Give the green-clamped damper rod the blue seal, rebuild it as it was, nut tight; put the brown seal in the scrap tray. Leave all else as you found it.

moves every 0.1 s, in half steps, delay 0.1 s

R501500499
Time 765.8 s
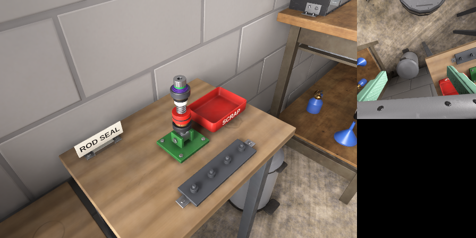C541 R589548361500600500411500454110e606460275

R491500498
R477502498500504500500
R452504500500516500500
R425506499500534500500
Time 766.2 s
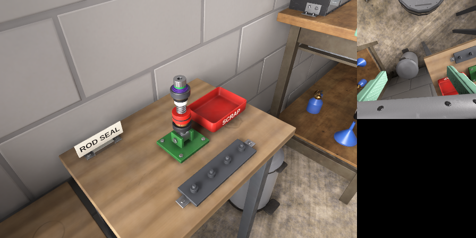C541 R585549361500600500410500457110e606460275

R401510499500558500500
R381512500500580500500
R371512499500590500500
R368512499501594501500
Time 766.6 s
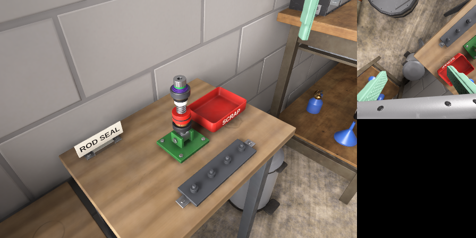C541 R562551361501600500400501503110e598462280

R368512499501596501500
R368512499501596501460
R368514499501594501460
R370514501501594501460
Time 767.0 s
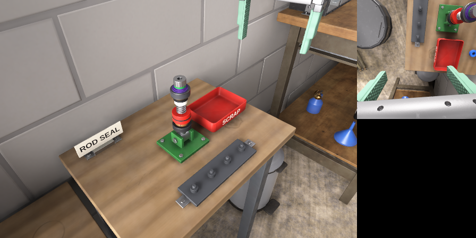C541 R534554361501600500426500568110e584467286

R375512501500592503500
R382510499500586503460
R401508499501568501478
R424506501500544500500
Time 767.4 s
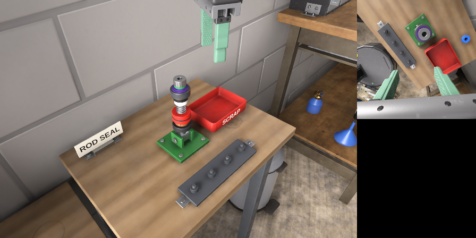C541 R507557361501600500483500599060e567477292

R448504501499522501500
R466502499500510503500
R483500498
R494498500
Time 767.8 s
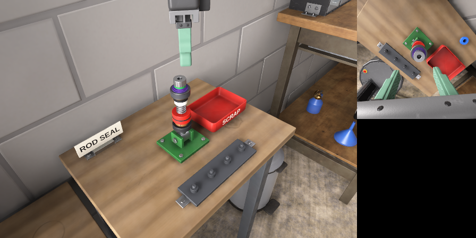C541 R496558361500600500499500600060e559484295

hold
hold
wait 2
R504498498
R507496498
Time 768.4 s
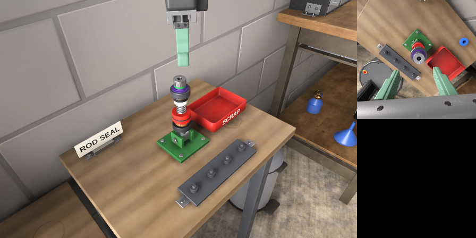C541 R495558361500600500499500600060e558484295

hold
hold
hold
R499510501500508500484
R496522502500522500500
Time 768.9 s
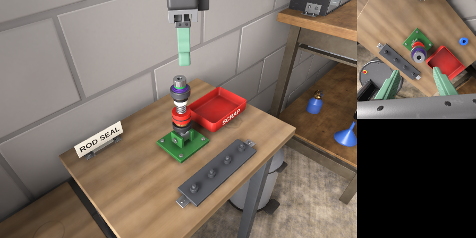C541 R496558361500600500499500600060e558484295

R493540505500542500500
R490552505500556500500
R492552506500548500500
R497538503500532500495
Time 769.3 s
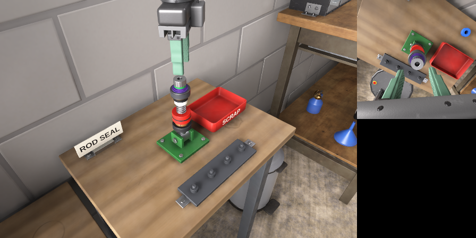C541 R494566362500600499527500596044e555487297

R500526500501516501500
R501518499
R504510498
R503506500500500500461
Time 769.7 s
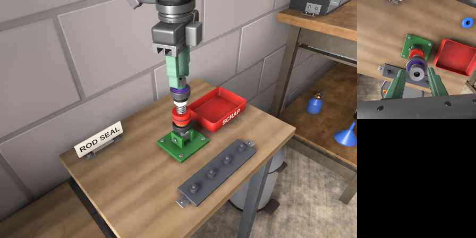C541 R493573363500600500541500591039e554489298

hold
R501500499
hold
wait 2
R501500499500450500500
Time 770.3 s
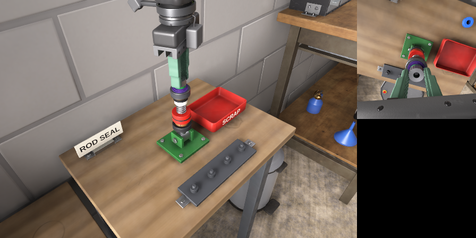C541 R493574363500600500541500591027e554489298

R501500499500400500500
R501500499500380500500
R501500499500378500500
R501500499500378500500
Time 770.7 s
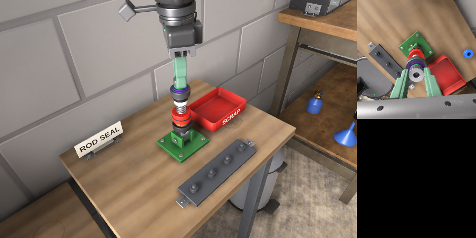C541 R493574363500600500474500596027e554489298

R503500497500378500500
R503500497500378500500
R503500497500378500500
R503500497499378499500
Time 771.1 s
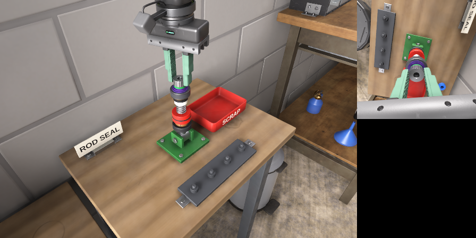C541 R493574363500600500408500539027e554489298

R503500497499378499500
R504500496499378499500
R504500496499380499500
R504500496499380499500
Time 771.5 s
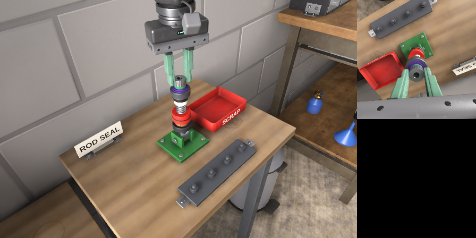C541 R493574363500600501412500453027e554489298

R504500496499378499500
R504500496499378499500
R506500497499378499500
R506500497499378499500
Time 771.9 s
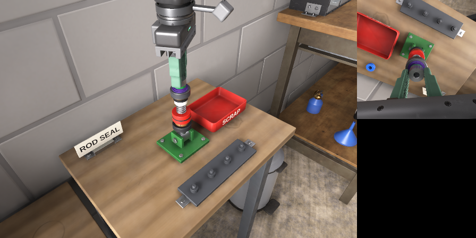C541 R493574363500600500482500402027e554489298

R506500497499380499500
R504500498500380500500
R504500498500378500500
R504500498500378500500
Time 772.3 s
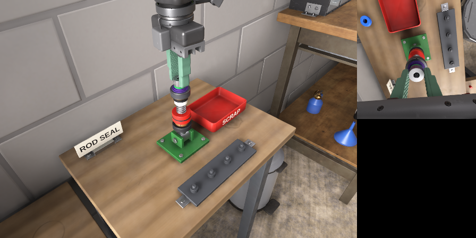C541 R493574363500600500566500424027e554489298

R504500498500378500500
R504500498500378500500
R503500500500386500510
R503500500500424500500
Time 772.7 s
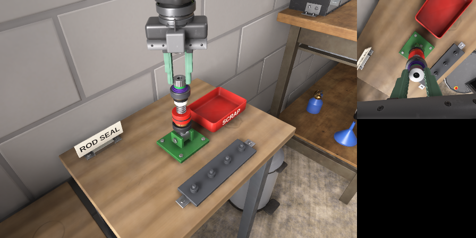C541 R493574363500600500600500504027e554489298

R503500500500472500500
R503500500500536500500
R503500500500590500500
R503496500500614500500
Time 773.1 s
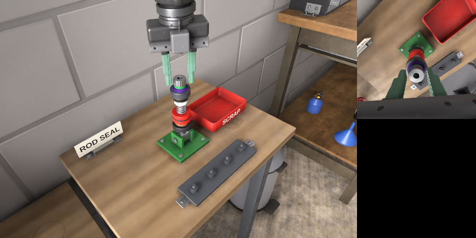C541 R493574363500600500600500505037e554489298

R504496498500620500500
R503498497500620500500
R501498499500620500500
R503498500500620500500
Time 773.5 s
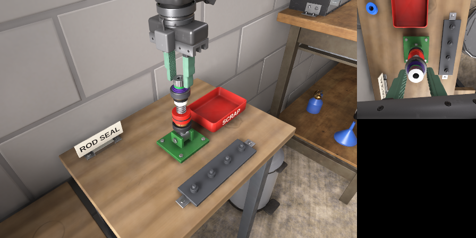C541 R493574363500600500567500425037e554489298

R503498500500620500500
R503496500500620500500
R501498499500620500500
R501498499500620500500
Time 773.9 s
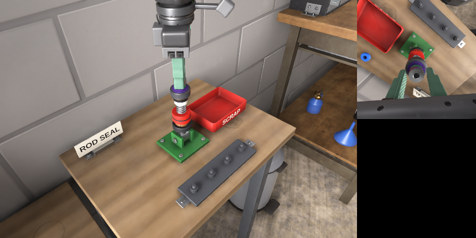C541 R493574363500600500483500401037e554489298

R504498498500618500500
R504498498500618500500
R503498500500620500500
R503498500500620500500
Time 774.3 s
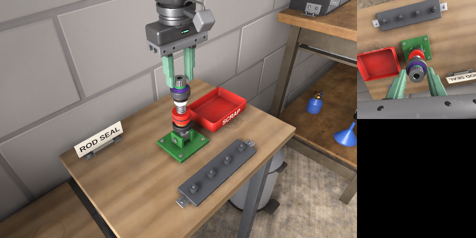C541 R493574363500600500413500451037e554489298

R503498500500620500500
R501498499500620500500
R501498499500620500500
R503498500500620500500
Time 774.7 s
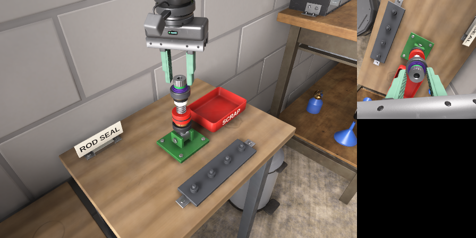C541 R493574363500600500408500538037e554489298

R504496498500620500500
R504498498501620501500
R501498499503618500500
R501498499500618500500
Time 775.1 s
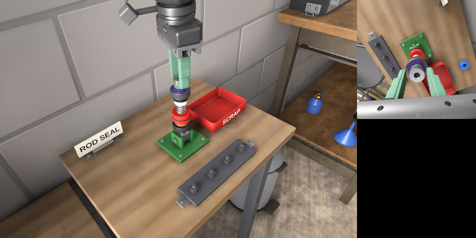C541 R493574363500600500472500596037e554489298

R503498500500612500463
R503498500500576500500
R501498499500528500500
R503498500500462500500
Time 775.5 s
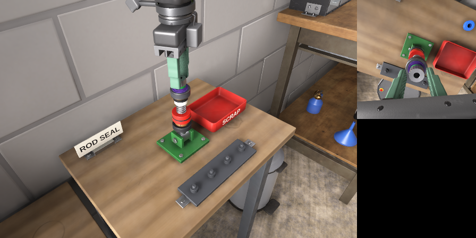C541 R493574363500600500537500593035e554489298

R503498497500408500500
R503496497500384500500
R503496497499380501500
R503496497499380501500
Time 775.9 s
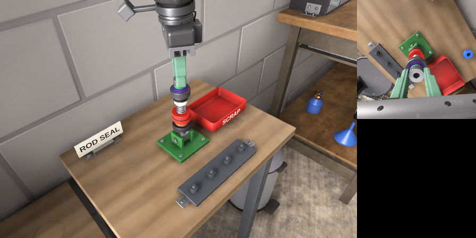C541 R493574363500600500473500596026e554489298

R504496498500380500500
R503496497500380500500
R503496497500380500500
R503496497499380499500
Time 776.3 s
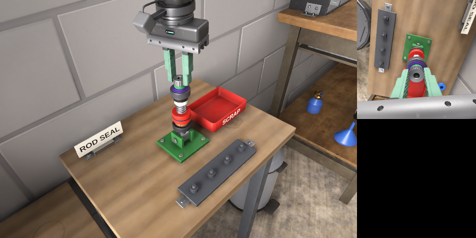C541 R493573363500600501408500538026e554489298

R503496497499380499500
R503496497499380499500
R503496497499380499500
R504496498499382499500
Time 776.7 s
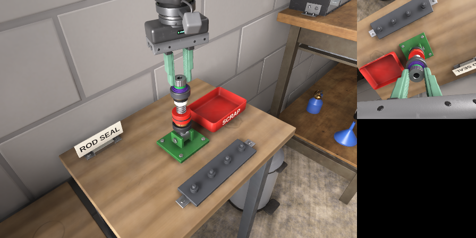C541 R493573363500600501412500452026e554489298

R504496498499382499500
R503496497500380500500
R503496497500380500500
R503496497500380500500
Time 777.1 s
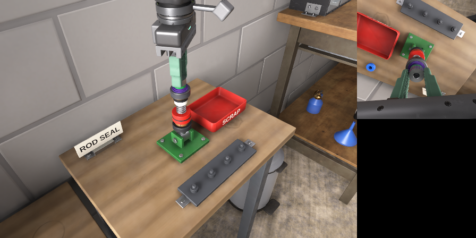C541 R493573363500600500483500402026e554489298

R503496497500380500500
R503496497499380499500
R503496497499380499500
R504496498500380500500
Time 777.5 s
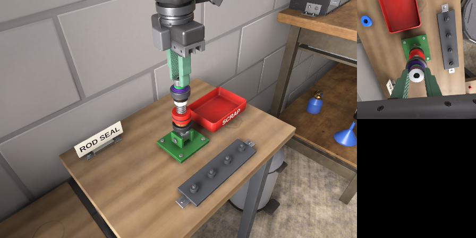C541 R493573363500600500566500425026e554489298

R504496498497380500500
R504496498499380499500
R503496497500388500510
R503496497500424500500
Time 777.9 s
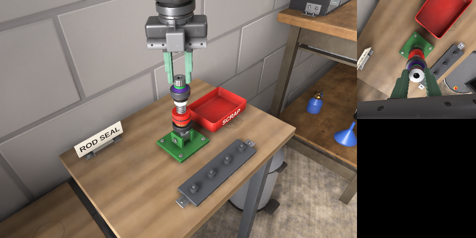C541 R493573363500600500600500504026e554489298

R503496497500464500500
R503498500500488500500
hold
hold
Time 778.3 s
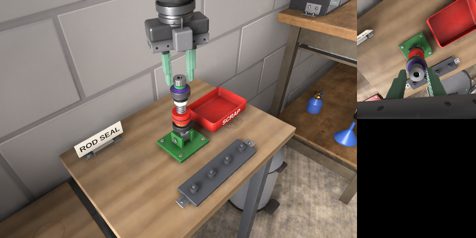C541 R493573363500600500595500530036e554489298

hold
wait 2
R503498500500550500500
R503498500500600500500
R503498497500618500500
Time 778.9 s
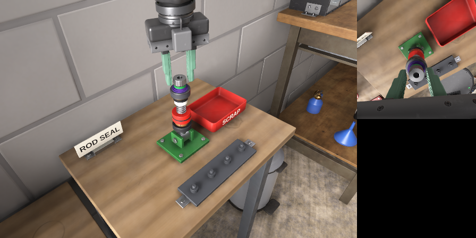C541 R493573363500600500599500516036e554489298

R503498497500618500500
R503498500500620500500
R503498500500620500500
R503498500500620500500
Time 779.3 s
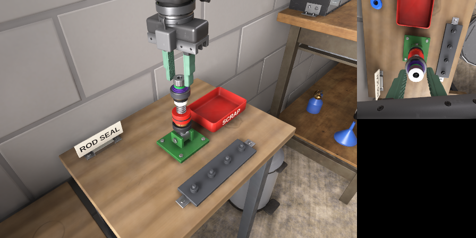C541 R493573363500600500575500433036e554489298

R501498499501620499500
R503498500501620499500
R503498500500620500500
R504498498501620501500
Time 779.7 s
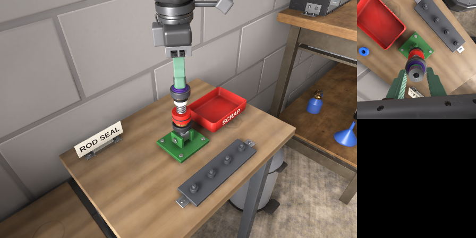C541 R493573363500600500494500400036e554489298

R503498497501620501500
R501498499500618500500
R503498500500618500500
R503498500500620500500
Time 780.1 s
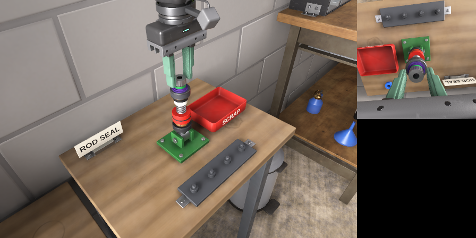C541 R493573363500600500419500442036e554489298

R503496500500620500500
R503498500500620500500
R504498498500620500500
R503498497500620500500
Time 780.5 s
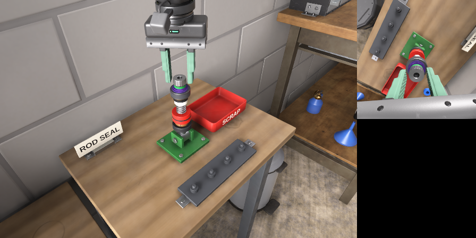C541 R493573363500600500404500528036e554489298

R501498499501620501500
R503498500501620501500
R503498500500620500500
R503498500500620500500
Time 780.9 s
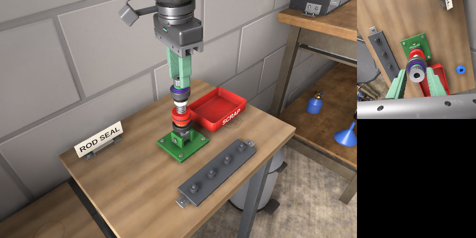C541 R493573363500600500462500592036e554489298

R501498499500612500464
R503498497500574500500
hold
R503498500500462500500
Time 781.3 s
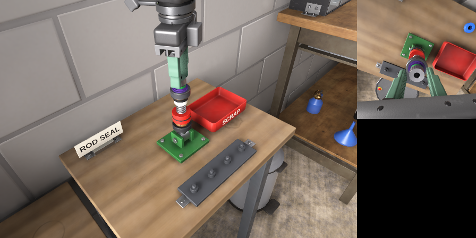C541 R493573363500600500536500593036e554489298

R503496500500408500500
R501496499500384500500
R501496499500380500500
R501496499499380501500
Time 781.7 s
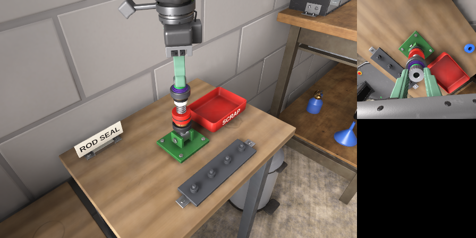C541 R493573363500600500484500599026e554489298

R503496497499380501500
R503496497499380501500
R503496497500380500500
R503496497500380500500
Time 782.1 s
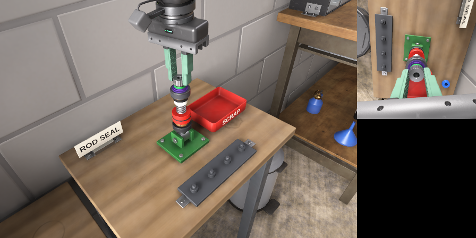C541 R493573363500600500413500549026e554489298

R503496497499380499500
R503496497499380499500
R504496496499380499500
R504496496499380499500
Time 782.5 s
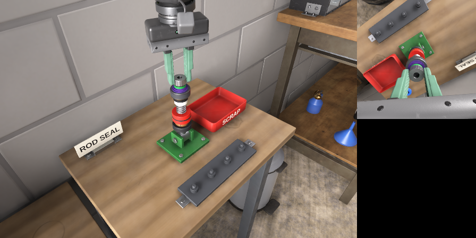C541 R493573363500600501408500462026e554489298

R504496496499380499500
R506496497499382499500
R506496497499382499500
R506496497499380499500
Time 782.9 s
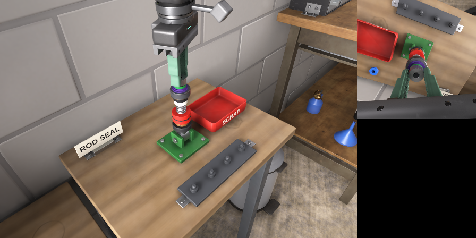C541 R493573363500600501472500404026e554489297

R504496498499380499500
R504496498499380499500
R504496498500380500500
R504496498500380500500
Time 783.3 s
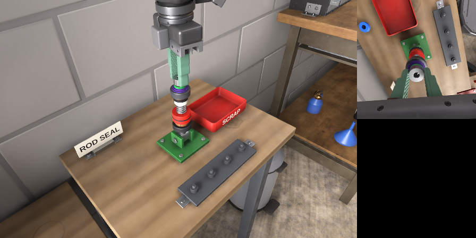C541 R493573363500600500557500418026e554489298

R504496498499380499500
R504496498500380500500
R504496498500388500510
R503496500500424500500
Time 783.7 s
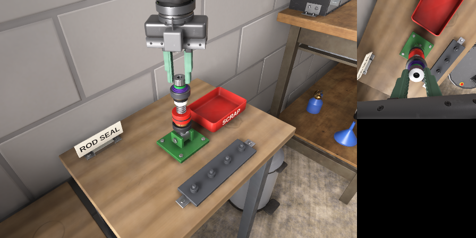C541 R493573363500600500600500494026e554489297

R503496500500472500500
R503496500500538500500
R503496500500592500500
R503500500500616500500
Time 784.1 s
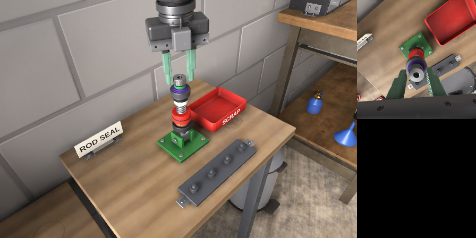C541 R493573363500600500599500515036e554489298

R501500499500620500500
R503498497500620500500
R504498498500620500500
R503498500500620500500
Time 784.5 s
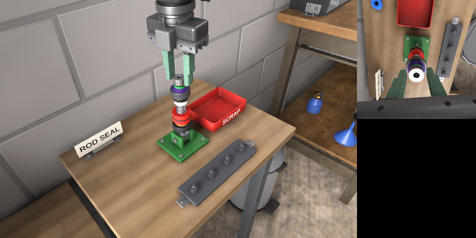C541 R493573363500600500574500433036e554489298

R503498500500620500500
R501498499500618500500
R501498499500618500500
R503498500500620500500
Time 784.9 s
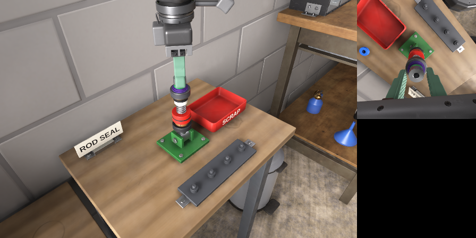C541 R493573363500600500495500400036e554489298

R504498498500620500500
R504498498500620500500
R503498500500620500500
R503498500500620500500
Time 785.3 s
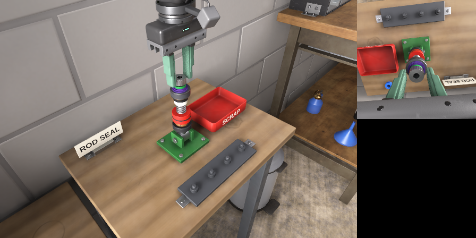C541 R493573363500600500419500442036e554489298

R503498500500620500500
R503498497500620500500
R503498497500620500500
R503498500500620500500
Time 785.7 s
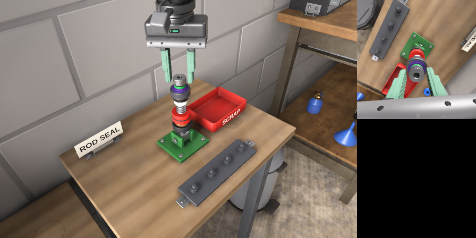C541 R493573363500600500404500528036e554489298

R503498500500618500500
R503498500501618499500
R501498499501620499500
R501498499501620501500
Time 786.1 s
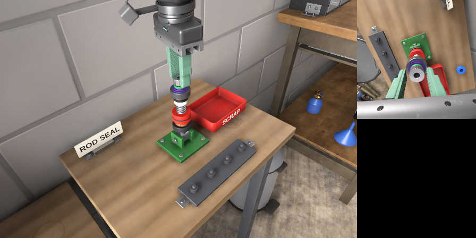C541 R493573363500600500461501592036e554489298

R504498498501612501464
R504498498500576500500
R503498500500536500500
R503498500500512500500
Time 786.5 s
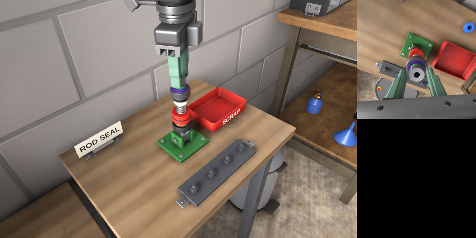C541 R493573363500600500536500593030e554489298

R501498499
hold
hold
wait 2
R501498499500450500500
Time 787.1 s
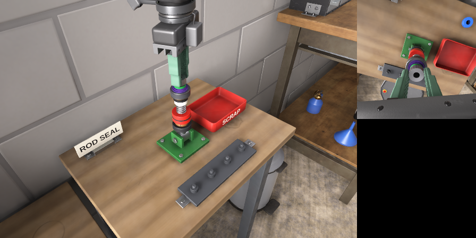C541 R493573363500600500541500591027e554489298

R501498499500400500500
R501498499500382500500
R501498499499380501500
R501498499499380501500
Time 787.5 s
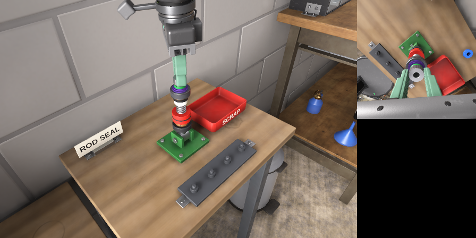C541 R493573363500600500473500596027e554489298

R503498497500380500500
R503498497500380500500
R503498497499380501500
R503498497497380500500
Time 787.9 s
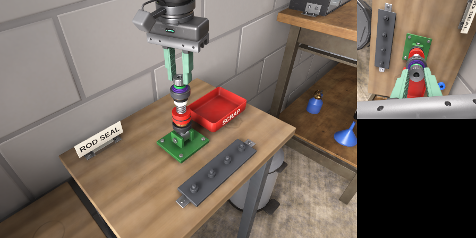C541 R493573363500600501408500539027e554489298

R503498497499380499500
R503498497500380500500
R504498496500380500500
R504498496499380499500
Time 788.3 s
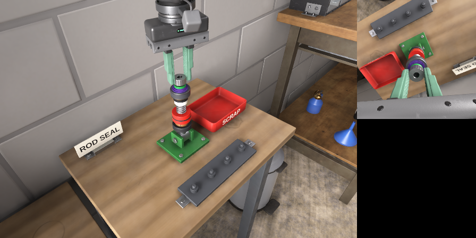C541 R493573363500600501412500452027e554489298

R504498496499380499500
R504498496499380499500
R506498497499380499500
R506498497499380499500
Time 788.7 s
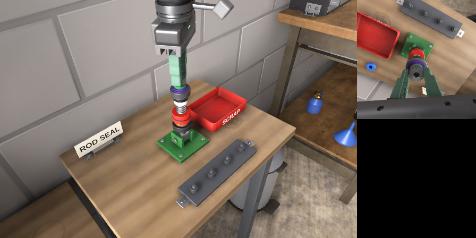C541 R493573363500600500483500401027e554489297

R504498498500380500500
R504498498500380500500
R504498498499380499500
R504498498499380499500
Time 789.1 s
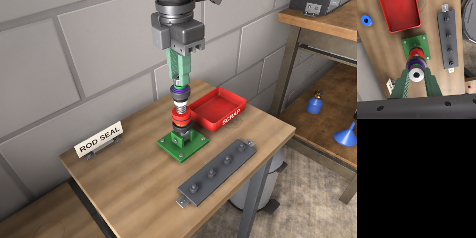C541 R493573363500600500566500425027e554489297

R504498498500380500500
R504498498500382500500
R504498498499388499510
R503498500499424499500
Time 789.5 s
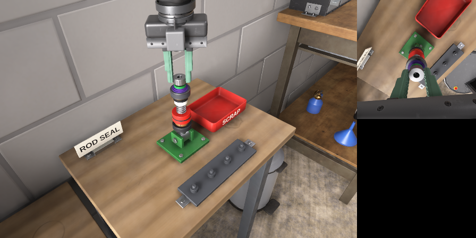C541 R493573363500600500600500504027e554489297

R503498500500472500500
R503498500500538500500
R503498500500592500500
R503498500500616500500
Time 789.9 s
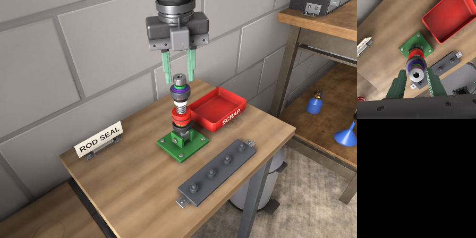C541 R493573363500600500600500505037e554489298

R504498498500620500500
R503498497500620500500
R501498499500620500500
R503498500500620500500
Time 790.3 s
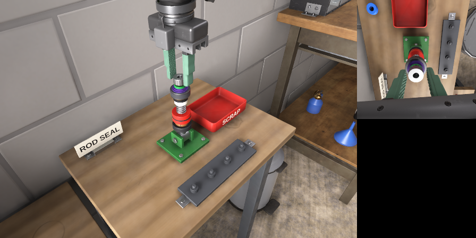C541 R493573363500600500566500425037e554489298

R503498500500620500500
R503496500501618499500
R501496499501618499500
R503498497500620500500
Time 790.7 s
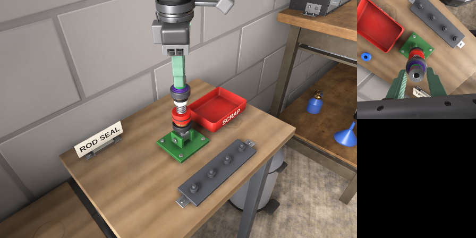C541 R493572363500600500484500401037e554489298

R504500498500620500500
R503498500500620500500
R503498500501620501500
R503498500501620501500
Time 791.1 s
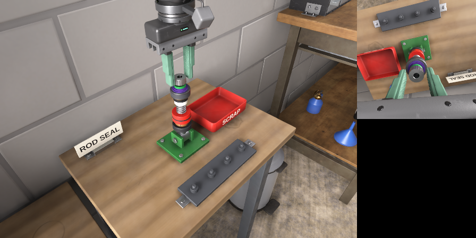C541 R493573363500600500412500452037e554489298

R503498500500620500500
R501498499500620500500
R503498497500620500500
R504498498500618500500
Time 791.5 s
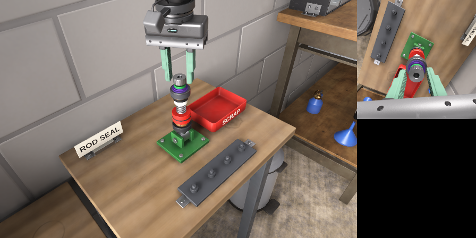C541 R493573363500600500408500538037e554489298

R503498500500618500500
R503498500501620501500
R501498499501620501500
R503498497500620500500
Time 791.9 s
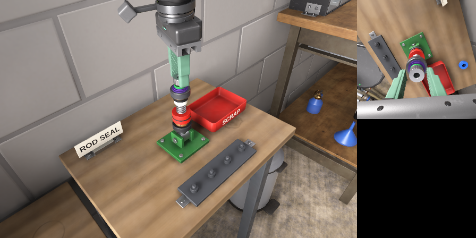C541 R493573363500600500472500596037e554489298

R503498500500612500463
R503498500500576500500
R503498500500528500500
R503498500500462500500
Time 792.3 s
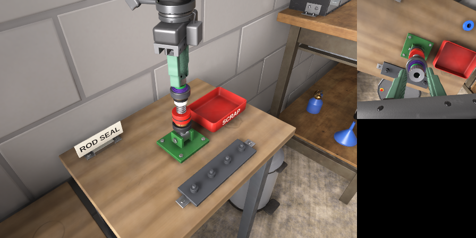C541 R493573363500600500538500593027e554489298

R501498499500408500500
R503498497500384500500
R503498497500380500500
R503498497500380500500
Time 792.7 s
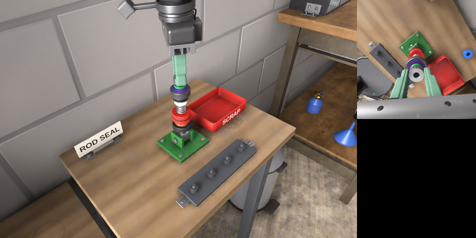C541 R493573363500600500473500596027e554489298

R503498497500380500500
R503498497500380500500
R503498497499380501500
R503498497499380501500
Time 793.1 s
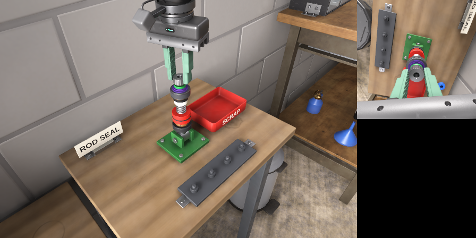C541 R493572363500600500408500539027e554489297

R503498497500380500500
R503498497500380500500
R503498497499380499500
R503498497499380499500
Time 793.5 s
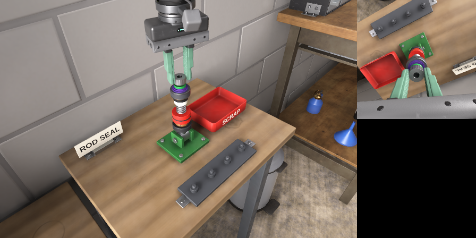C541 R493572363500600501412500452027e554489297

R503498497500380500500
R503498497500380500500
R504498498499380499500
R504498498499380499500
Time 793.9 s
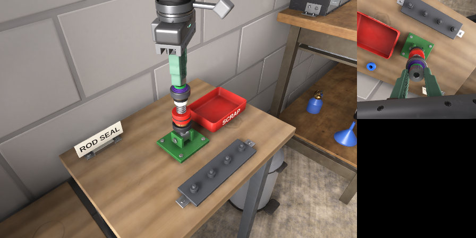C541 R493572363500600501483501401027e554489297

R504498498500380500500
R504498498500380500500
R504498498499380499500
R504496498499382499500
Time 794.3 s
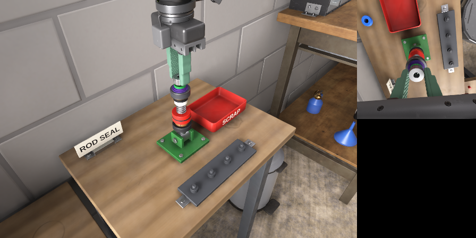C541 R493572363500600500566500425027e554489297

R504496498500382500500
R504496498499380501500
R501496499499380501500
R503498500500380500500
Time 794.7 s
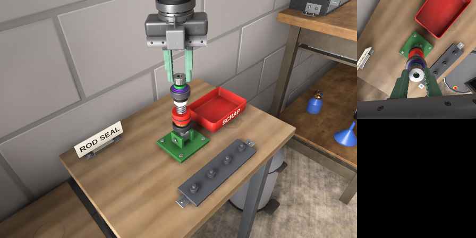C541 R493572363500600500600500505027e554489298

R503496500500388500500
R503492497500430500500
R501490499
R503492500500496500500
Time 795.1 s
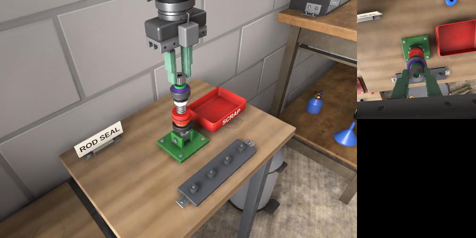C541 R493571363500600500577500564027e554489298

hold
hold
hold
R501488493501502501500
R496480483501510501500
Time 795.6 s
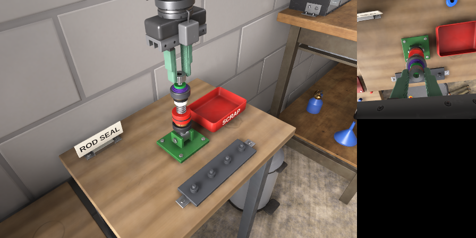C541 R493571363501600500576500564027e554489298

R488484465500532500500
R482498449500556500500
R477512442500576500500
R479524440500588500500
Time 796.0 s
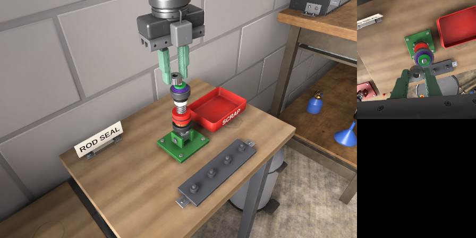C541 R490569356500600500589500545027e554486293

R482536446500594500500
R483544450500594500500
R485550457500594500500
R487554461500596500500
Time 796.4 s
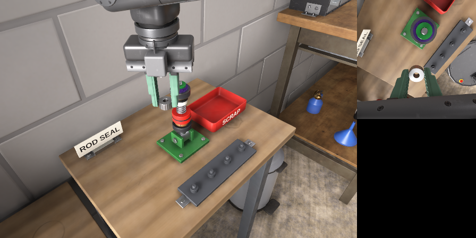C541 R485576344500600500598500479027e552486288

R488558465501596501500
R491560471501596501500
R493562475500596500500
R493564481500596500500
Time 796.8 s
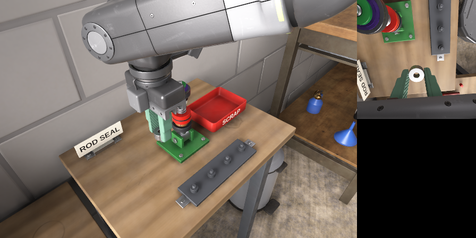C541 R482589337500600500560500420027e547488286

R495566485501596501500
R498566487501594501500
R499564489499590501500
R500562492499582501500
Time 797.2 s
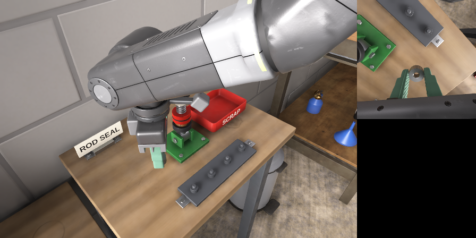C541 R481604333500600500492500400027e542494286

R501552496500560500500
R503540497500534500500
R501530499500516500500
R503520500
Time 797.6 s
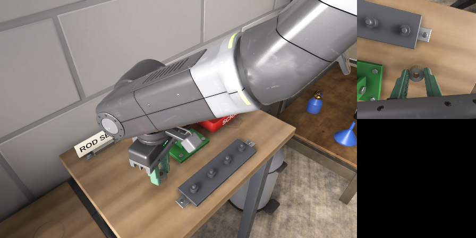C541 R480616332500600500449500414027e538500288

R501512499
R503508500501500501539
hold
hold
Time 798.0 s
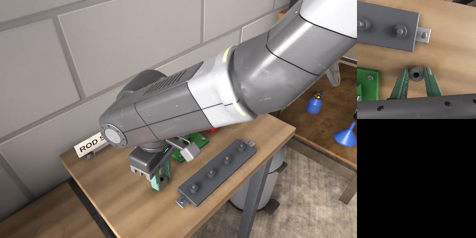C541 R480620332500600500447500415027e536502289

hold
hold
hold
hold
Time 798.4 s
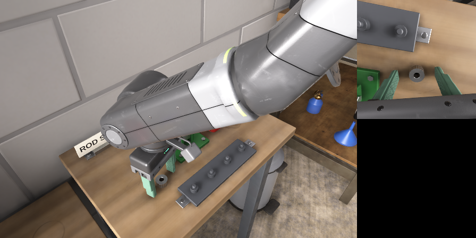C541 R480620332500600500447500415066e536502289

hold
R511486494500502500500
R521472489500506500500
R536450487500516500500
R549428490500528500500
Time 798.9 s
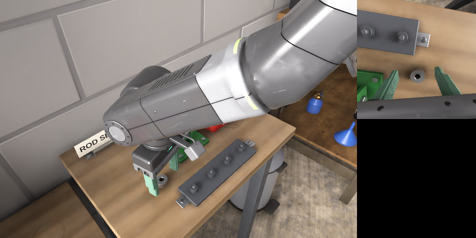C541 R483616331500600500444500417066e538499288

R553412510500536500500
R549406536500542500500
R534410566500546500500
R520416588500548500500
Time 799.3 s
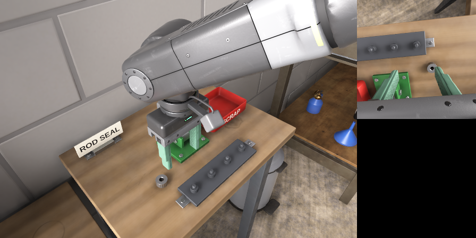C541 R493598336500600500423500436066e550486286

R508430596499544499500
R500446592500540500500
R495464574500530500500
R494474554500518500500
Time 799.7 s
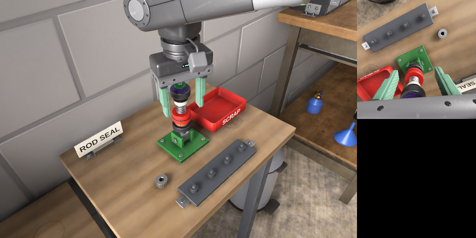C541 R494584356500600500407500464066e554487294

R495484536
R498490523501502501500
R501494511
hold
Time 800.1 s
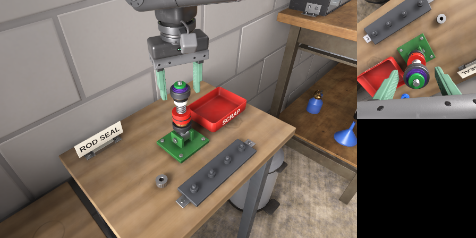C541 R493581363500600500405500469066e552491299

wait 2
R501496499500500500490
R501494499500500500460
R501492499500500500460
R501492499500500500460
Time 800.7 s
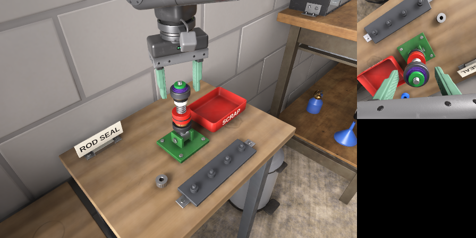C541 R493581363500600500405500469066e552491299

R501492499500500500460
R503492500500500500490
R503490500500500500490
R503490497500500500490
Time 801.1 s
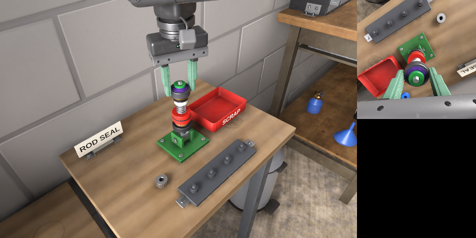C541 R493580363500600500405500469044e552491299

R503486497
R503482500
R503480500
R503482500
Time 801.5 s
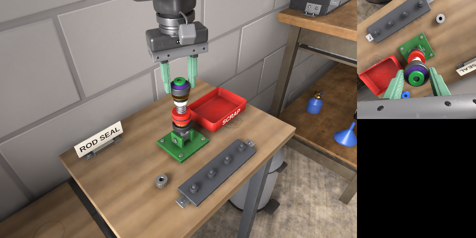C541 R493577363500600500405500469044e553490298

R501488499
R501492499
hold
hold
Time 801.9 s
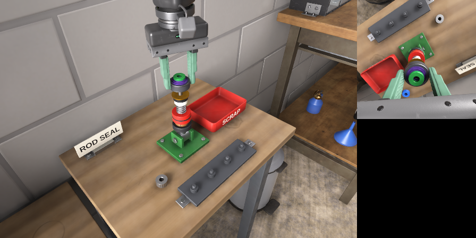C541 R493575363500600500405500469044e553490298

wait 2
R503486500
R501474499
R500466497
R494466492
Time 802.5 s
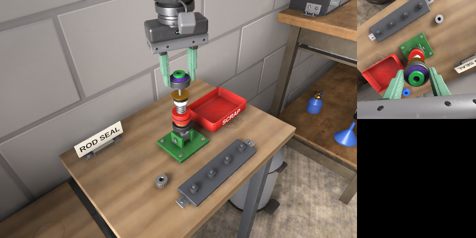C541 R493573363500600500405500469044e554489298

R479474481
R463490469
R451514461
R447530460
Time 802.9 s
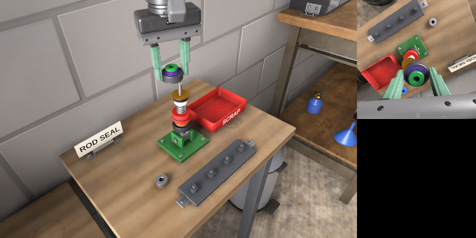C541 R488568359500600500405500469044e552489296

R453546463
R459552468
R468556473
R472556477
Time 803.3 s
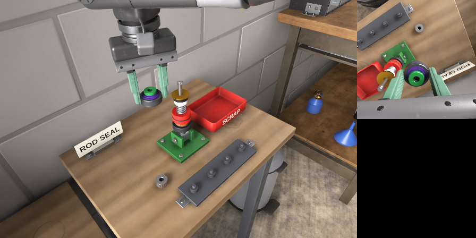C541 R477578352501600500405501469044e545495293

R479558481
R484558485
R487560488
R488558489
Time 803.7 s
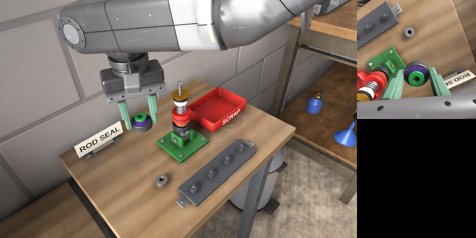C541 R471591348500600500405500469044e539501293

R492558490
R495558493
R497558494
R498556496
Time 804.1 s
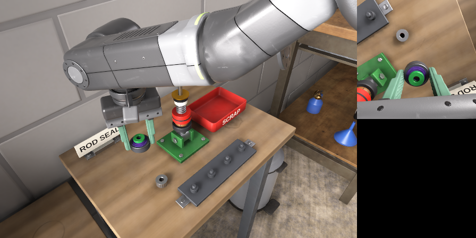C541 R469605346500600500405500469044e535507294

R500548497
R501540499
R501528499
R501520499
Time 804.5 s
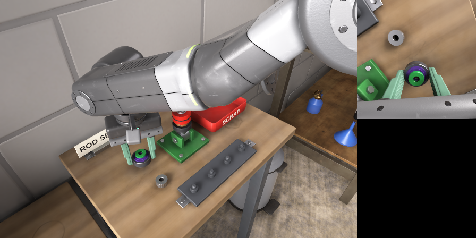C541 R468616345500600500405500469044e532512295

R503512500
R503508500501500501522
hold
hold
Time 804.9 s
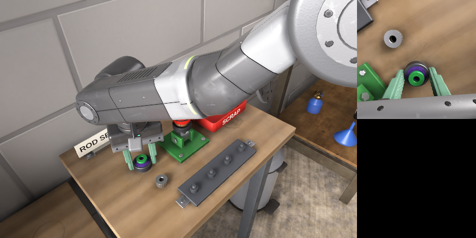C541 R468620345500600500405500469044e531514295

hold
hold
hold
R504482498500502500500
R506462500499506499500
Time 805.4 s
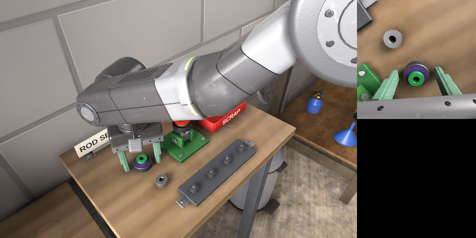C541 R468620345500600500405500469066e531514295

R507432504493516499500
R512406508486530498500
R519382512481546497500
R525370514477556498500
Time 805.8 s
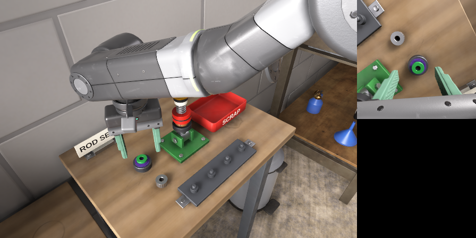C541 R469607346501600495402500481066e534509296

R531366517477560501500
R537370522476558503500
R542386528479554505500
R547408532481548507500
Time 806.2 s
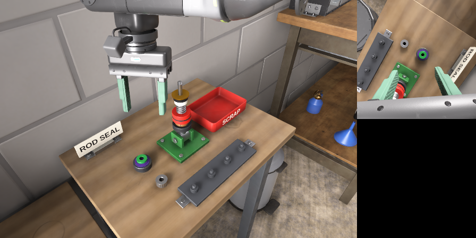C541 R475579350495598479403500524066e544500300

R545444530485538508500
R545484530489530506500
R544532529489534506500
R542568528486540509500
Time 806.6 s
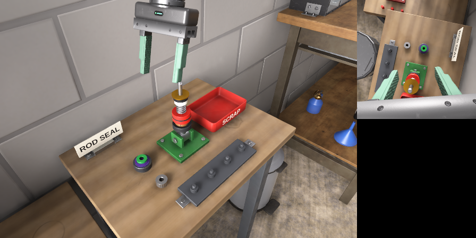C541 R485566357482594471415500552066e554493304

R537594522486546512500
R526600516488546513500
R516586509492536512500
R509566505496522507490
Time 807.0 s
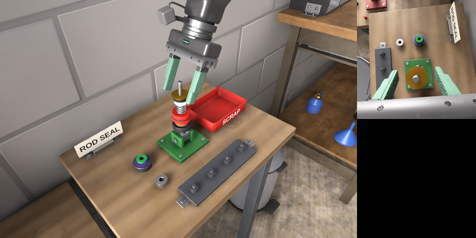C541 R492585362465589471436500577066e560492309

R504544498499512504500
R500530497
R497516497500502500500
R496508496500500500460
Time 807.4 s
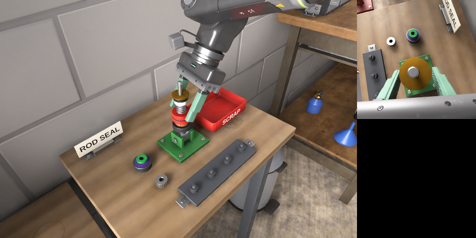C541 R492596363458587473446500584056e560494312

R498502496500500500460
R500500497500500500490
R501500499500500500490
R501500499500500500490
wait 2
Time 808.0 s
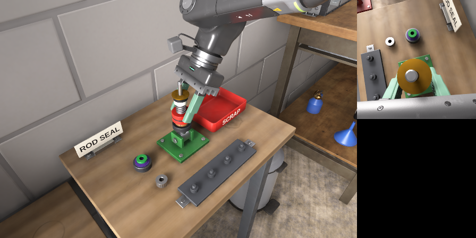C541 R492597362458587473446500584043e559495312

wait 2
R501488499
R501474499
R501448499
R501428499
R501418499
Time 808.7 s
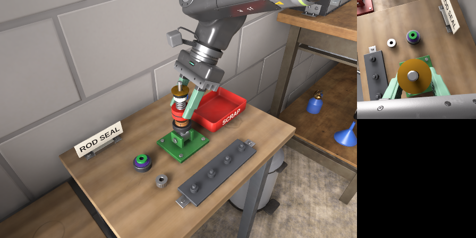C541 R492592363458587473446500584043e561493311

R501416499
R501418499
R504420498
R511436499
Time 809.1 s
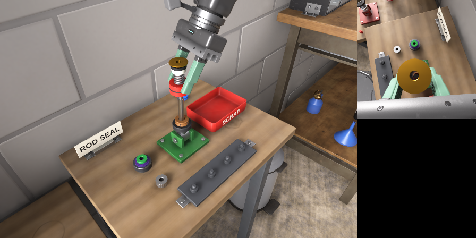C541 R492575362458587473446500584043e564487306

R521456503
R538484505
R554506509
R564526510
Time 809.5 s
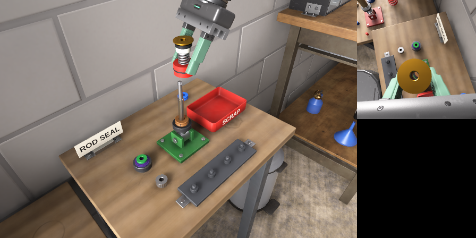C541 R496566363458587473446500584043e568483304

R567540509
R567550509
R567552509
R563554508
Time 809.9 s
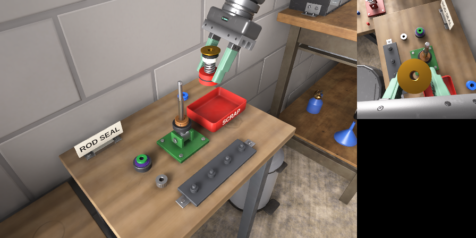C541 R510574365458587473446500584043e574482307

R563556508
R560558508
R560558508
R558558507
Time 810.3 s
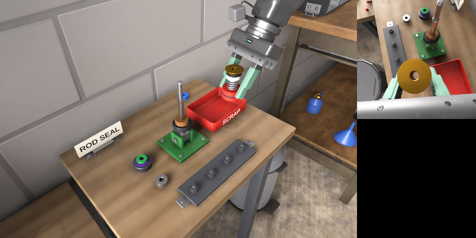C541 R523587368458587473446500584043e577483312

R557558508
R557560508
R556562507
R554560506
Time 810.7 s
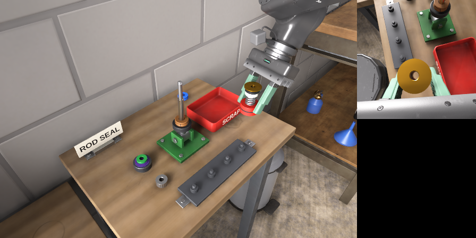C541 R536600370458587473446500584043e580487318

R551558506
R543548506
R531538504
R518528501
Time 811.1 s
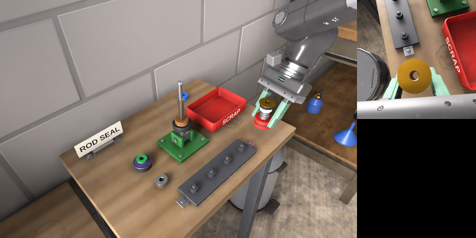C541 R546613372458587473446500584043e583493325

R510522498
R504512498
R501508499500500500523
hold
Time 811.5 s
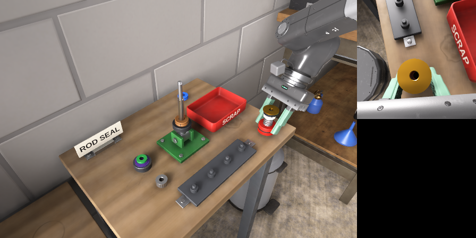C541 R549618372458587473446500584043e584495328

hold
hold
hold
hold
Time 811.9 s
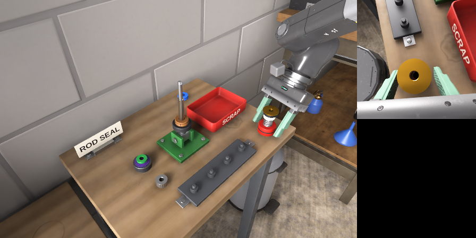C541 R549619372458587473446500584066e583496329

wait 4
R500500497
hold
hold
hold
R490488493
R480476487
R458458478
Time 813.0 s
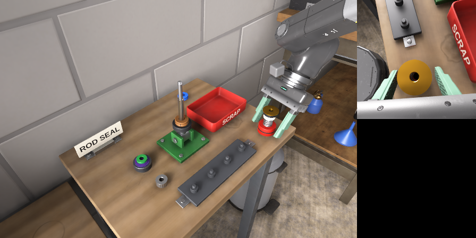C541 R548618371458587473446500584066e583495328

R436444472
R411438470
R392442473
R380454480
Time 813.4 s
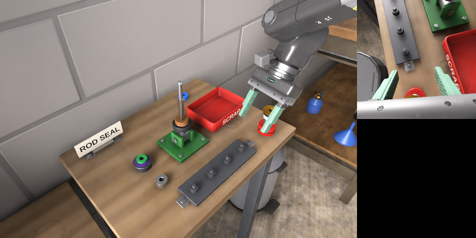C541 R534608366458587473446500584066e578489319

R378466489
R384482494
R397492498
R418498498
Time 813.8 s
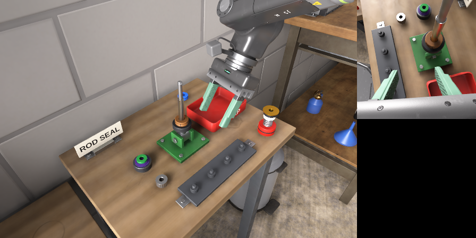C541 R508600363459587473446501584066e567491314

R442500496
R462500495
R476500494500500503479
R486500495
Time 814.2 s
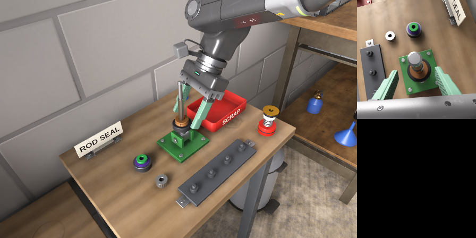C541 R494601363459587473446501584066e559496313

R493500496500500500460
R497498497500500500460
R500498497500500500460
R501498499500500500460
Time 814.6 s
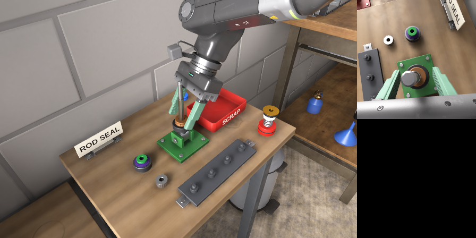C541 R491601362458587473446500584047e558497313

R501498499500500500490
R501498499500500500490
R501498499500500500490
hold
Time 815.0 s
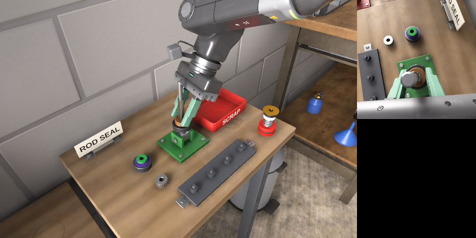C541 R491601362458587473446500584032e558497313

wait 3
R501484499
R501468499
R501446499
R503430500
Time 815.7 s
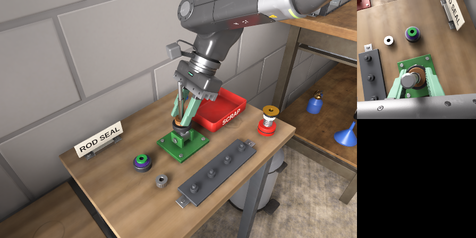C541 R491600362459587473446501584032e559496312

R504418501
R504416501500500503500
R504418501
R504420501
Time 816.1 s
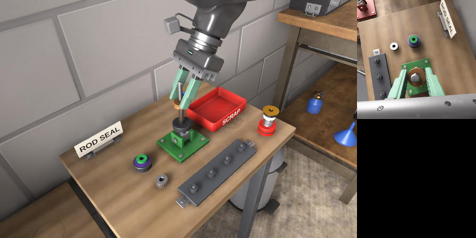C541 R491586362459587473446500584032e562490309

R506418503
R504444501
R509464511500506500500
R520486523500512500500
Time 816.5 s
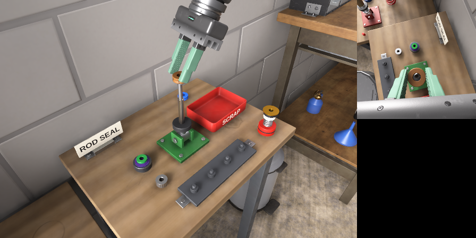C541 R492569363458587473446500584032e565486305

R535510542500528500500
R547534556500544500500
R554558565500558500500
R559574572500568500500
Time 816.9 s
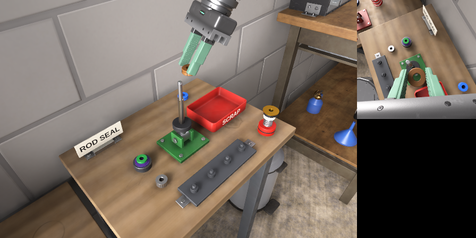C541 R498571371453587482464500593032e570484307

R557586574501572499500
R554590568501570499500
R545588554503564500500
R535580542503556500500
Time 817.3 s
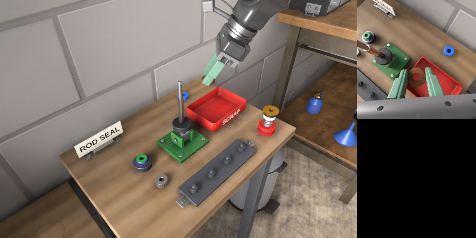C541 R510589387451587507515501599032e572486312

R524562527501540499500
R515548516500522500500
R507532507500510500500
R503522503
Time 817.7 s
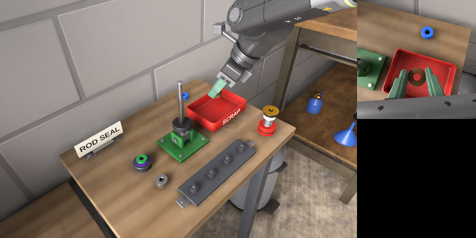C541 R515603394455587522544500590032e570491316

R501508499501502499500
R501502499
hold
hold
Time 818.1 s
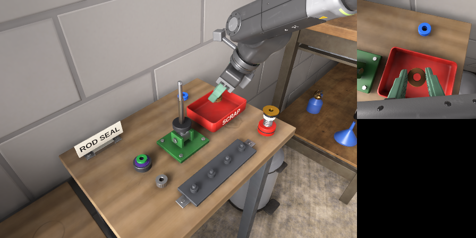C541 R516607394456587523546500589032e569493317

R501512499
R503526497
R504536498
R506538497
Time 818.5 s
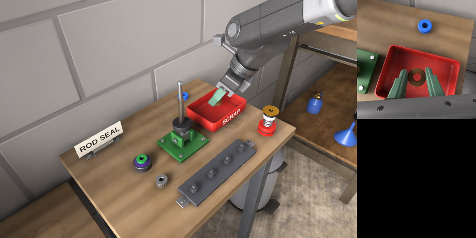C541 R516611394456587523546500589032e568494318

R504534496
R503526497
R501516499
R501510499500500500515
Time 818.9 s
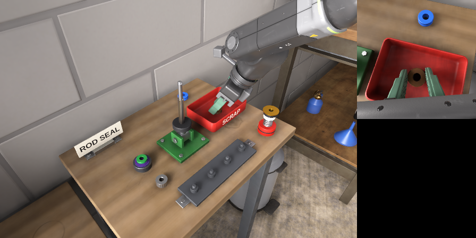C541 R516618394456587523546500589032e567498321

hold
hold
hold
hold
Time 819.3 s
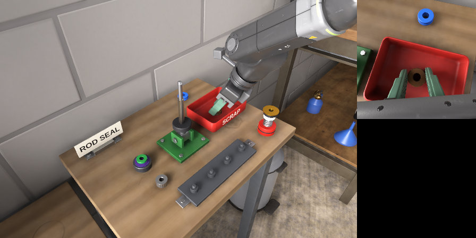C541 R516618394456587523546500589040e566499322

hold
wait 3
R499486501
R495470506
R480456517500506500500
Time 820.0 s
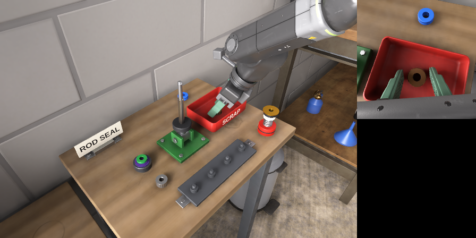C541 R516618394456587523546500589047e566498321

R461450532500510500500
R436456553500512500500
R421472566501514501507
R423498565501516501500
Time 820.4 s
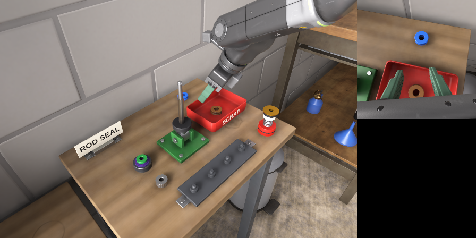C541 R508608401458587525551500586047e564499320

R433516553501514501500
R456528536501510501500
R476530521501506501500
R489526509
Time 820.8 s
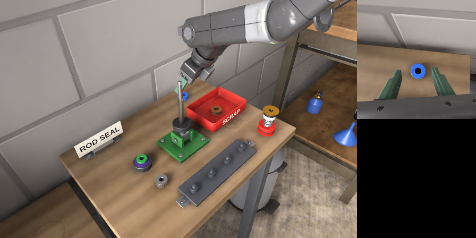C541 R493611413460587529559500581054e555513325

R497518503
R501510499500500500500
hold
R501498499
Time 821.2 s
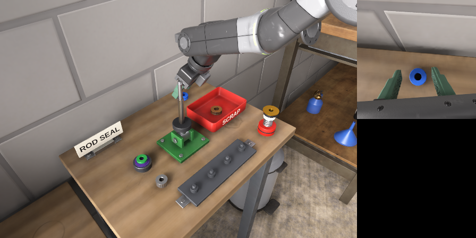C541 R492615414460587530560500580054e554517326

hold
R503498500500500500491
R503504500
R503510500
R503512500
R503512500
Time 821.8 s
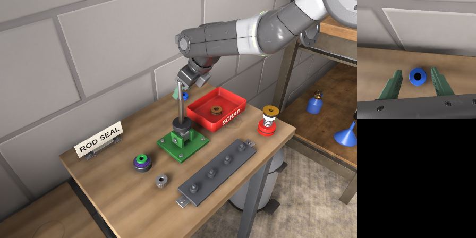C541 R492617414460587530560500580045e553518327

R503510500
R501506499
hold
hold
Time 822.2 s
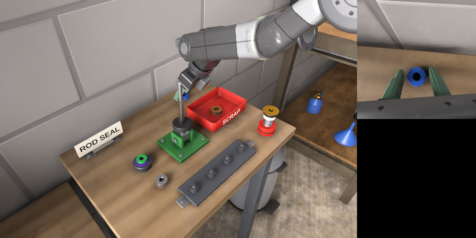C541 R492619415460587530560500580045e553519327

R501498499500500500460
R501498499500500500460
R501498499500500500460
hold
R503498500501500501467
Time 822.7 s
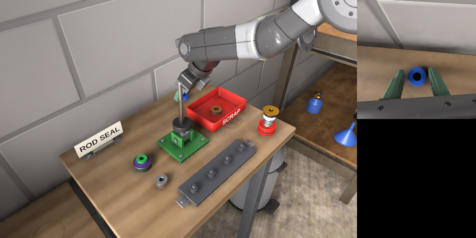C541 R492619415461587530560500580033e553519327

hold
hold
hold
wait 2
R500484497
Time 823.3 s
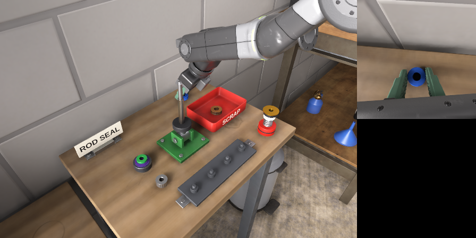C541 R492619415460587530560500580033e553519327

R501468493500498500500
R500444479500484500500
R502424462500470500500
R501406442500452500500
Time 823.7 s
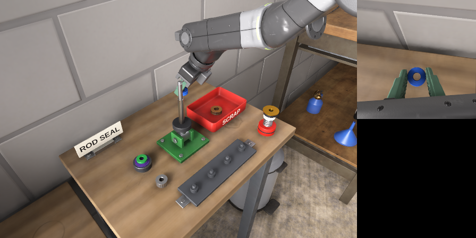C541 R492611412458586527554500584033e555515325

R501400425499440499500
R499400415497434500500
R501404409497432500500
R501408406497430500500
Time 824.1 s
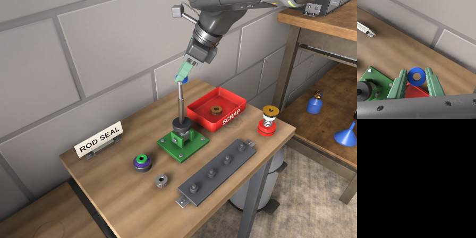C541 R492590396451587507513499599033e561500319

R499412402497432500500
R499420402500434500500
R500432405500440500500
R500450419497454500500
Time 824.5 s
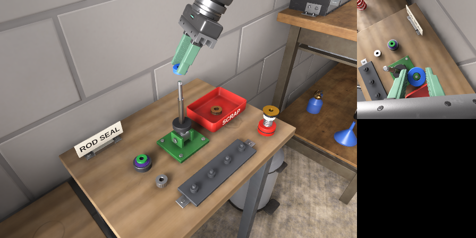C541 R491572375453587483464499593033e565490311

R501472436497468500500
R502494456499482499500
R502508474
R502514489500498500500
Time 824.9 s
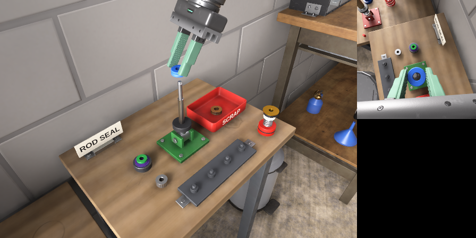C541 R491568363458587473446500584033e566486306

R503514494
hold
hold
hold
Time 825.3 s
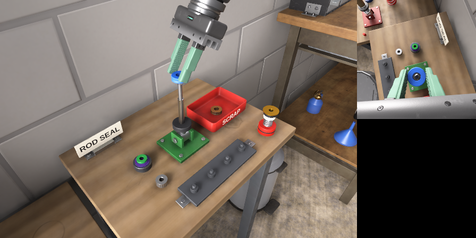C541 R491570362458587473446500584033e565486306

R503502500
R503508500
R501516499
R501522499
R503532497
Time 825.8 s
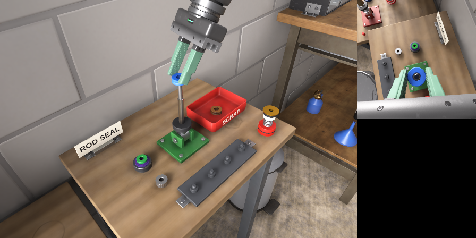C541 R491572362458587473446500584033e565486306

R503540500
R501536499
R501530499
R501522499
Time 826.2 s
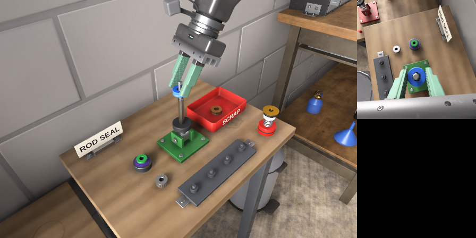C541 R491580362458587473446500584033e563489308

R503518500
R503516500
R503520500
R501522499
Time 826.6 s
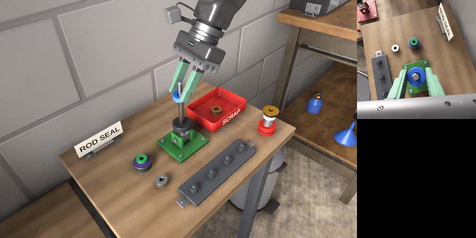C541 R491583362458586473446500584033e562490309

hold
hold
hold
R501514499
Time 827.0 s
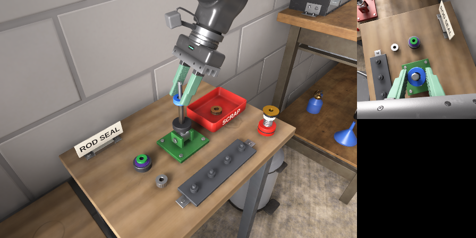C541 R491585362458586473446500584033e562491309

R501528499
R501542499
R501548499
R501552499
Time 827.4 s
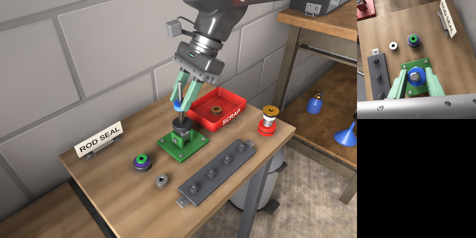C541 R491590362458586473446500584033e561492310

R501552499
R501546499
R501538499
R501528499
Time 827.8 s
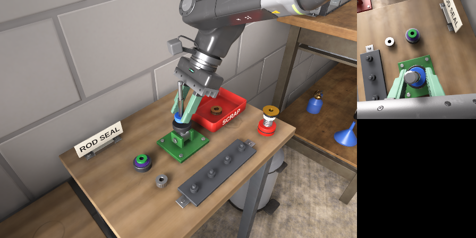C541 R491599362458586473446500584033e559496313

R501520499
R501514499
hold
hold
R501506499
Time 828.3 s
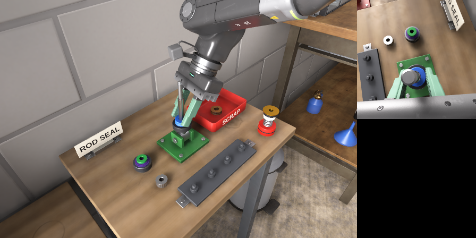C541 R491601362458586473446500584033e558497314

R501500499501500499533
hold
hold
hold
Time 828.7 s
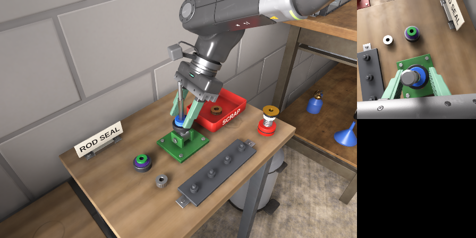C541 R491601362458587473446500584056e558497313

R503496497500500500500
hold
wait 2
R513498504
R530496508
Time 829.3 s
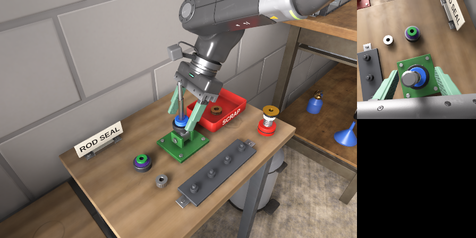C541 R491601362458587473446500584066e558497313

R559496515
R583496521
R605494525
R619494527
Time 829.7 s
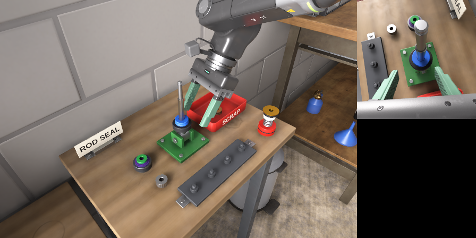C541 R503601366458587473446500584066e564494315

R623494528
R623496528
R623496528
R620496528
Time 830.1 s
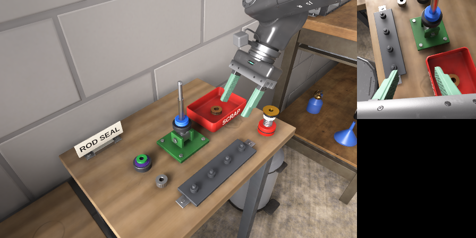C541 R529600372458587473446500584066e577489319

R610498524
R594500521
R572502516
R552502512
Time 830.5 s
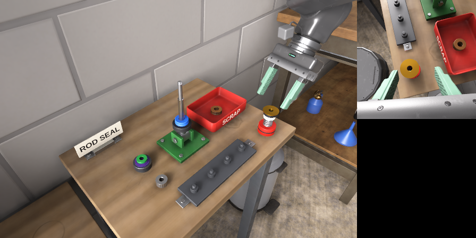C541 R552599378458587473446500584066e589488323

R534502507
R523502505
hold
hold
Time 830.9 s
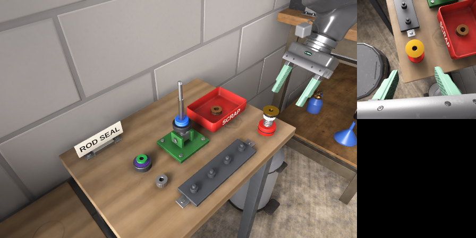C541 R561600380458587473446500584066e593488325

hold
hold
R493510493
R482526487
R468548479
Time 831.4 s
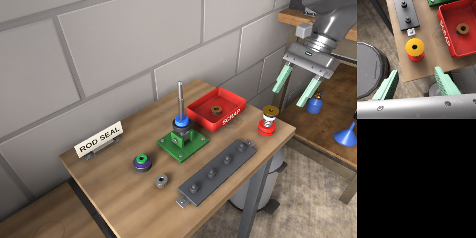C541 R561601379458587473446500584066e593489325

R458560472
R460558472
R468546476500500500491
R478532483
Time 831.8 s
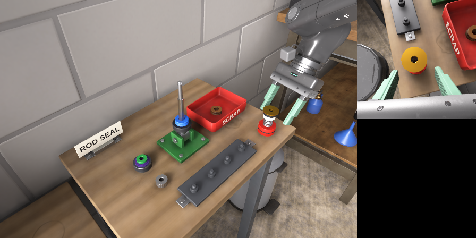C541 R553613375458587473446500584066e587493327

R485522489
R491512492
R494508495
hold
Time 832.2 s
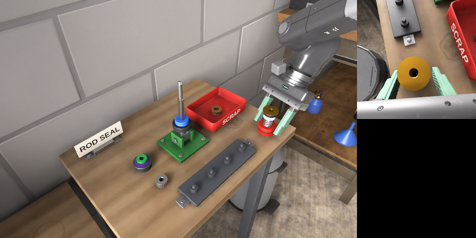C541 R549618372458587473446500584057e584496329

R500500497
R501498499500500500460
R501498499500500500460
R501498499500500500490
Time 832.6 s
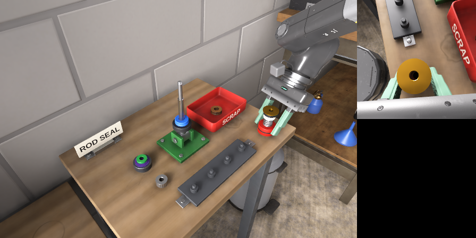C541 R549619372458587473446500584044e583496329

R501498499500500500490
R501498499500500500490
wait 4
R500488497
R497474497
R490452496
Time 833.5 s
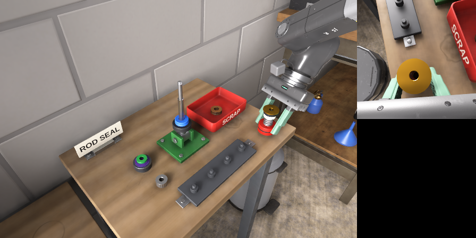C541 R549618372458587473446500584043e584496328

R481434497
R470426494
R461426492
R454430491
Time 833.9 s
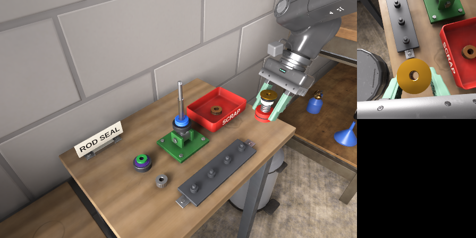C541 R544604371458587473446500584043e584489322

R449434491
R447438490
R444440490
R441440490
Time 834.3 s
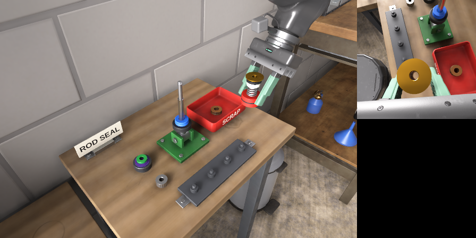C541 R532590369458587473446500584043e581484315

R440444489
R438446487
R436448488
R434450489
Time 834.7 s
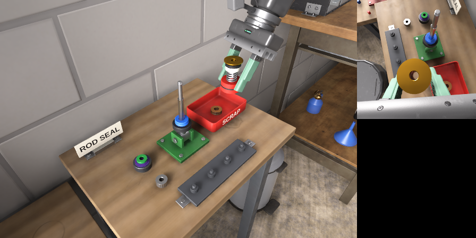C541 R519579367458587473446500584043e578482309

R433454488
R431456486
R431462486
R434472489
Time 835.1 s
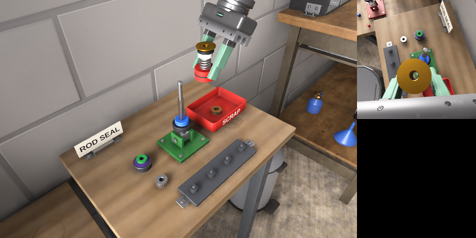C541 R504569364459587473446501584043e572482306

R443484489
R460500491
R477512495
R493514499
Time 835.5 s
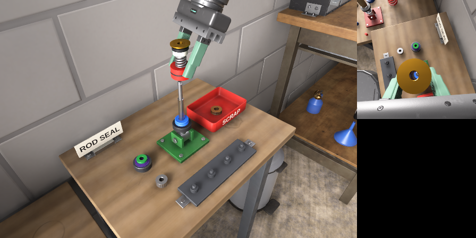C541 R492568363458587473446501584043e566485305

R500510497
R503504497
hold
R503498500
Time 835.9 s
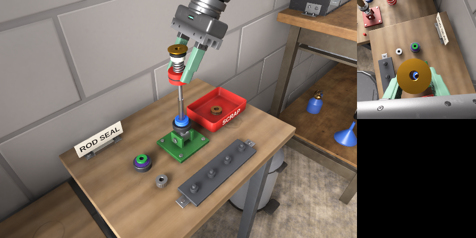C541 R492570362458587473446500584043e565486306

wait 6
R503502500
R504508498
R504516498
R503524500
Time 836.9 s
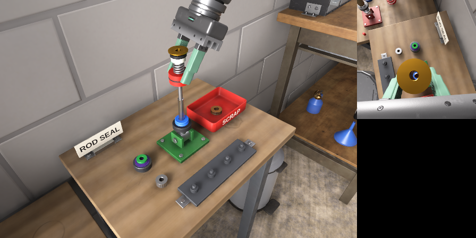C541 R492571363458587473446500584043e565486306

R501534499
R501540499
R501536499
R504526498
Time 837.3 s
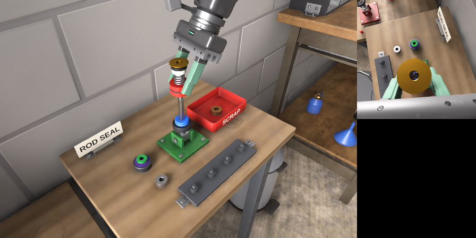C541 R492579363458587473446500584043e564488308

R504516498
R503512500
hold
R501500499
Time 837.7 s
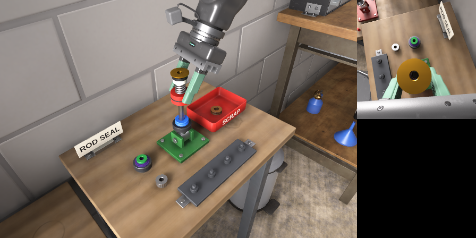C541 R492584363458587473446500584043e563490309

hold
hold
R503504500
R503514500
R501524499
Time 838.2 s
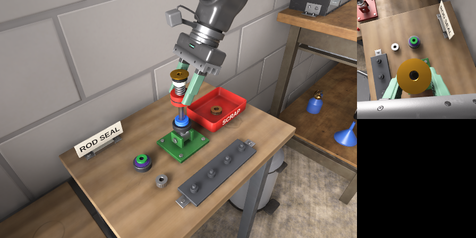C541 R492585363458587473446500584043e562490309

R501528499
R501532499
R503534500
R504532498
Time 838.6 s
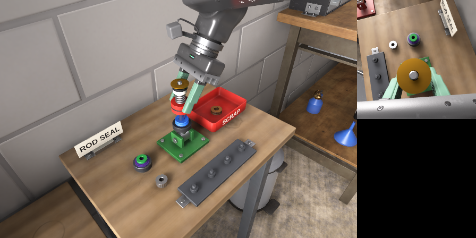C541 R492591363458587473446500584043e561493311

R504524498
R501514499
R501508499500500500523
hold
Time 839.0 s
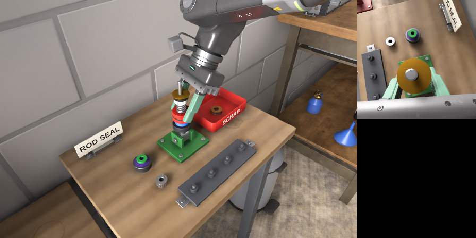C541 R492597363458587473446500584043e559495312

hold
hold
hold
hold
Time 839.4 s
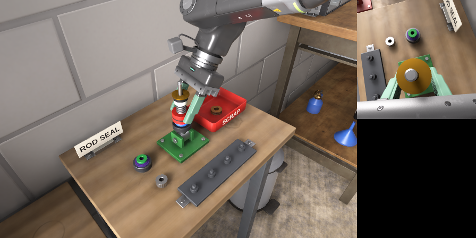C541 R492598363458587473446500584058e559495313

hold
hold
R501486499501498499500
R500468494503492497500
R492446485507474493500
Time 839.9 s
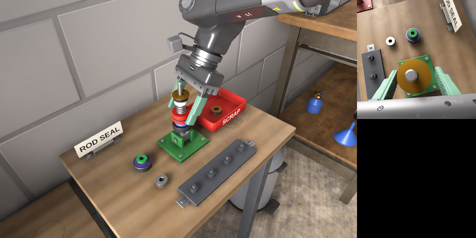C541 R492596362459587473445500583066e559495312

R484434472511458488500
R474442457515448487500
R465462447518444486500
R456494438521440486500
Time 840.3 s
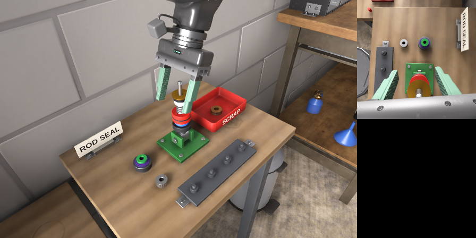C541 R487584355476593470421499561066e556493307

R452524437522436488500
R448558445526428492500
R448584459531422496500
R455590478531426498500
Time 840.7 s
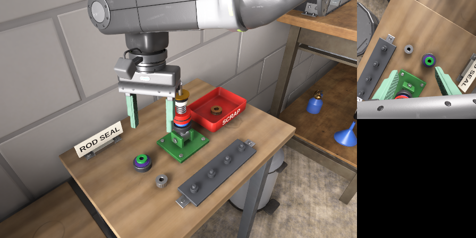C541 R476592343497598482401499514066e544498297

R466582496526436502500
R479562511519454503500
R488542516511474502500
R494526513506488503500
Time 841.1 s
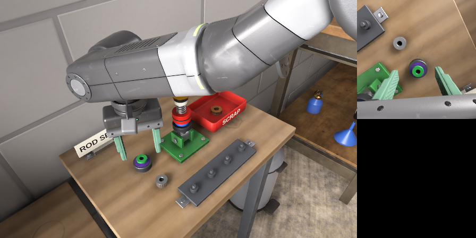C541 R469608343501600499404500473066e534507293

R496514510
R500506506
R501500501
hold
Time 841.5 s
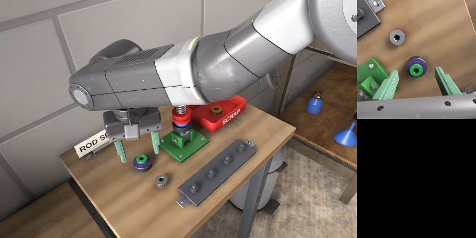C541 R468612345500600500405500469066e533510294

hold
R503508500
R503518500500500500490
R503524500
R503524500
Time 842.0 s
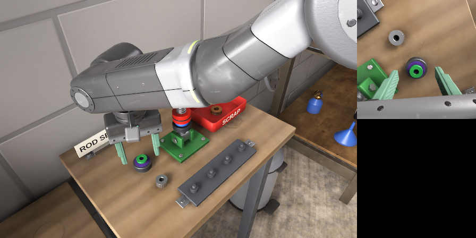C541 R468614345500600500405500470066e532511294

R503522500
R503516500
R501510499
R501506499
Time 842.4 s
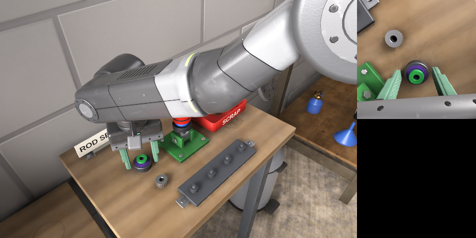C541 R468619345500600500405500470056e531514295

hold
R503500500
R503498500500500500460
R503498500500500500460
R501498499500500500460
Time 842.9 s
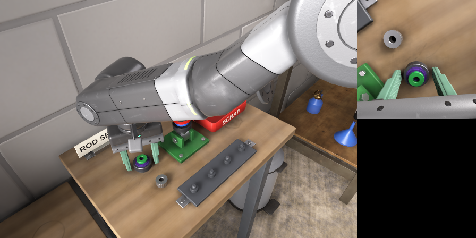C541 R468620345500600500405500470056e531514295

R501498499500500500460
R501498499500500500490
R503498500500500500490
R503498500500500500490
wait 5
R503486500
R503470500
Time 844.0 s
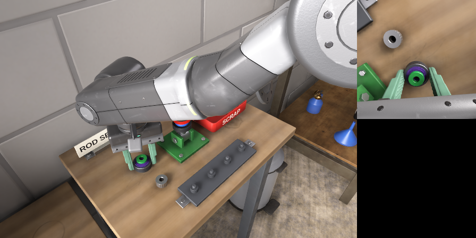C541 R468620345500600500405500470044e530515295

R503446500
R506426500
R509414502
R510412507
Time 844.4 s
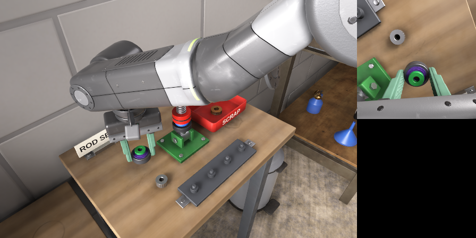C541 R468610346500600500405500470044e533509294

R515414511
R519416512
R525418514
R529420518
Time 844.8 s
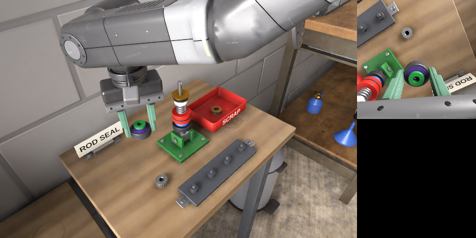C541 R471592348500600500405500469044e539501293

R535424524
R542428528
R548436533
R554444536
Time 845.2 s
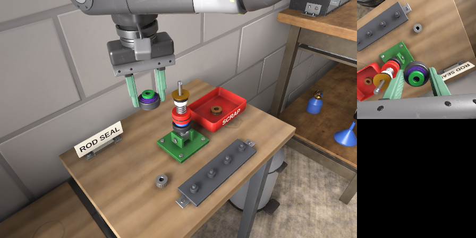C541 R478576353500600500405500470044e546494294

R557462538
R554478536
R542498528
R528510517
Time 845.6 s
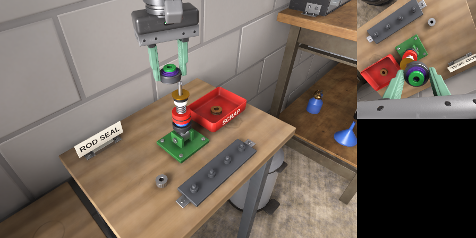C541 R489568361500600500405500469044e553489296

R513514506
R504510501
R503504500
hold
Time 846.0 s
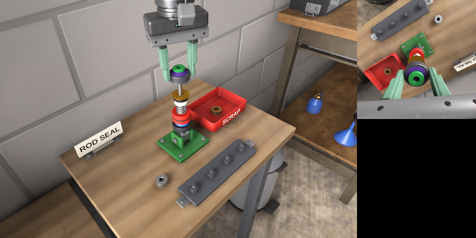C541 R493571363501600500405501469044e554489298

hold
hold
R501502499
R501506499
R501514499
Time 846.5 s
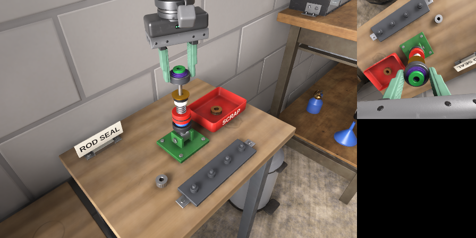C541 R493571363500600500405501470044e554489298

R504518498
R503526500
R503524500
R501520499
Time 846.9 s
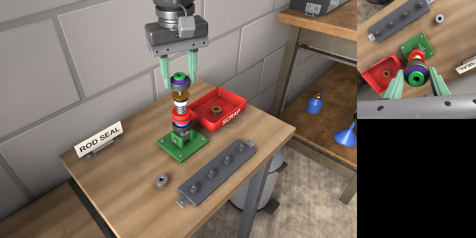C541 R493576363501600500405501470044e553490298

R501516499
R503512500
R503508500500500503522
hold
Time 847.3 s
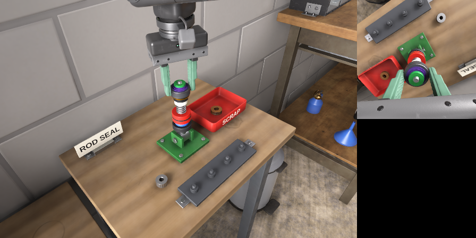C541 R493580363501600500405501470044e552491299

R501500499500500500500
hold
hold
hold
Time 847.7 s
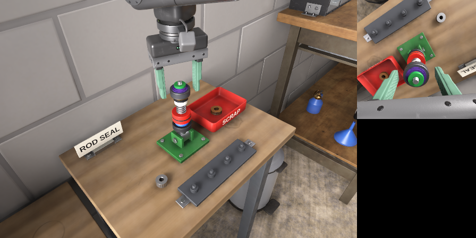C541 R493581363500600500405500470066e552491299

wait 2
R506496487500498500500
R508498470500494500500
R511508440500484500500
R510524415500470500500
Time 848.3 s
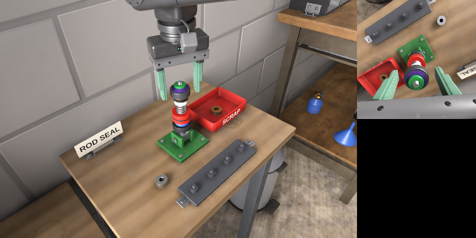C541 R493581360500600500405500468066e553489297

R506544398500458500500
R498562393500452500500
R484576407500452500500
R473584432499454501500
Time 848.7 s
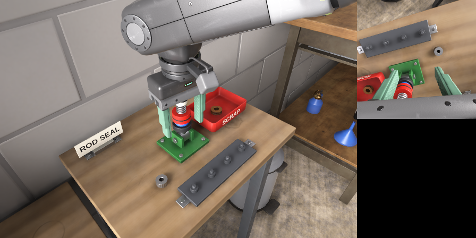C541 R494590340500600500418500442066e553484287

R463584464499458501500
R458576486500464500500
R463558502500474500500
R472540507500484500500
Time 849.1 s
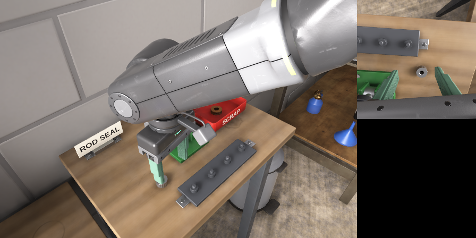C541 R486608330500600500441500420066e543492286

R482522508
R489512506
hold
R501500501
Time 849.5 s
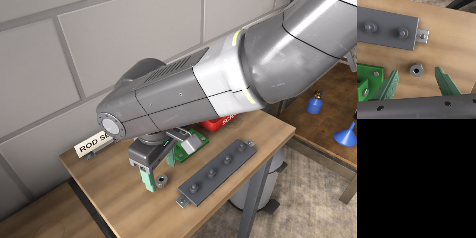C541 R481615332501600500447501415066e538498287

hold
hold
R503508500499498501473
R503518500
R503520500500500500500
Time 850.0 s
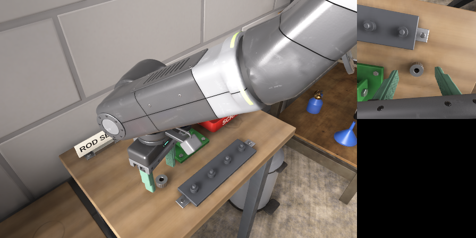C541 R481616332500600500447500415066e538499288

R501516499
R501514499
R501510499
hold
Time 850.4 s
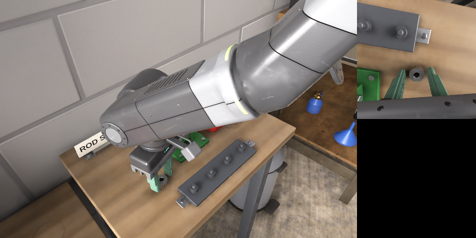C541 R481620332500600500447500415039e536501289

hold
R503498500501500501461
hold
R503498500500500500500
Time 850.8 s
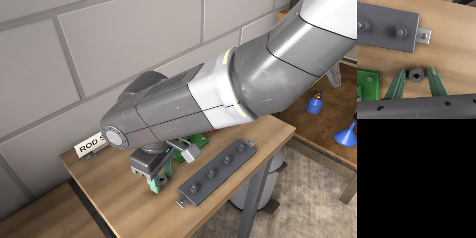C541 R481621332500600500447500415039e536502289

hold
hold
hold
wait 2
R501484499500498500500
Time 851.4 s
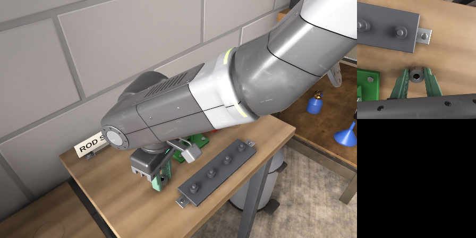C541 R481621332500600500447500415027e536502289

R500466500500492500500
R501446501500466500500
R504432504500438500500
R506424505500418500500
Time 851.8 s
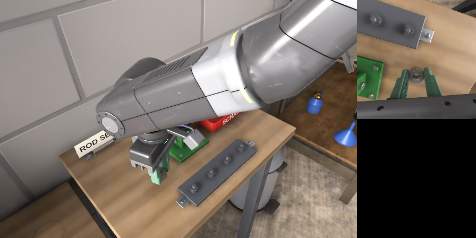C541 R481612333500600500463500407027e538498288

R506426508500406500500
R508430512500402500500
R509430517500400500500
R511430521500400500500
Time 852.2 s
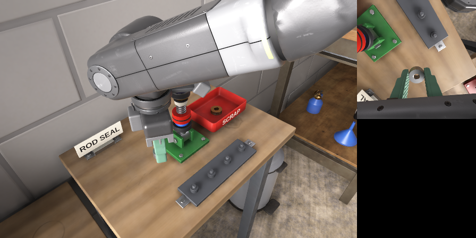C541 R482597335500600500531500405027e544491286

R513432525499400499500
R513436531500400500500
R514440535499400501500
R519444542500400500500
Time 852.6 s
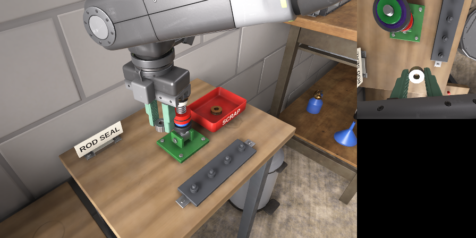C541 R484583341500600500588500452027e549487287

R521448546500400500500
R522454550500400500500
R525462555500402500500
R525474555500414500500
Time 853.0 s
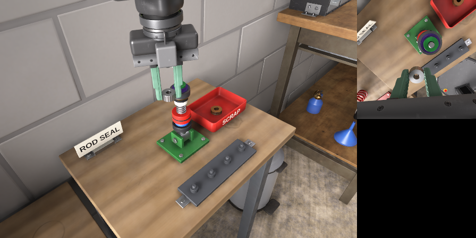C541 R488572351500600500597500525027e553486291

R522482553500430500500
R519492542500454500500
R516500530500476500500
R509508517
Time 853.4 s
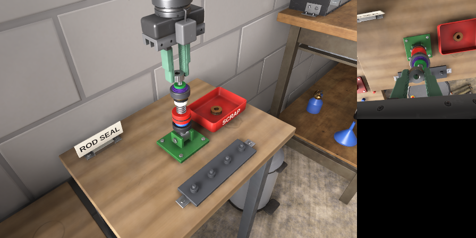C541 R492570362501600500577500564027e554488296

R504508504
R501504499
hold
R503498500
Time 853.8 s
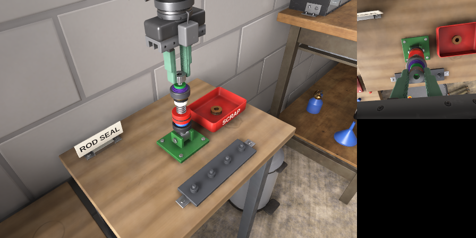C541 R493571363501600500576500565027e554489298

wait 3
R503502500
R503506500
R504508498
R503506497499508501500
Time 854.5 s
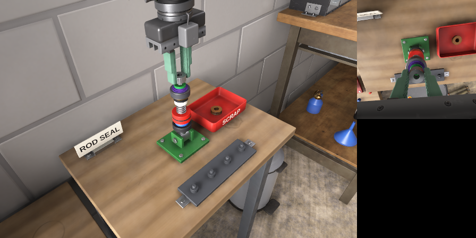C541 R493572363501600500576500565027e553489298

R504502498501550501500
R504502498500594500500
R504502498500616500500
R503502497500620500500
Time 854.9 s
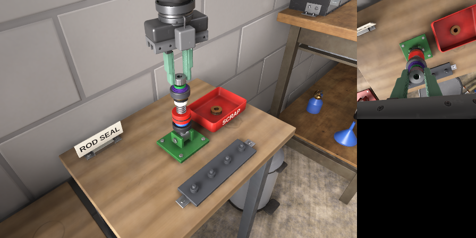C541 R493573363500600500594500535027e554489298

R501502499500620500500
R501502499500622500500
R501502499500622500500
R501502499500620500500
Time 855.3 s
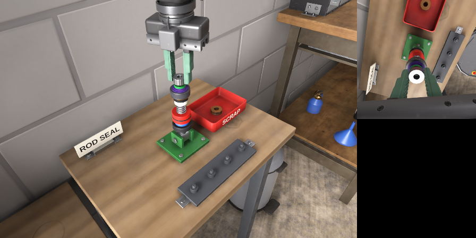C541 R493573363500600500586500449027e554489298

R500502500500620500500
R500502500500622500500
R500502500500622500500
R500502500500622500500
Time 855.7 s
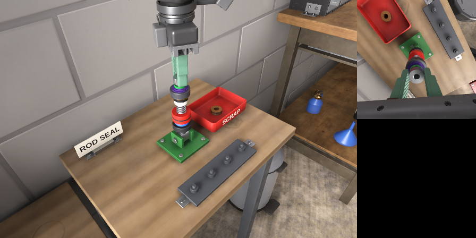C541 R493573363500600500514500401027e554489298

R499502501500622500500
R499502501500620500500
R499502501501620499500
R500502503501622499500
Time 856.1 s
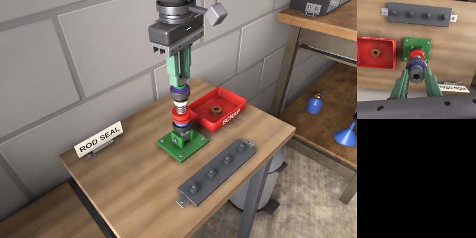C541 R493573363500600500431500427027e554489298

R500502503503622500500
R500502503503622500500
R500502503503620500500
R502502504501620499500
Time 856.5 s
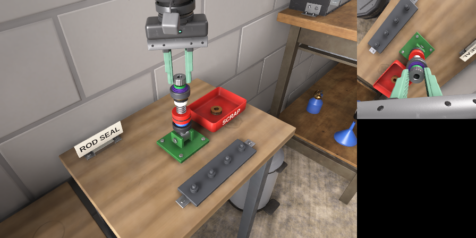C541 R493573363500600500400500509027e554489298

R503502503501622499500
R503502503501622499500
R503502503501620499500
R503502503501612499500
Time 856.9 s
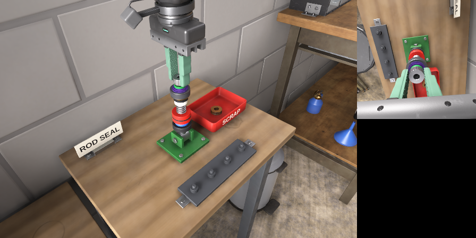C541 R493573363500600500445500583027e553490298

R504502501501572499500
R504502501501528501500
hold
hold
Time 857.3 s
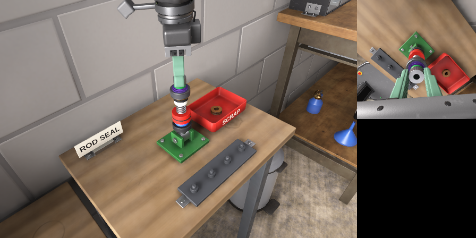C541 R492573363500600500495500600027e554489298

R504500501501506499510
R504498501501502499509
R504498501500458500500
R503498500500410500500
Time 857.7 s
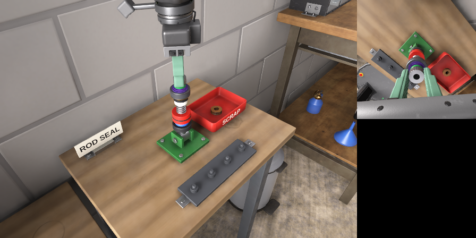C541 R493573363500600500497500600035e553490298

R503498497500386500500
R503498497500380500500
R503498500500380500500
R503498500499380501500
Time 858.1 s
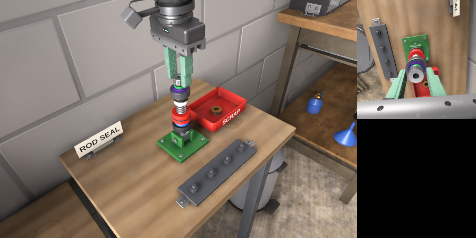C541 R493573363501600500428500570036e553489298

R503498500499380501500
R504498498500380500500
R503498497500380500500
R501498499500382500500
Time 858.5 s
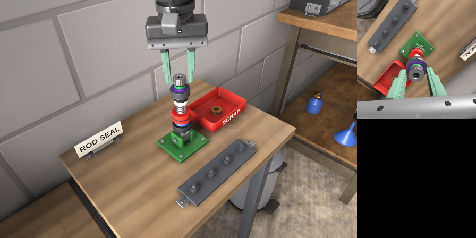C541 R493573363500600500401500487036e554489298

R503498500500382500500
R503498500500380500500
R503498500499380501500
R503498500499380501500
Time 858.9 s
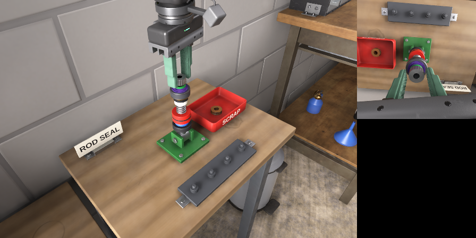C541 R493573363500600500448500415036e554489298

R504498498500380500500
R503498497500380500500
R501498499500380500500
R503498500500380500500
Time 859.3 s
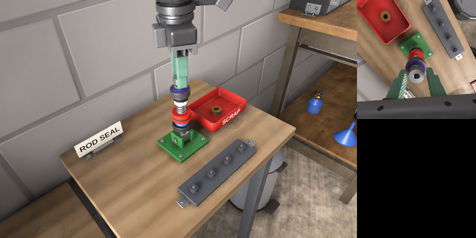C541 R493573363500600500534500406036e554489298

R504498498500380500500
R503498497499382501500
R501498499499382501500
R503498500500380500500
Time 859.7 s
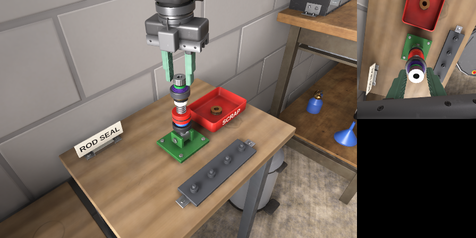C541 R493573363500600500595500468036e554489298

R503498500500380500500
R504498498499388501464
R504498498499424501500
R503498500501472501500
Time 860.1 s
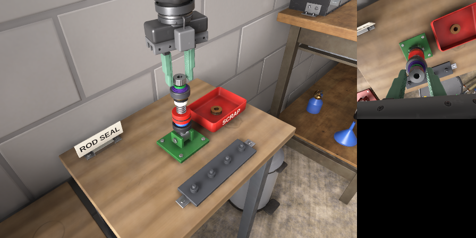C541 R493573363500600499585500552036e554489298

R501498499501538501500
R501498499500592500500
R503498500500616500500
R503498500500620500500
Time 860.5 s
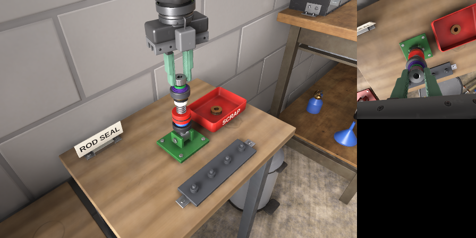C541 R493573363500600500594500535026e554489298

R503498500500620500500
R503498500501620499500
R503498500501620499500
R503498500500620500500
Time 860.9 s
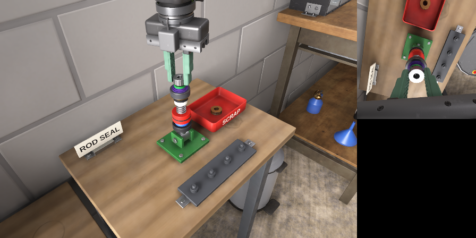C541 R493573363500600500586500448026e554489298

R503498500500620500500
R503498500500620500500
R504498498500620500500
R504498498500620500500
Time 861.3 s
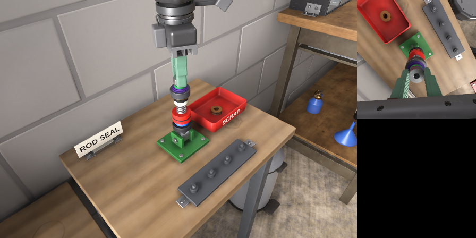C541 R493573363500600500513500401026e554489298

R504498498500618500500
R504498498501618499500
R504498498501620499500
R504498498500620500500
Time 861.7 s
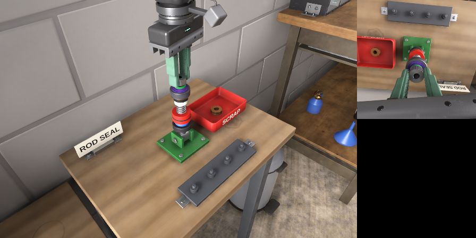C541 R493573363500600500431500428026e554489298

R504498498500620500500
R504498498500620500500
R504498498500620500500
R503498497500620500500
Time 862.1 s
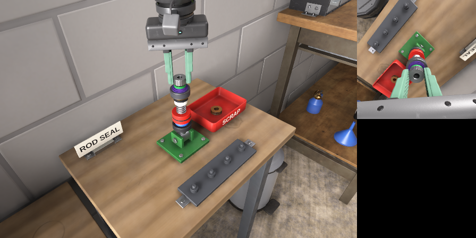C541 R493574363500600500400500509026e554489298

R501498499500620500500
R501498499500620500500
R503498500500620500500
R503498500500612500510
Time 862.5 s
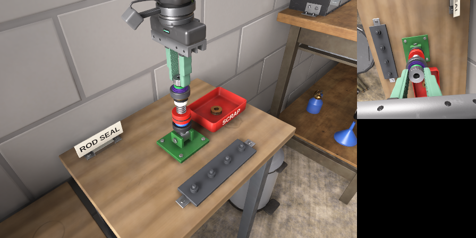C541 R493574363500600500445500584026e554489298

R503498500500576500500
R503498500500528500500
R501498499500462500500
R503498497500408500500
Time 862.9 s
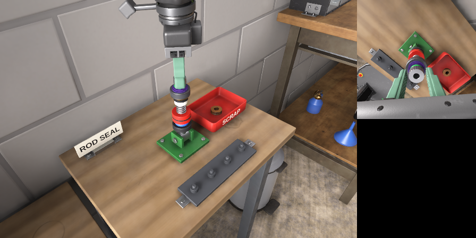C541 R493574363500600500497500600036e554489298

R504498498500384500500
R503498500500380500500
R503498500500380500500
R501498499500380500500
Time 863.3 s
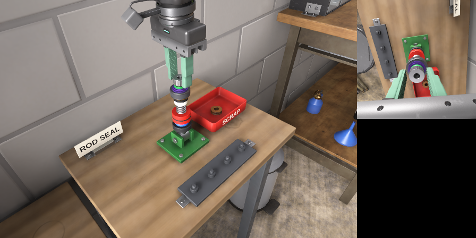C541 R493574363500600500428500570036e554489298

R501498499500380500500
R503498500500380500500
R504498498500382500500
R504498498500382500500
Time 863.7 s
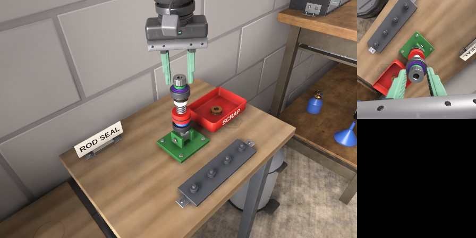C541 R493574363500600500401500487036e554489298

R501498499500380500500
R503498500499380499500
R503498500499380499500
R503498500499380501500
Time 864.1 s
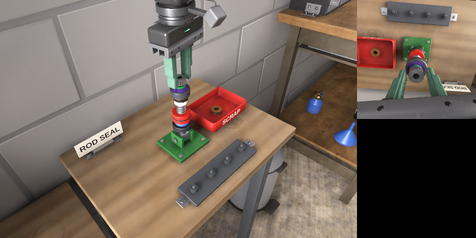C541 R493574363500600500448500415036e554489298

R503498497499380501500
R504498498500380500500
R503498500500380500500
R503498500500380500500
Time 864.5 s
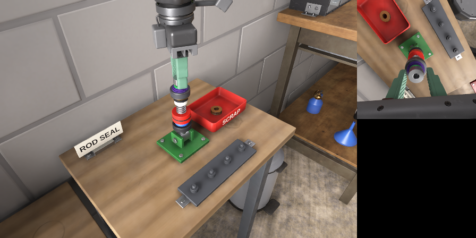C541 R493574363500600500535500406036e554489298

R501498499500382500500
R501498499499382501500
R503498500499380501500
R503498500501380501500
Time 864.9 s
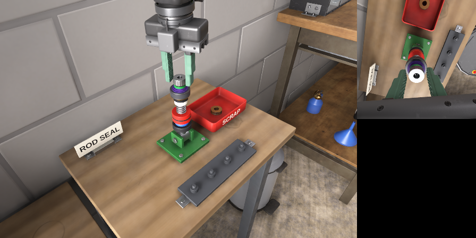C541 R493574363500600500595500468036e553489298

R504498498501380501500
R503496497500388500464
R503498500500424500500
R503498500499464501500
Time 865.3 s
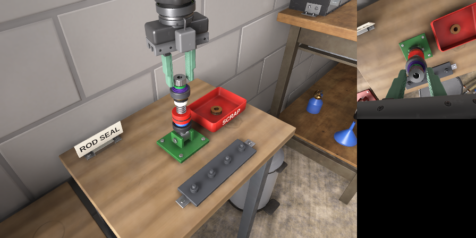C541 R493573363500600500585500552036e554489298

R503498500499488501500
R503498500500498500500
hold
hold
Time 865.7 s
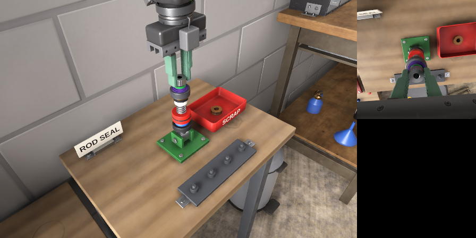C541 R493574363500600500575500566026e554489298

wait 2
R501498499500550500500
R501498499500600500500
R503498500500618500500
R503498500500618500500
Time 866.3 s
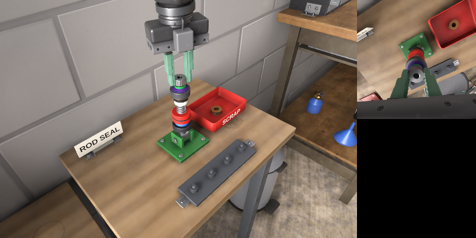C541 R493574363500600500597500524026e554489298

R503498500500620500500
R503498500500620500500
R503498500501620499500
R503498500501620499500
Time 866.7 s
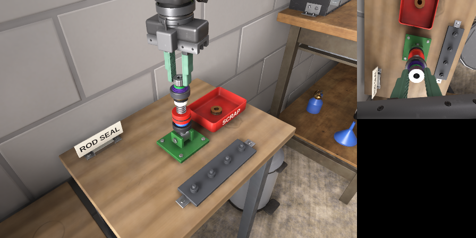C541 R493574363500600499579500439026e554489298

R503498500500620500500
R503498500500620500500
R504498498501620499500
R504498498501620499500
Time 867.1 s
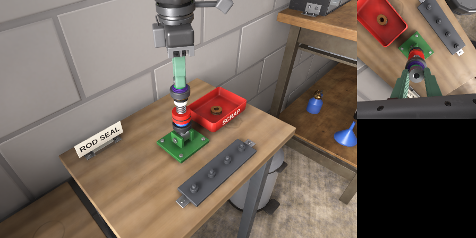C541 R493574363500600500502500400026e554489298

R504498498500620500500
R504498498500620500500
R504498498500620500500
R504498498501620499500
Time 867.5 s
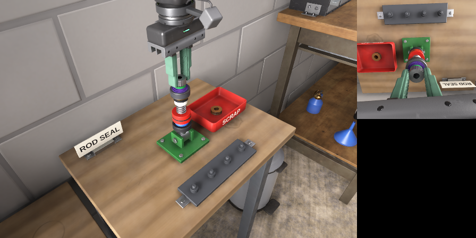C541 R493574363500600500423500436026e554489298

R504498498501620499500
R503498497501620499500
R503498497501620499500
R503498497500618500500
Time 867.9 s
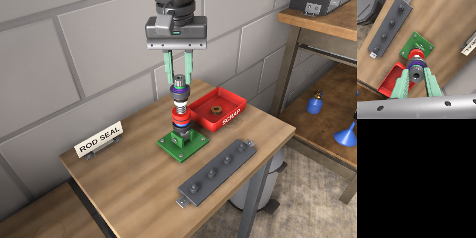C541 R493574363500600500402500521026e554489298

R503498497500618500500
R503498497500620500500
R501498499500620500500
R501498499500612500510
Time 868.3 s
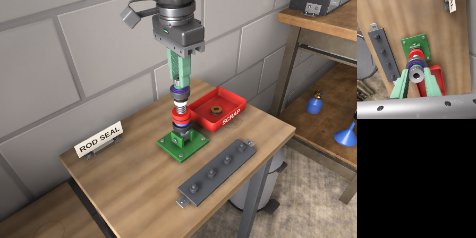C541 R493574363500600500455500589026e554489298

R501498499500576500500
R501498499500528500500
R501498499500462500500
R503498500500408500500
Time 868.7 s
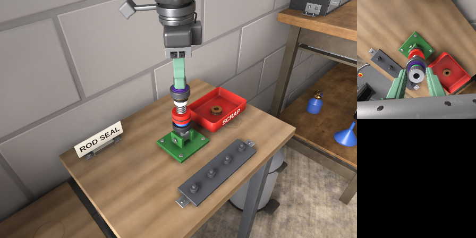C541 R493574363500600500493500600036e554489298

R504498498500384500500
R504498498500382500500
R503498500500380500500
R503498500500380500500
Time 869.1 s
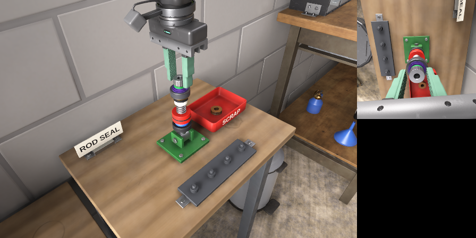C541 R493574363500600500421500561036e554489298

R503498500500380500500
R501498499500380500500
R501498499500380500500
R503498500500380500500
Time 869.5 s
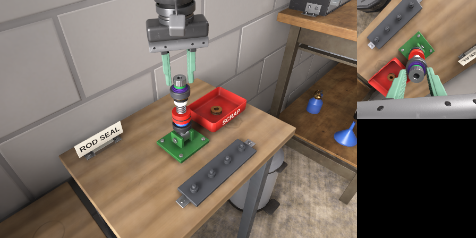C541 R493574363500600500403500476036e554489298

R504498498500382500500
R504498498500382500500
R501498499500380500500
R503498500499380499500
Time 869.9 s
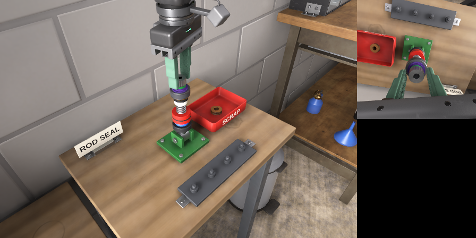C541 R493574363500600500458500409036e554489298

R503498500499380499500
R503498500500380500500
R503498497499380501500
R503498497499380501500
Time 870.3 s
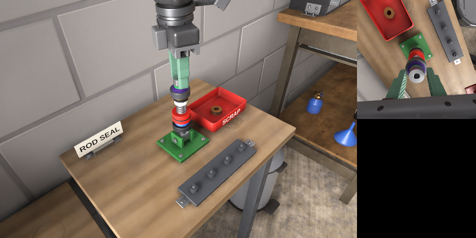C541 R493574363500600500545500411036e554489298

R503498500501380501500
R503498500501380501500
R503498500500380500500
R503498500500382500500
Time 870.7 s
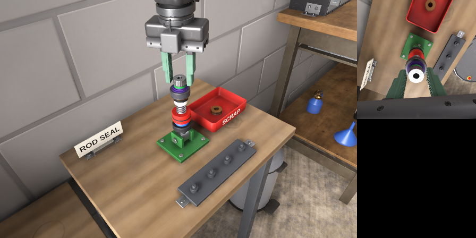C541 R493574363500600500598500479036e554489298

R503498500500382500500
R501498499499388501464
R501498499499424501500
R503498500500472500500
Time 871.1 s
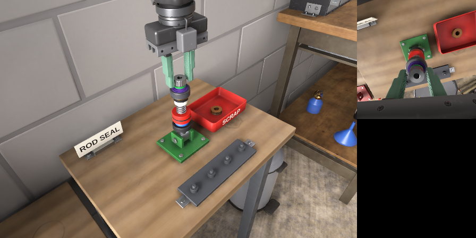C541 R493574363500600500581500558036e554489298

R504498498500538500500
R504498498500592500500
R504498498500616500500
R503498500500620500500
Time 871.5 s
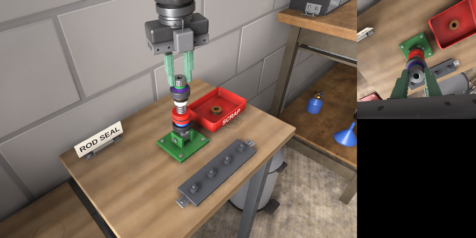C541 R493574363500600500597500524027e554489298

R501498499501620499500
R501498499501620499500
R501498499500620500500
R503498500500620500500
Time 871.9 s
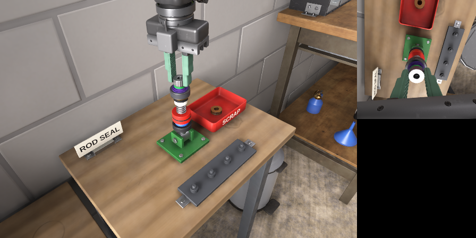C541 R493574363500600500579500439027e554489298

R503498500500620500500
R503498500500620500500
R503498500500620500500
R501498499500618500500
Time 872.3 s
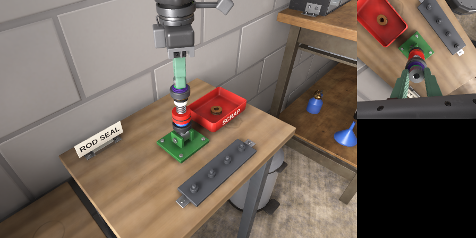C541 R493574363500600500502500400027e554489298

R501498499500618500500
R501498499500620500500
R503498500500620500500
R503498500500620500500
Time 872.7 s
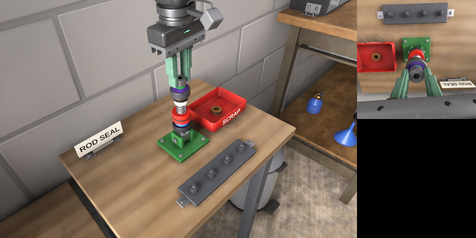C541 R493574363500600500423500436027e554489298

R503498500500620500500
R503498500500620500500
R503498500500620500500
R503498500500620500500
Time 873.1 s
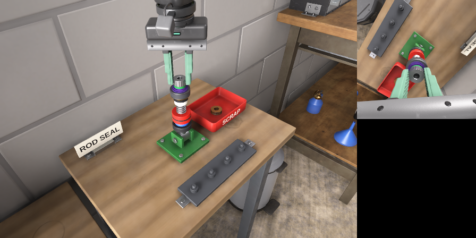C541 R493574363500600500402500520027e554489298

R503498500499620499500
R504498498499620499500
R504498498500620500500
R504498498501612499510
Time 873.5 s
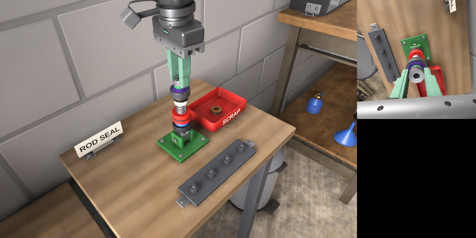C541 R493574363500600500455500589027e554489298

R503498500501576499500
R503498500500536500500
R503498500500512500500
hold
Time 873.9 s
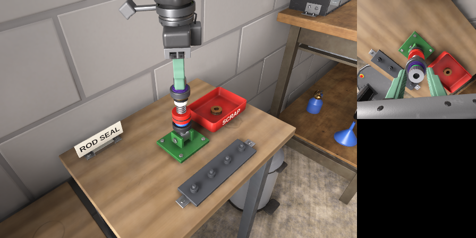C541 R493574363500600500501500600037e554489298

hold
R503498497
hold
hold
hold
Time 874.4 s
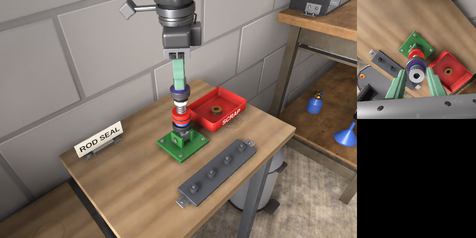C541 R493574363500600500501500600037e554489298

R503498500500450500500
R503498500500400500500
R501498499499382501500
R501498499499382501500
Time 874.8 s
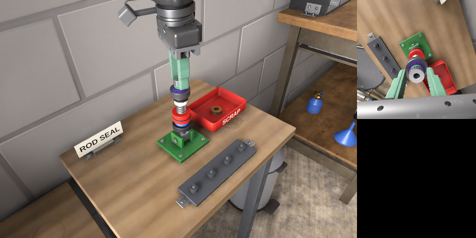C541 R493574363500600500455500589037e553489298

R503498500500380500500
R503498500500380500500
R503498500500380500500
R503498500500380500500
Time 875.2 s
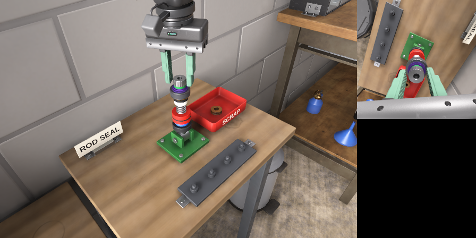C541 R493574363500600500402500521037e553489298

R504498498500380500500
R503498497500380500500
R501498499500380500500
R503498500500380500500
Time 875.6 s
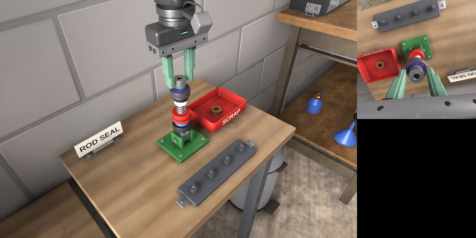C541 R493574363500600501423500436037e554489298

R503498500499382499500
R504498498499382499500
R501498499499380501500
R503498500499380501500
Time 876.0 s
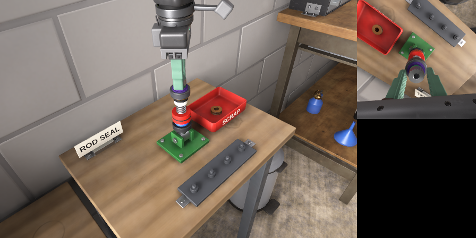C541 R493574363500600500501500400037e553489298

R503498500500380500500
R503498500500380500500
R501498499500380500500
R504498498499380501500
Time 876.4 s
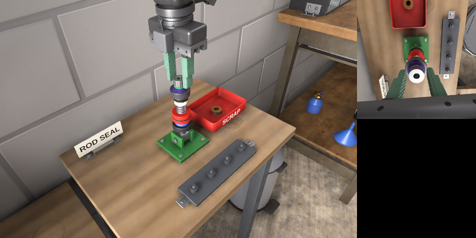C541 R493574363500600500579500439037e553490298

R504498498499380501500
R503498500501382501500
R501498499501380501500
R501498499500388500463
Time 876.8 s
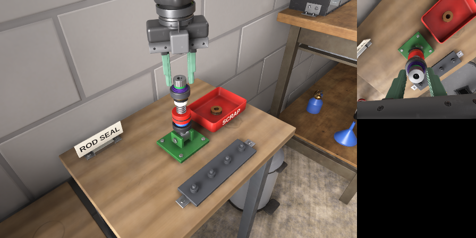C541 R493574363500600500597500523037e554489298

R503498500500424500500
R503498500500472500500
R501498499499538501500
R501498499499590501500
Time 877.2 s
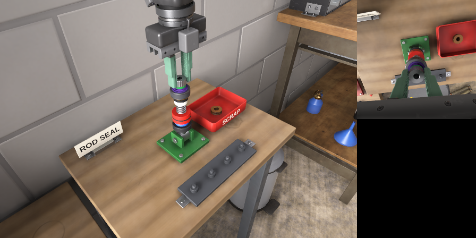C541 R493574363500600500580500560027e553489298

R503498500500612500500
R503498500500616500500
R503498500500618500500
R503498500500618500500
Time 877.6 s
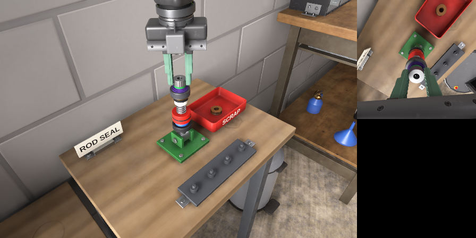C541 R493574363500600500598500482027e554489298

R503498500501616499500
R503498500501616499500
R501498499500618500500
R501498499500618500500
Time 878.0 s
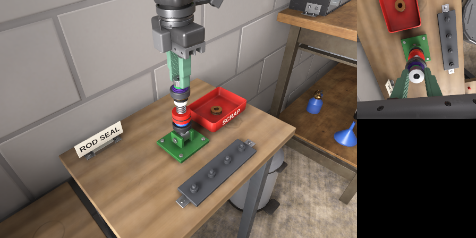C541 R493574363500600500549500413027e554489298

R503498500500616500500
R503498500500616500500
R503498500501618499500
R503498500501618499500
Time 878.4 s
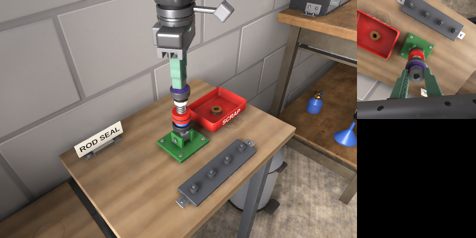C541 R493574363500600500464500407027e554489298

R503498500500616500500
R503498500500616500500
R503498500501618499500
R503498500501618499500
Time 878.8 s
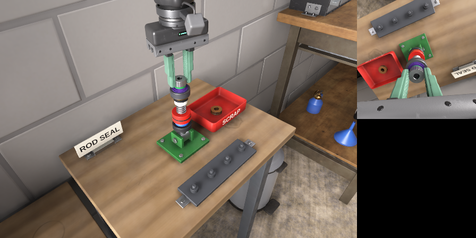C541 R493574363500600500405500468027e554489298

R503498500501616499500
R504498498501614499500
R503498497500596500500
R503498497500574500500
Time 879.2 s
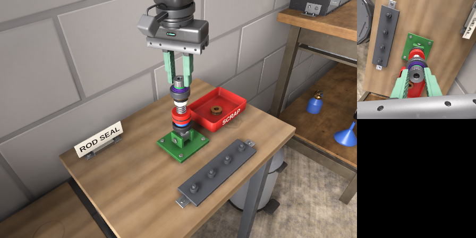C541 R493574363500600500412500548027e553490298

R503498500500544500500
hold
R503498500500504500500
hold
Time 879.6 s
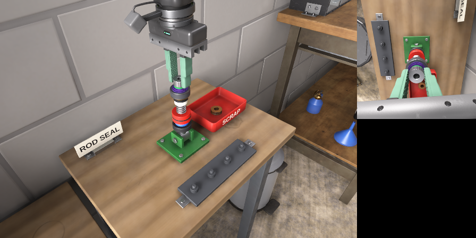C541 R493574363500600500428500569027e553490298

R503498500500506500500
R503498500500530500500
R501498499500554500500
R501498499500550500500
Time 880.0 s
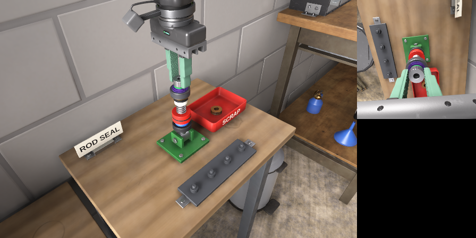C541 R493574363500600500439500579027e553490298

R503498500500532500523
R503494500500518500500
R504490498
R504478498
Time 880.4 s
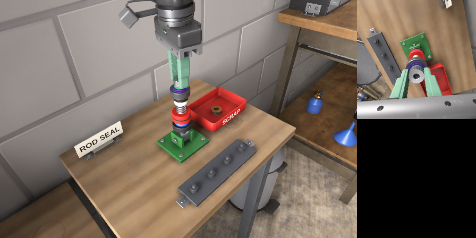C541 R493574363500600500455501589027e553490298

R504460498
R508436494
R511420491
R516414485
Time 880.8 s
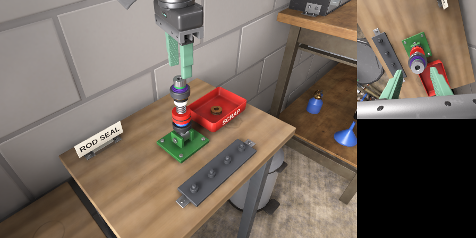C541 R494564362500600500456500590050e555487297

R523420480
R520440483
R514462488
R507482495500500500500
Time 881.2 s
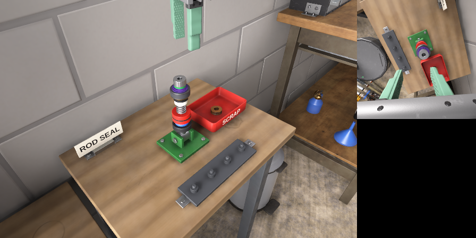C541 R497549359500600500456500590050e560481293

hold
hold
hold
hold
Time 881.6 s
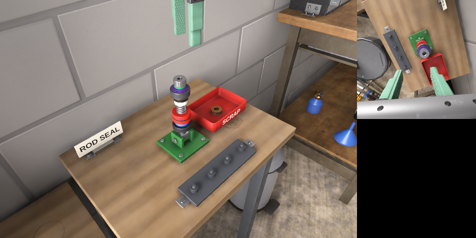C541 R497548359500600500456500590050e561481292

hold
hold
hold
hold
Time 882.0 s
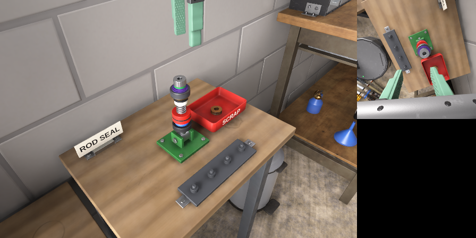C541 R497548359500600500456500590050e561481292

hold
hold
hold
hold
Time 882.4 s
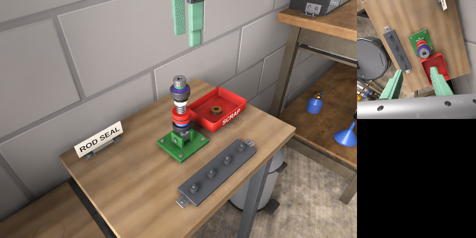C541 R497548359500600500456500590050e561481292

done
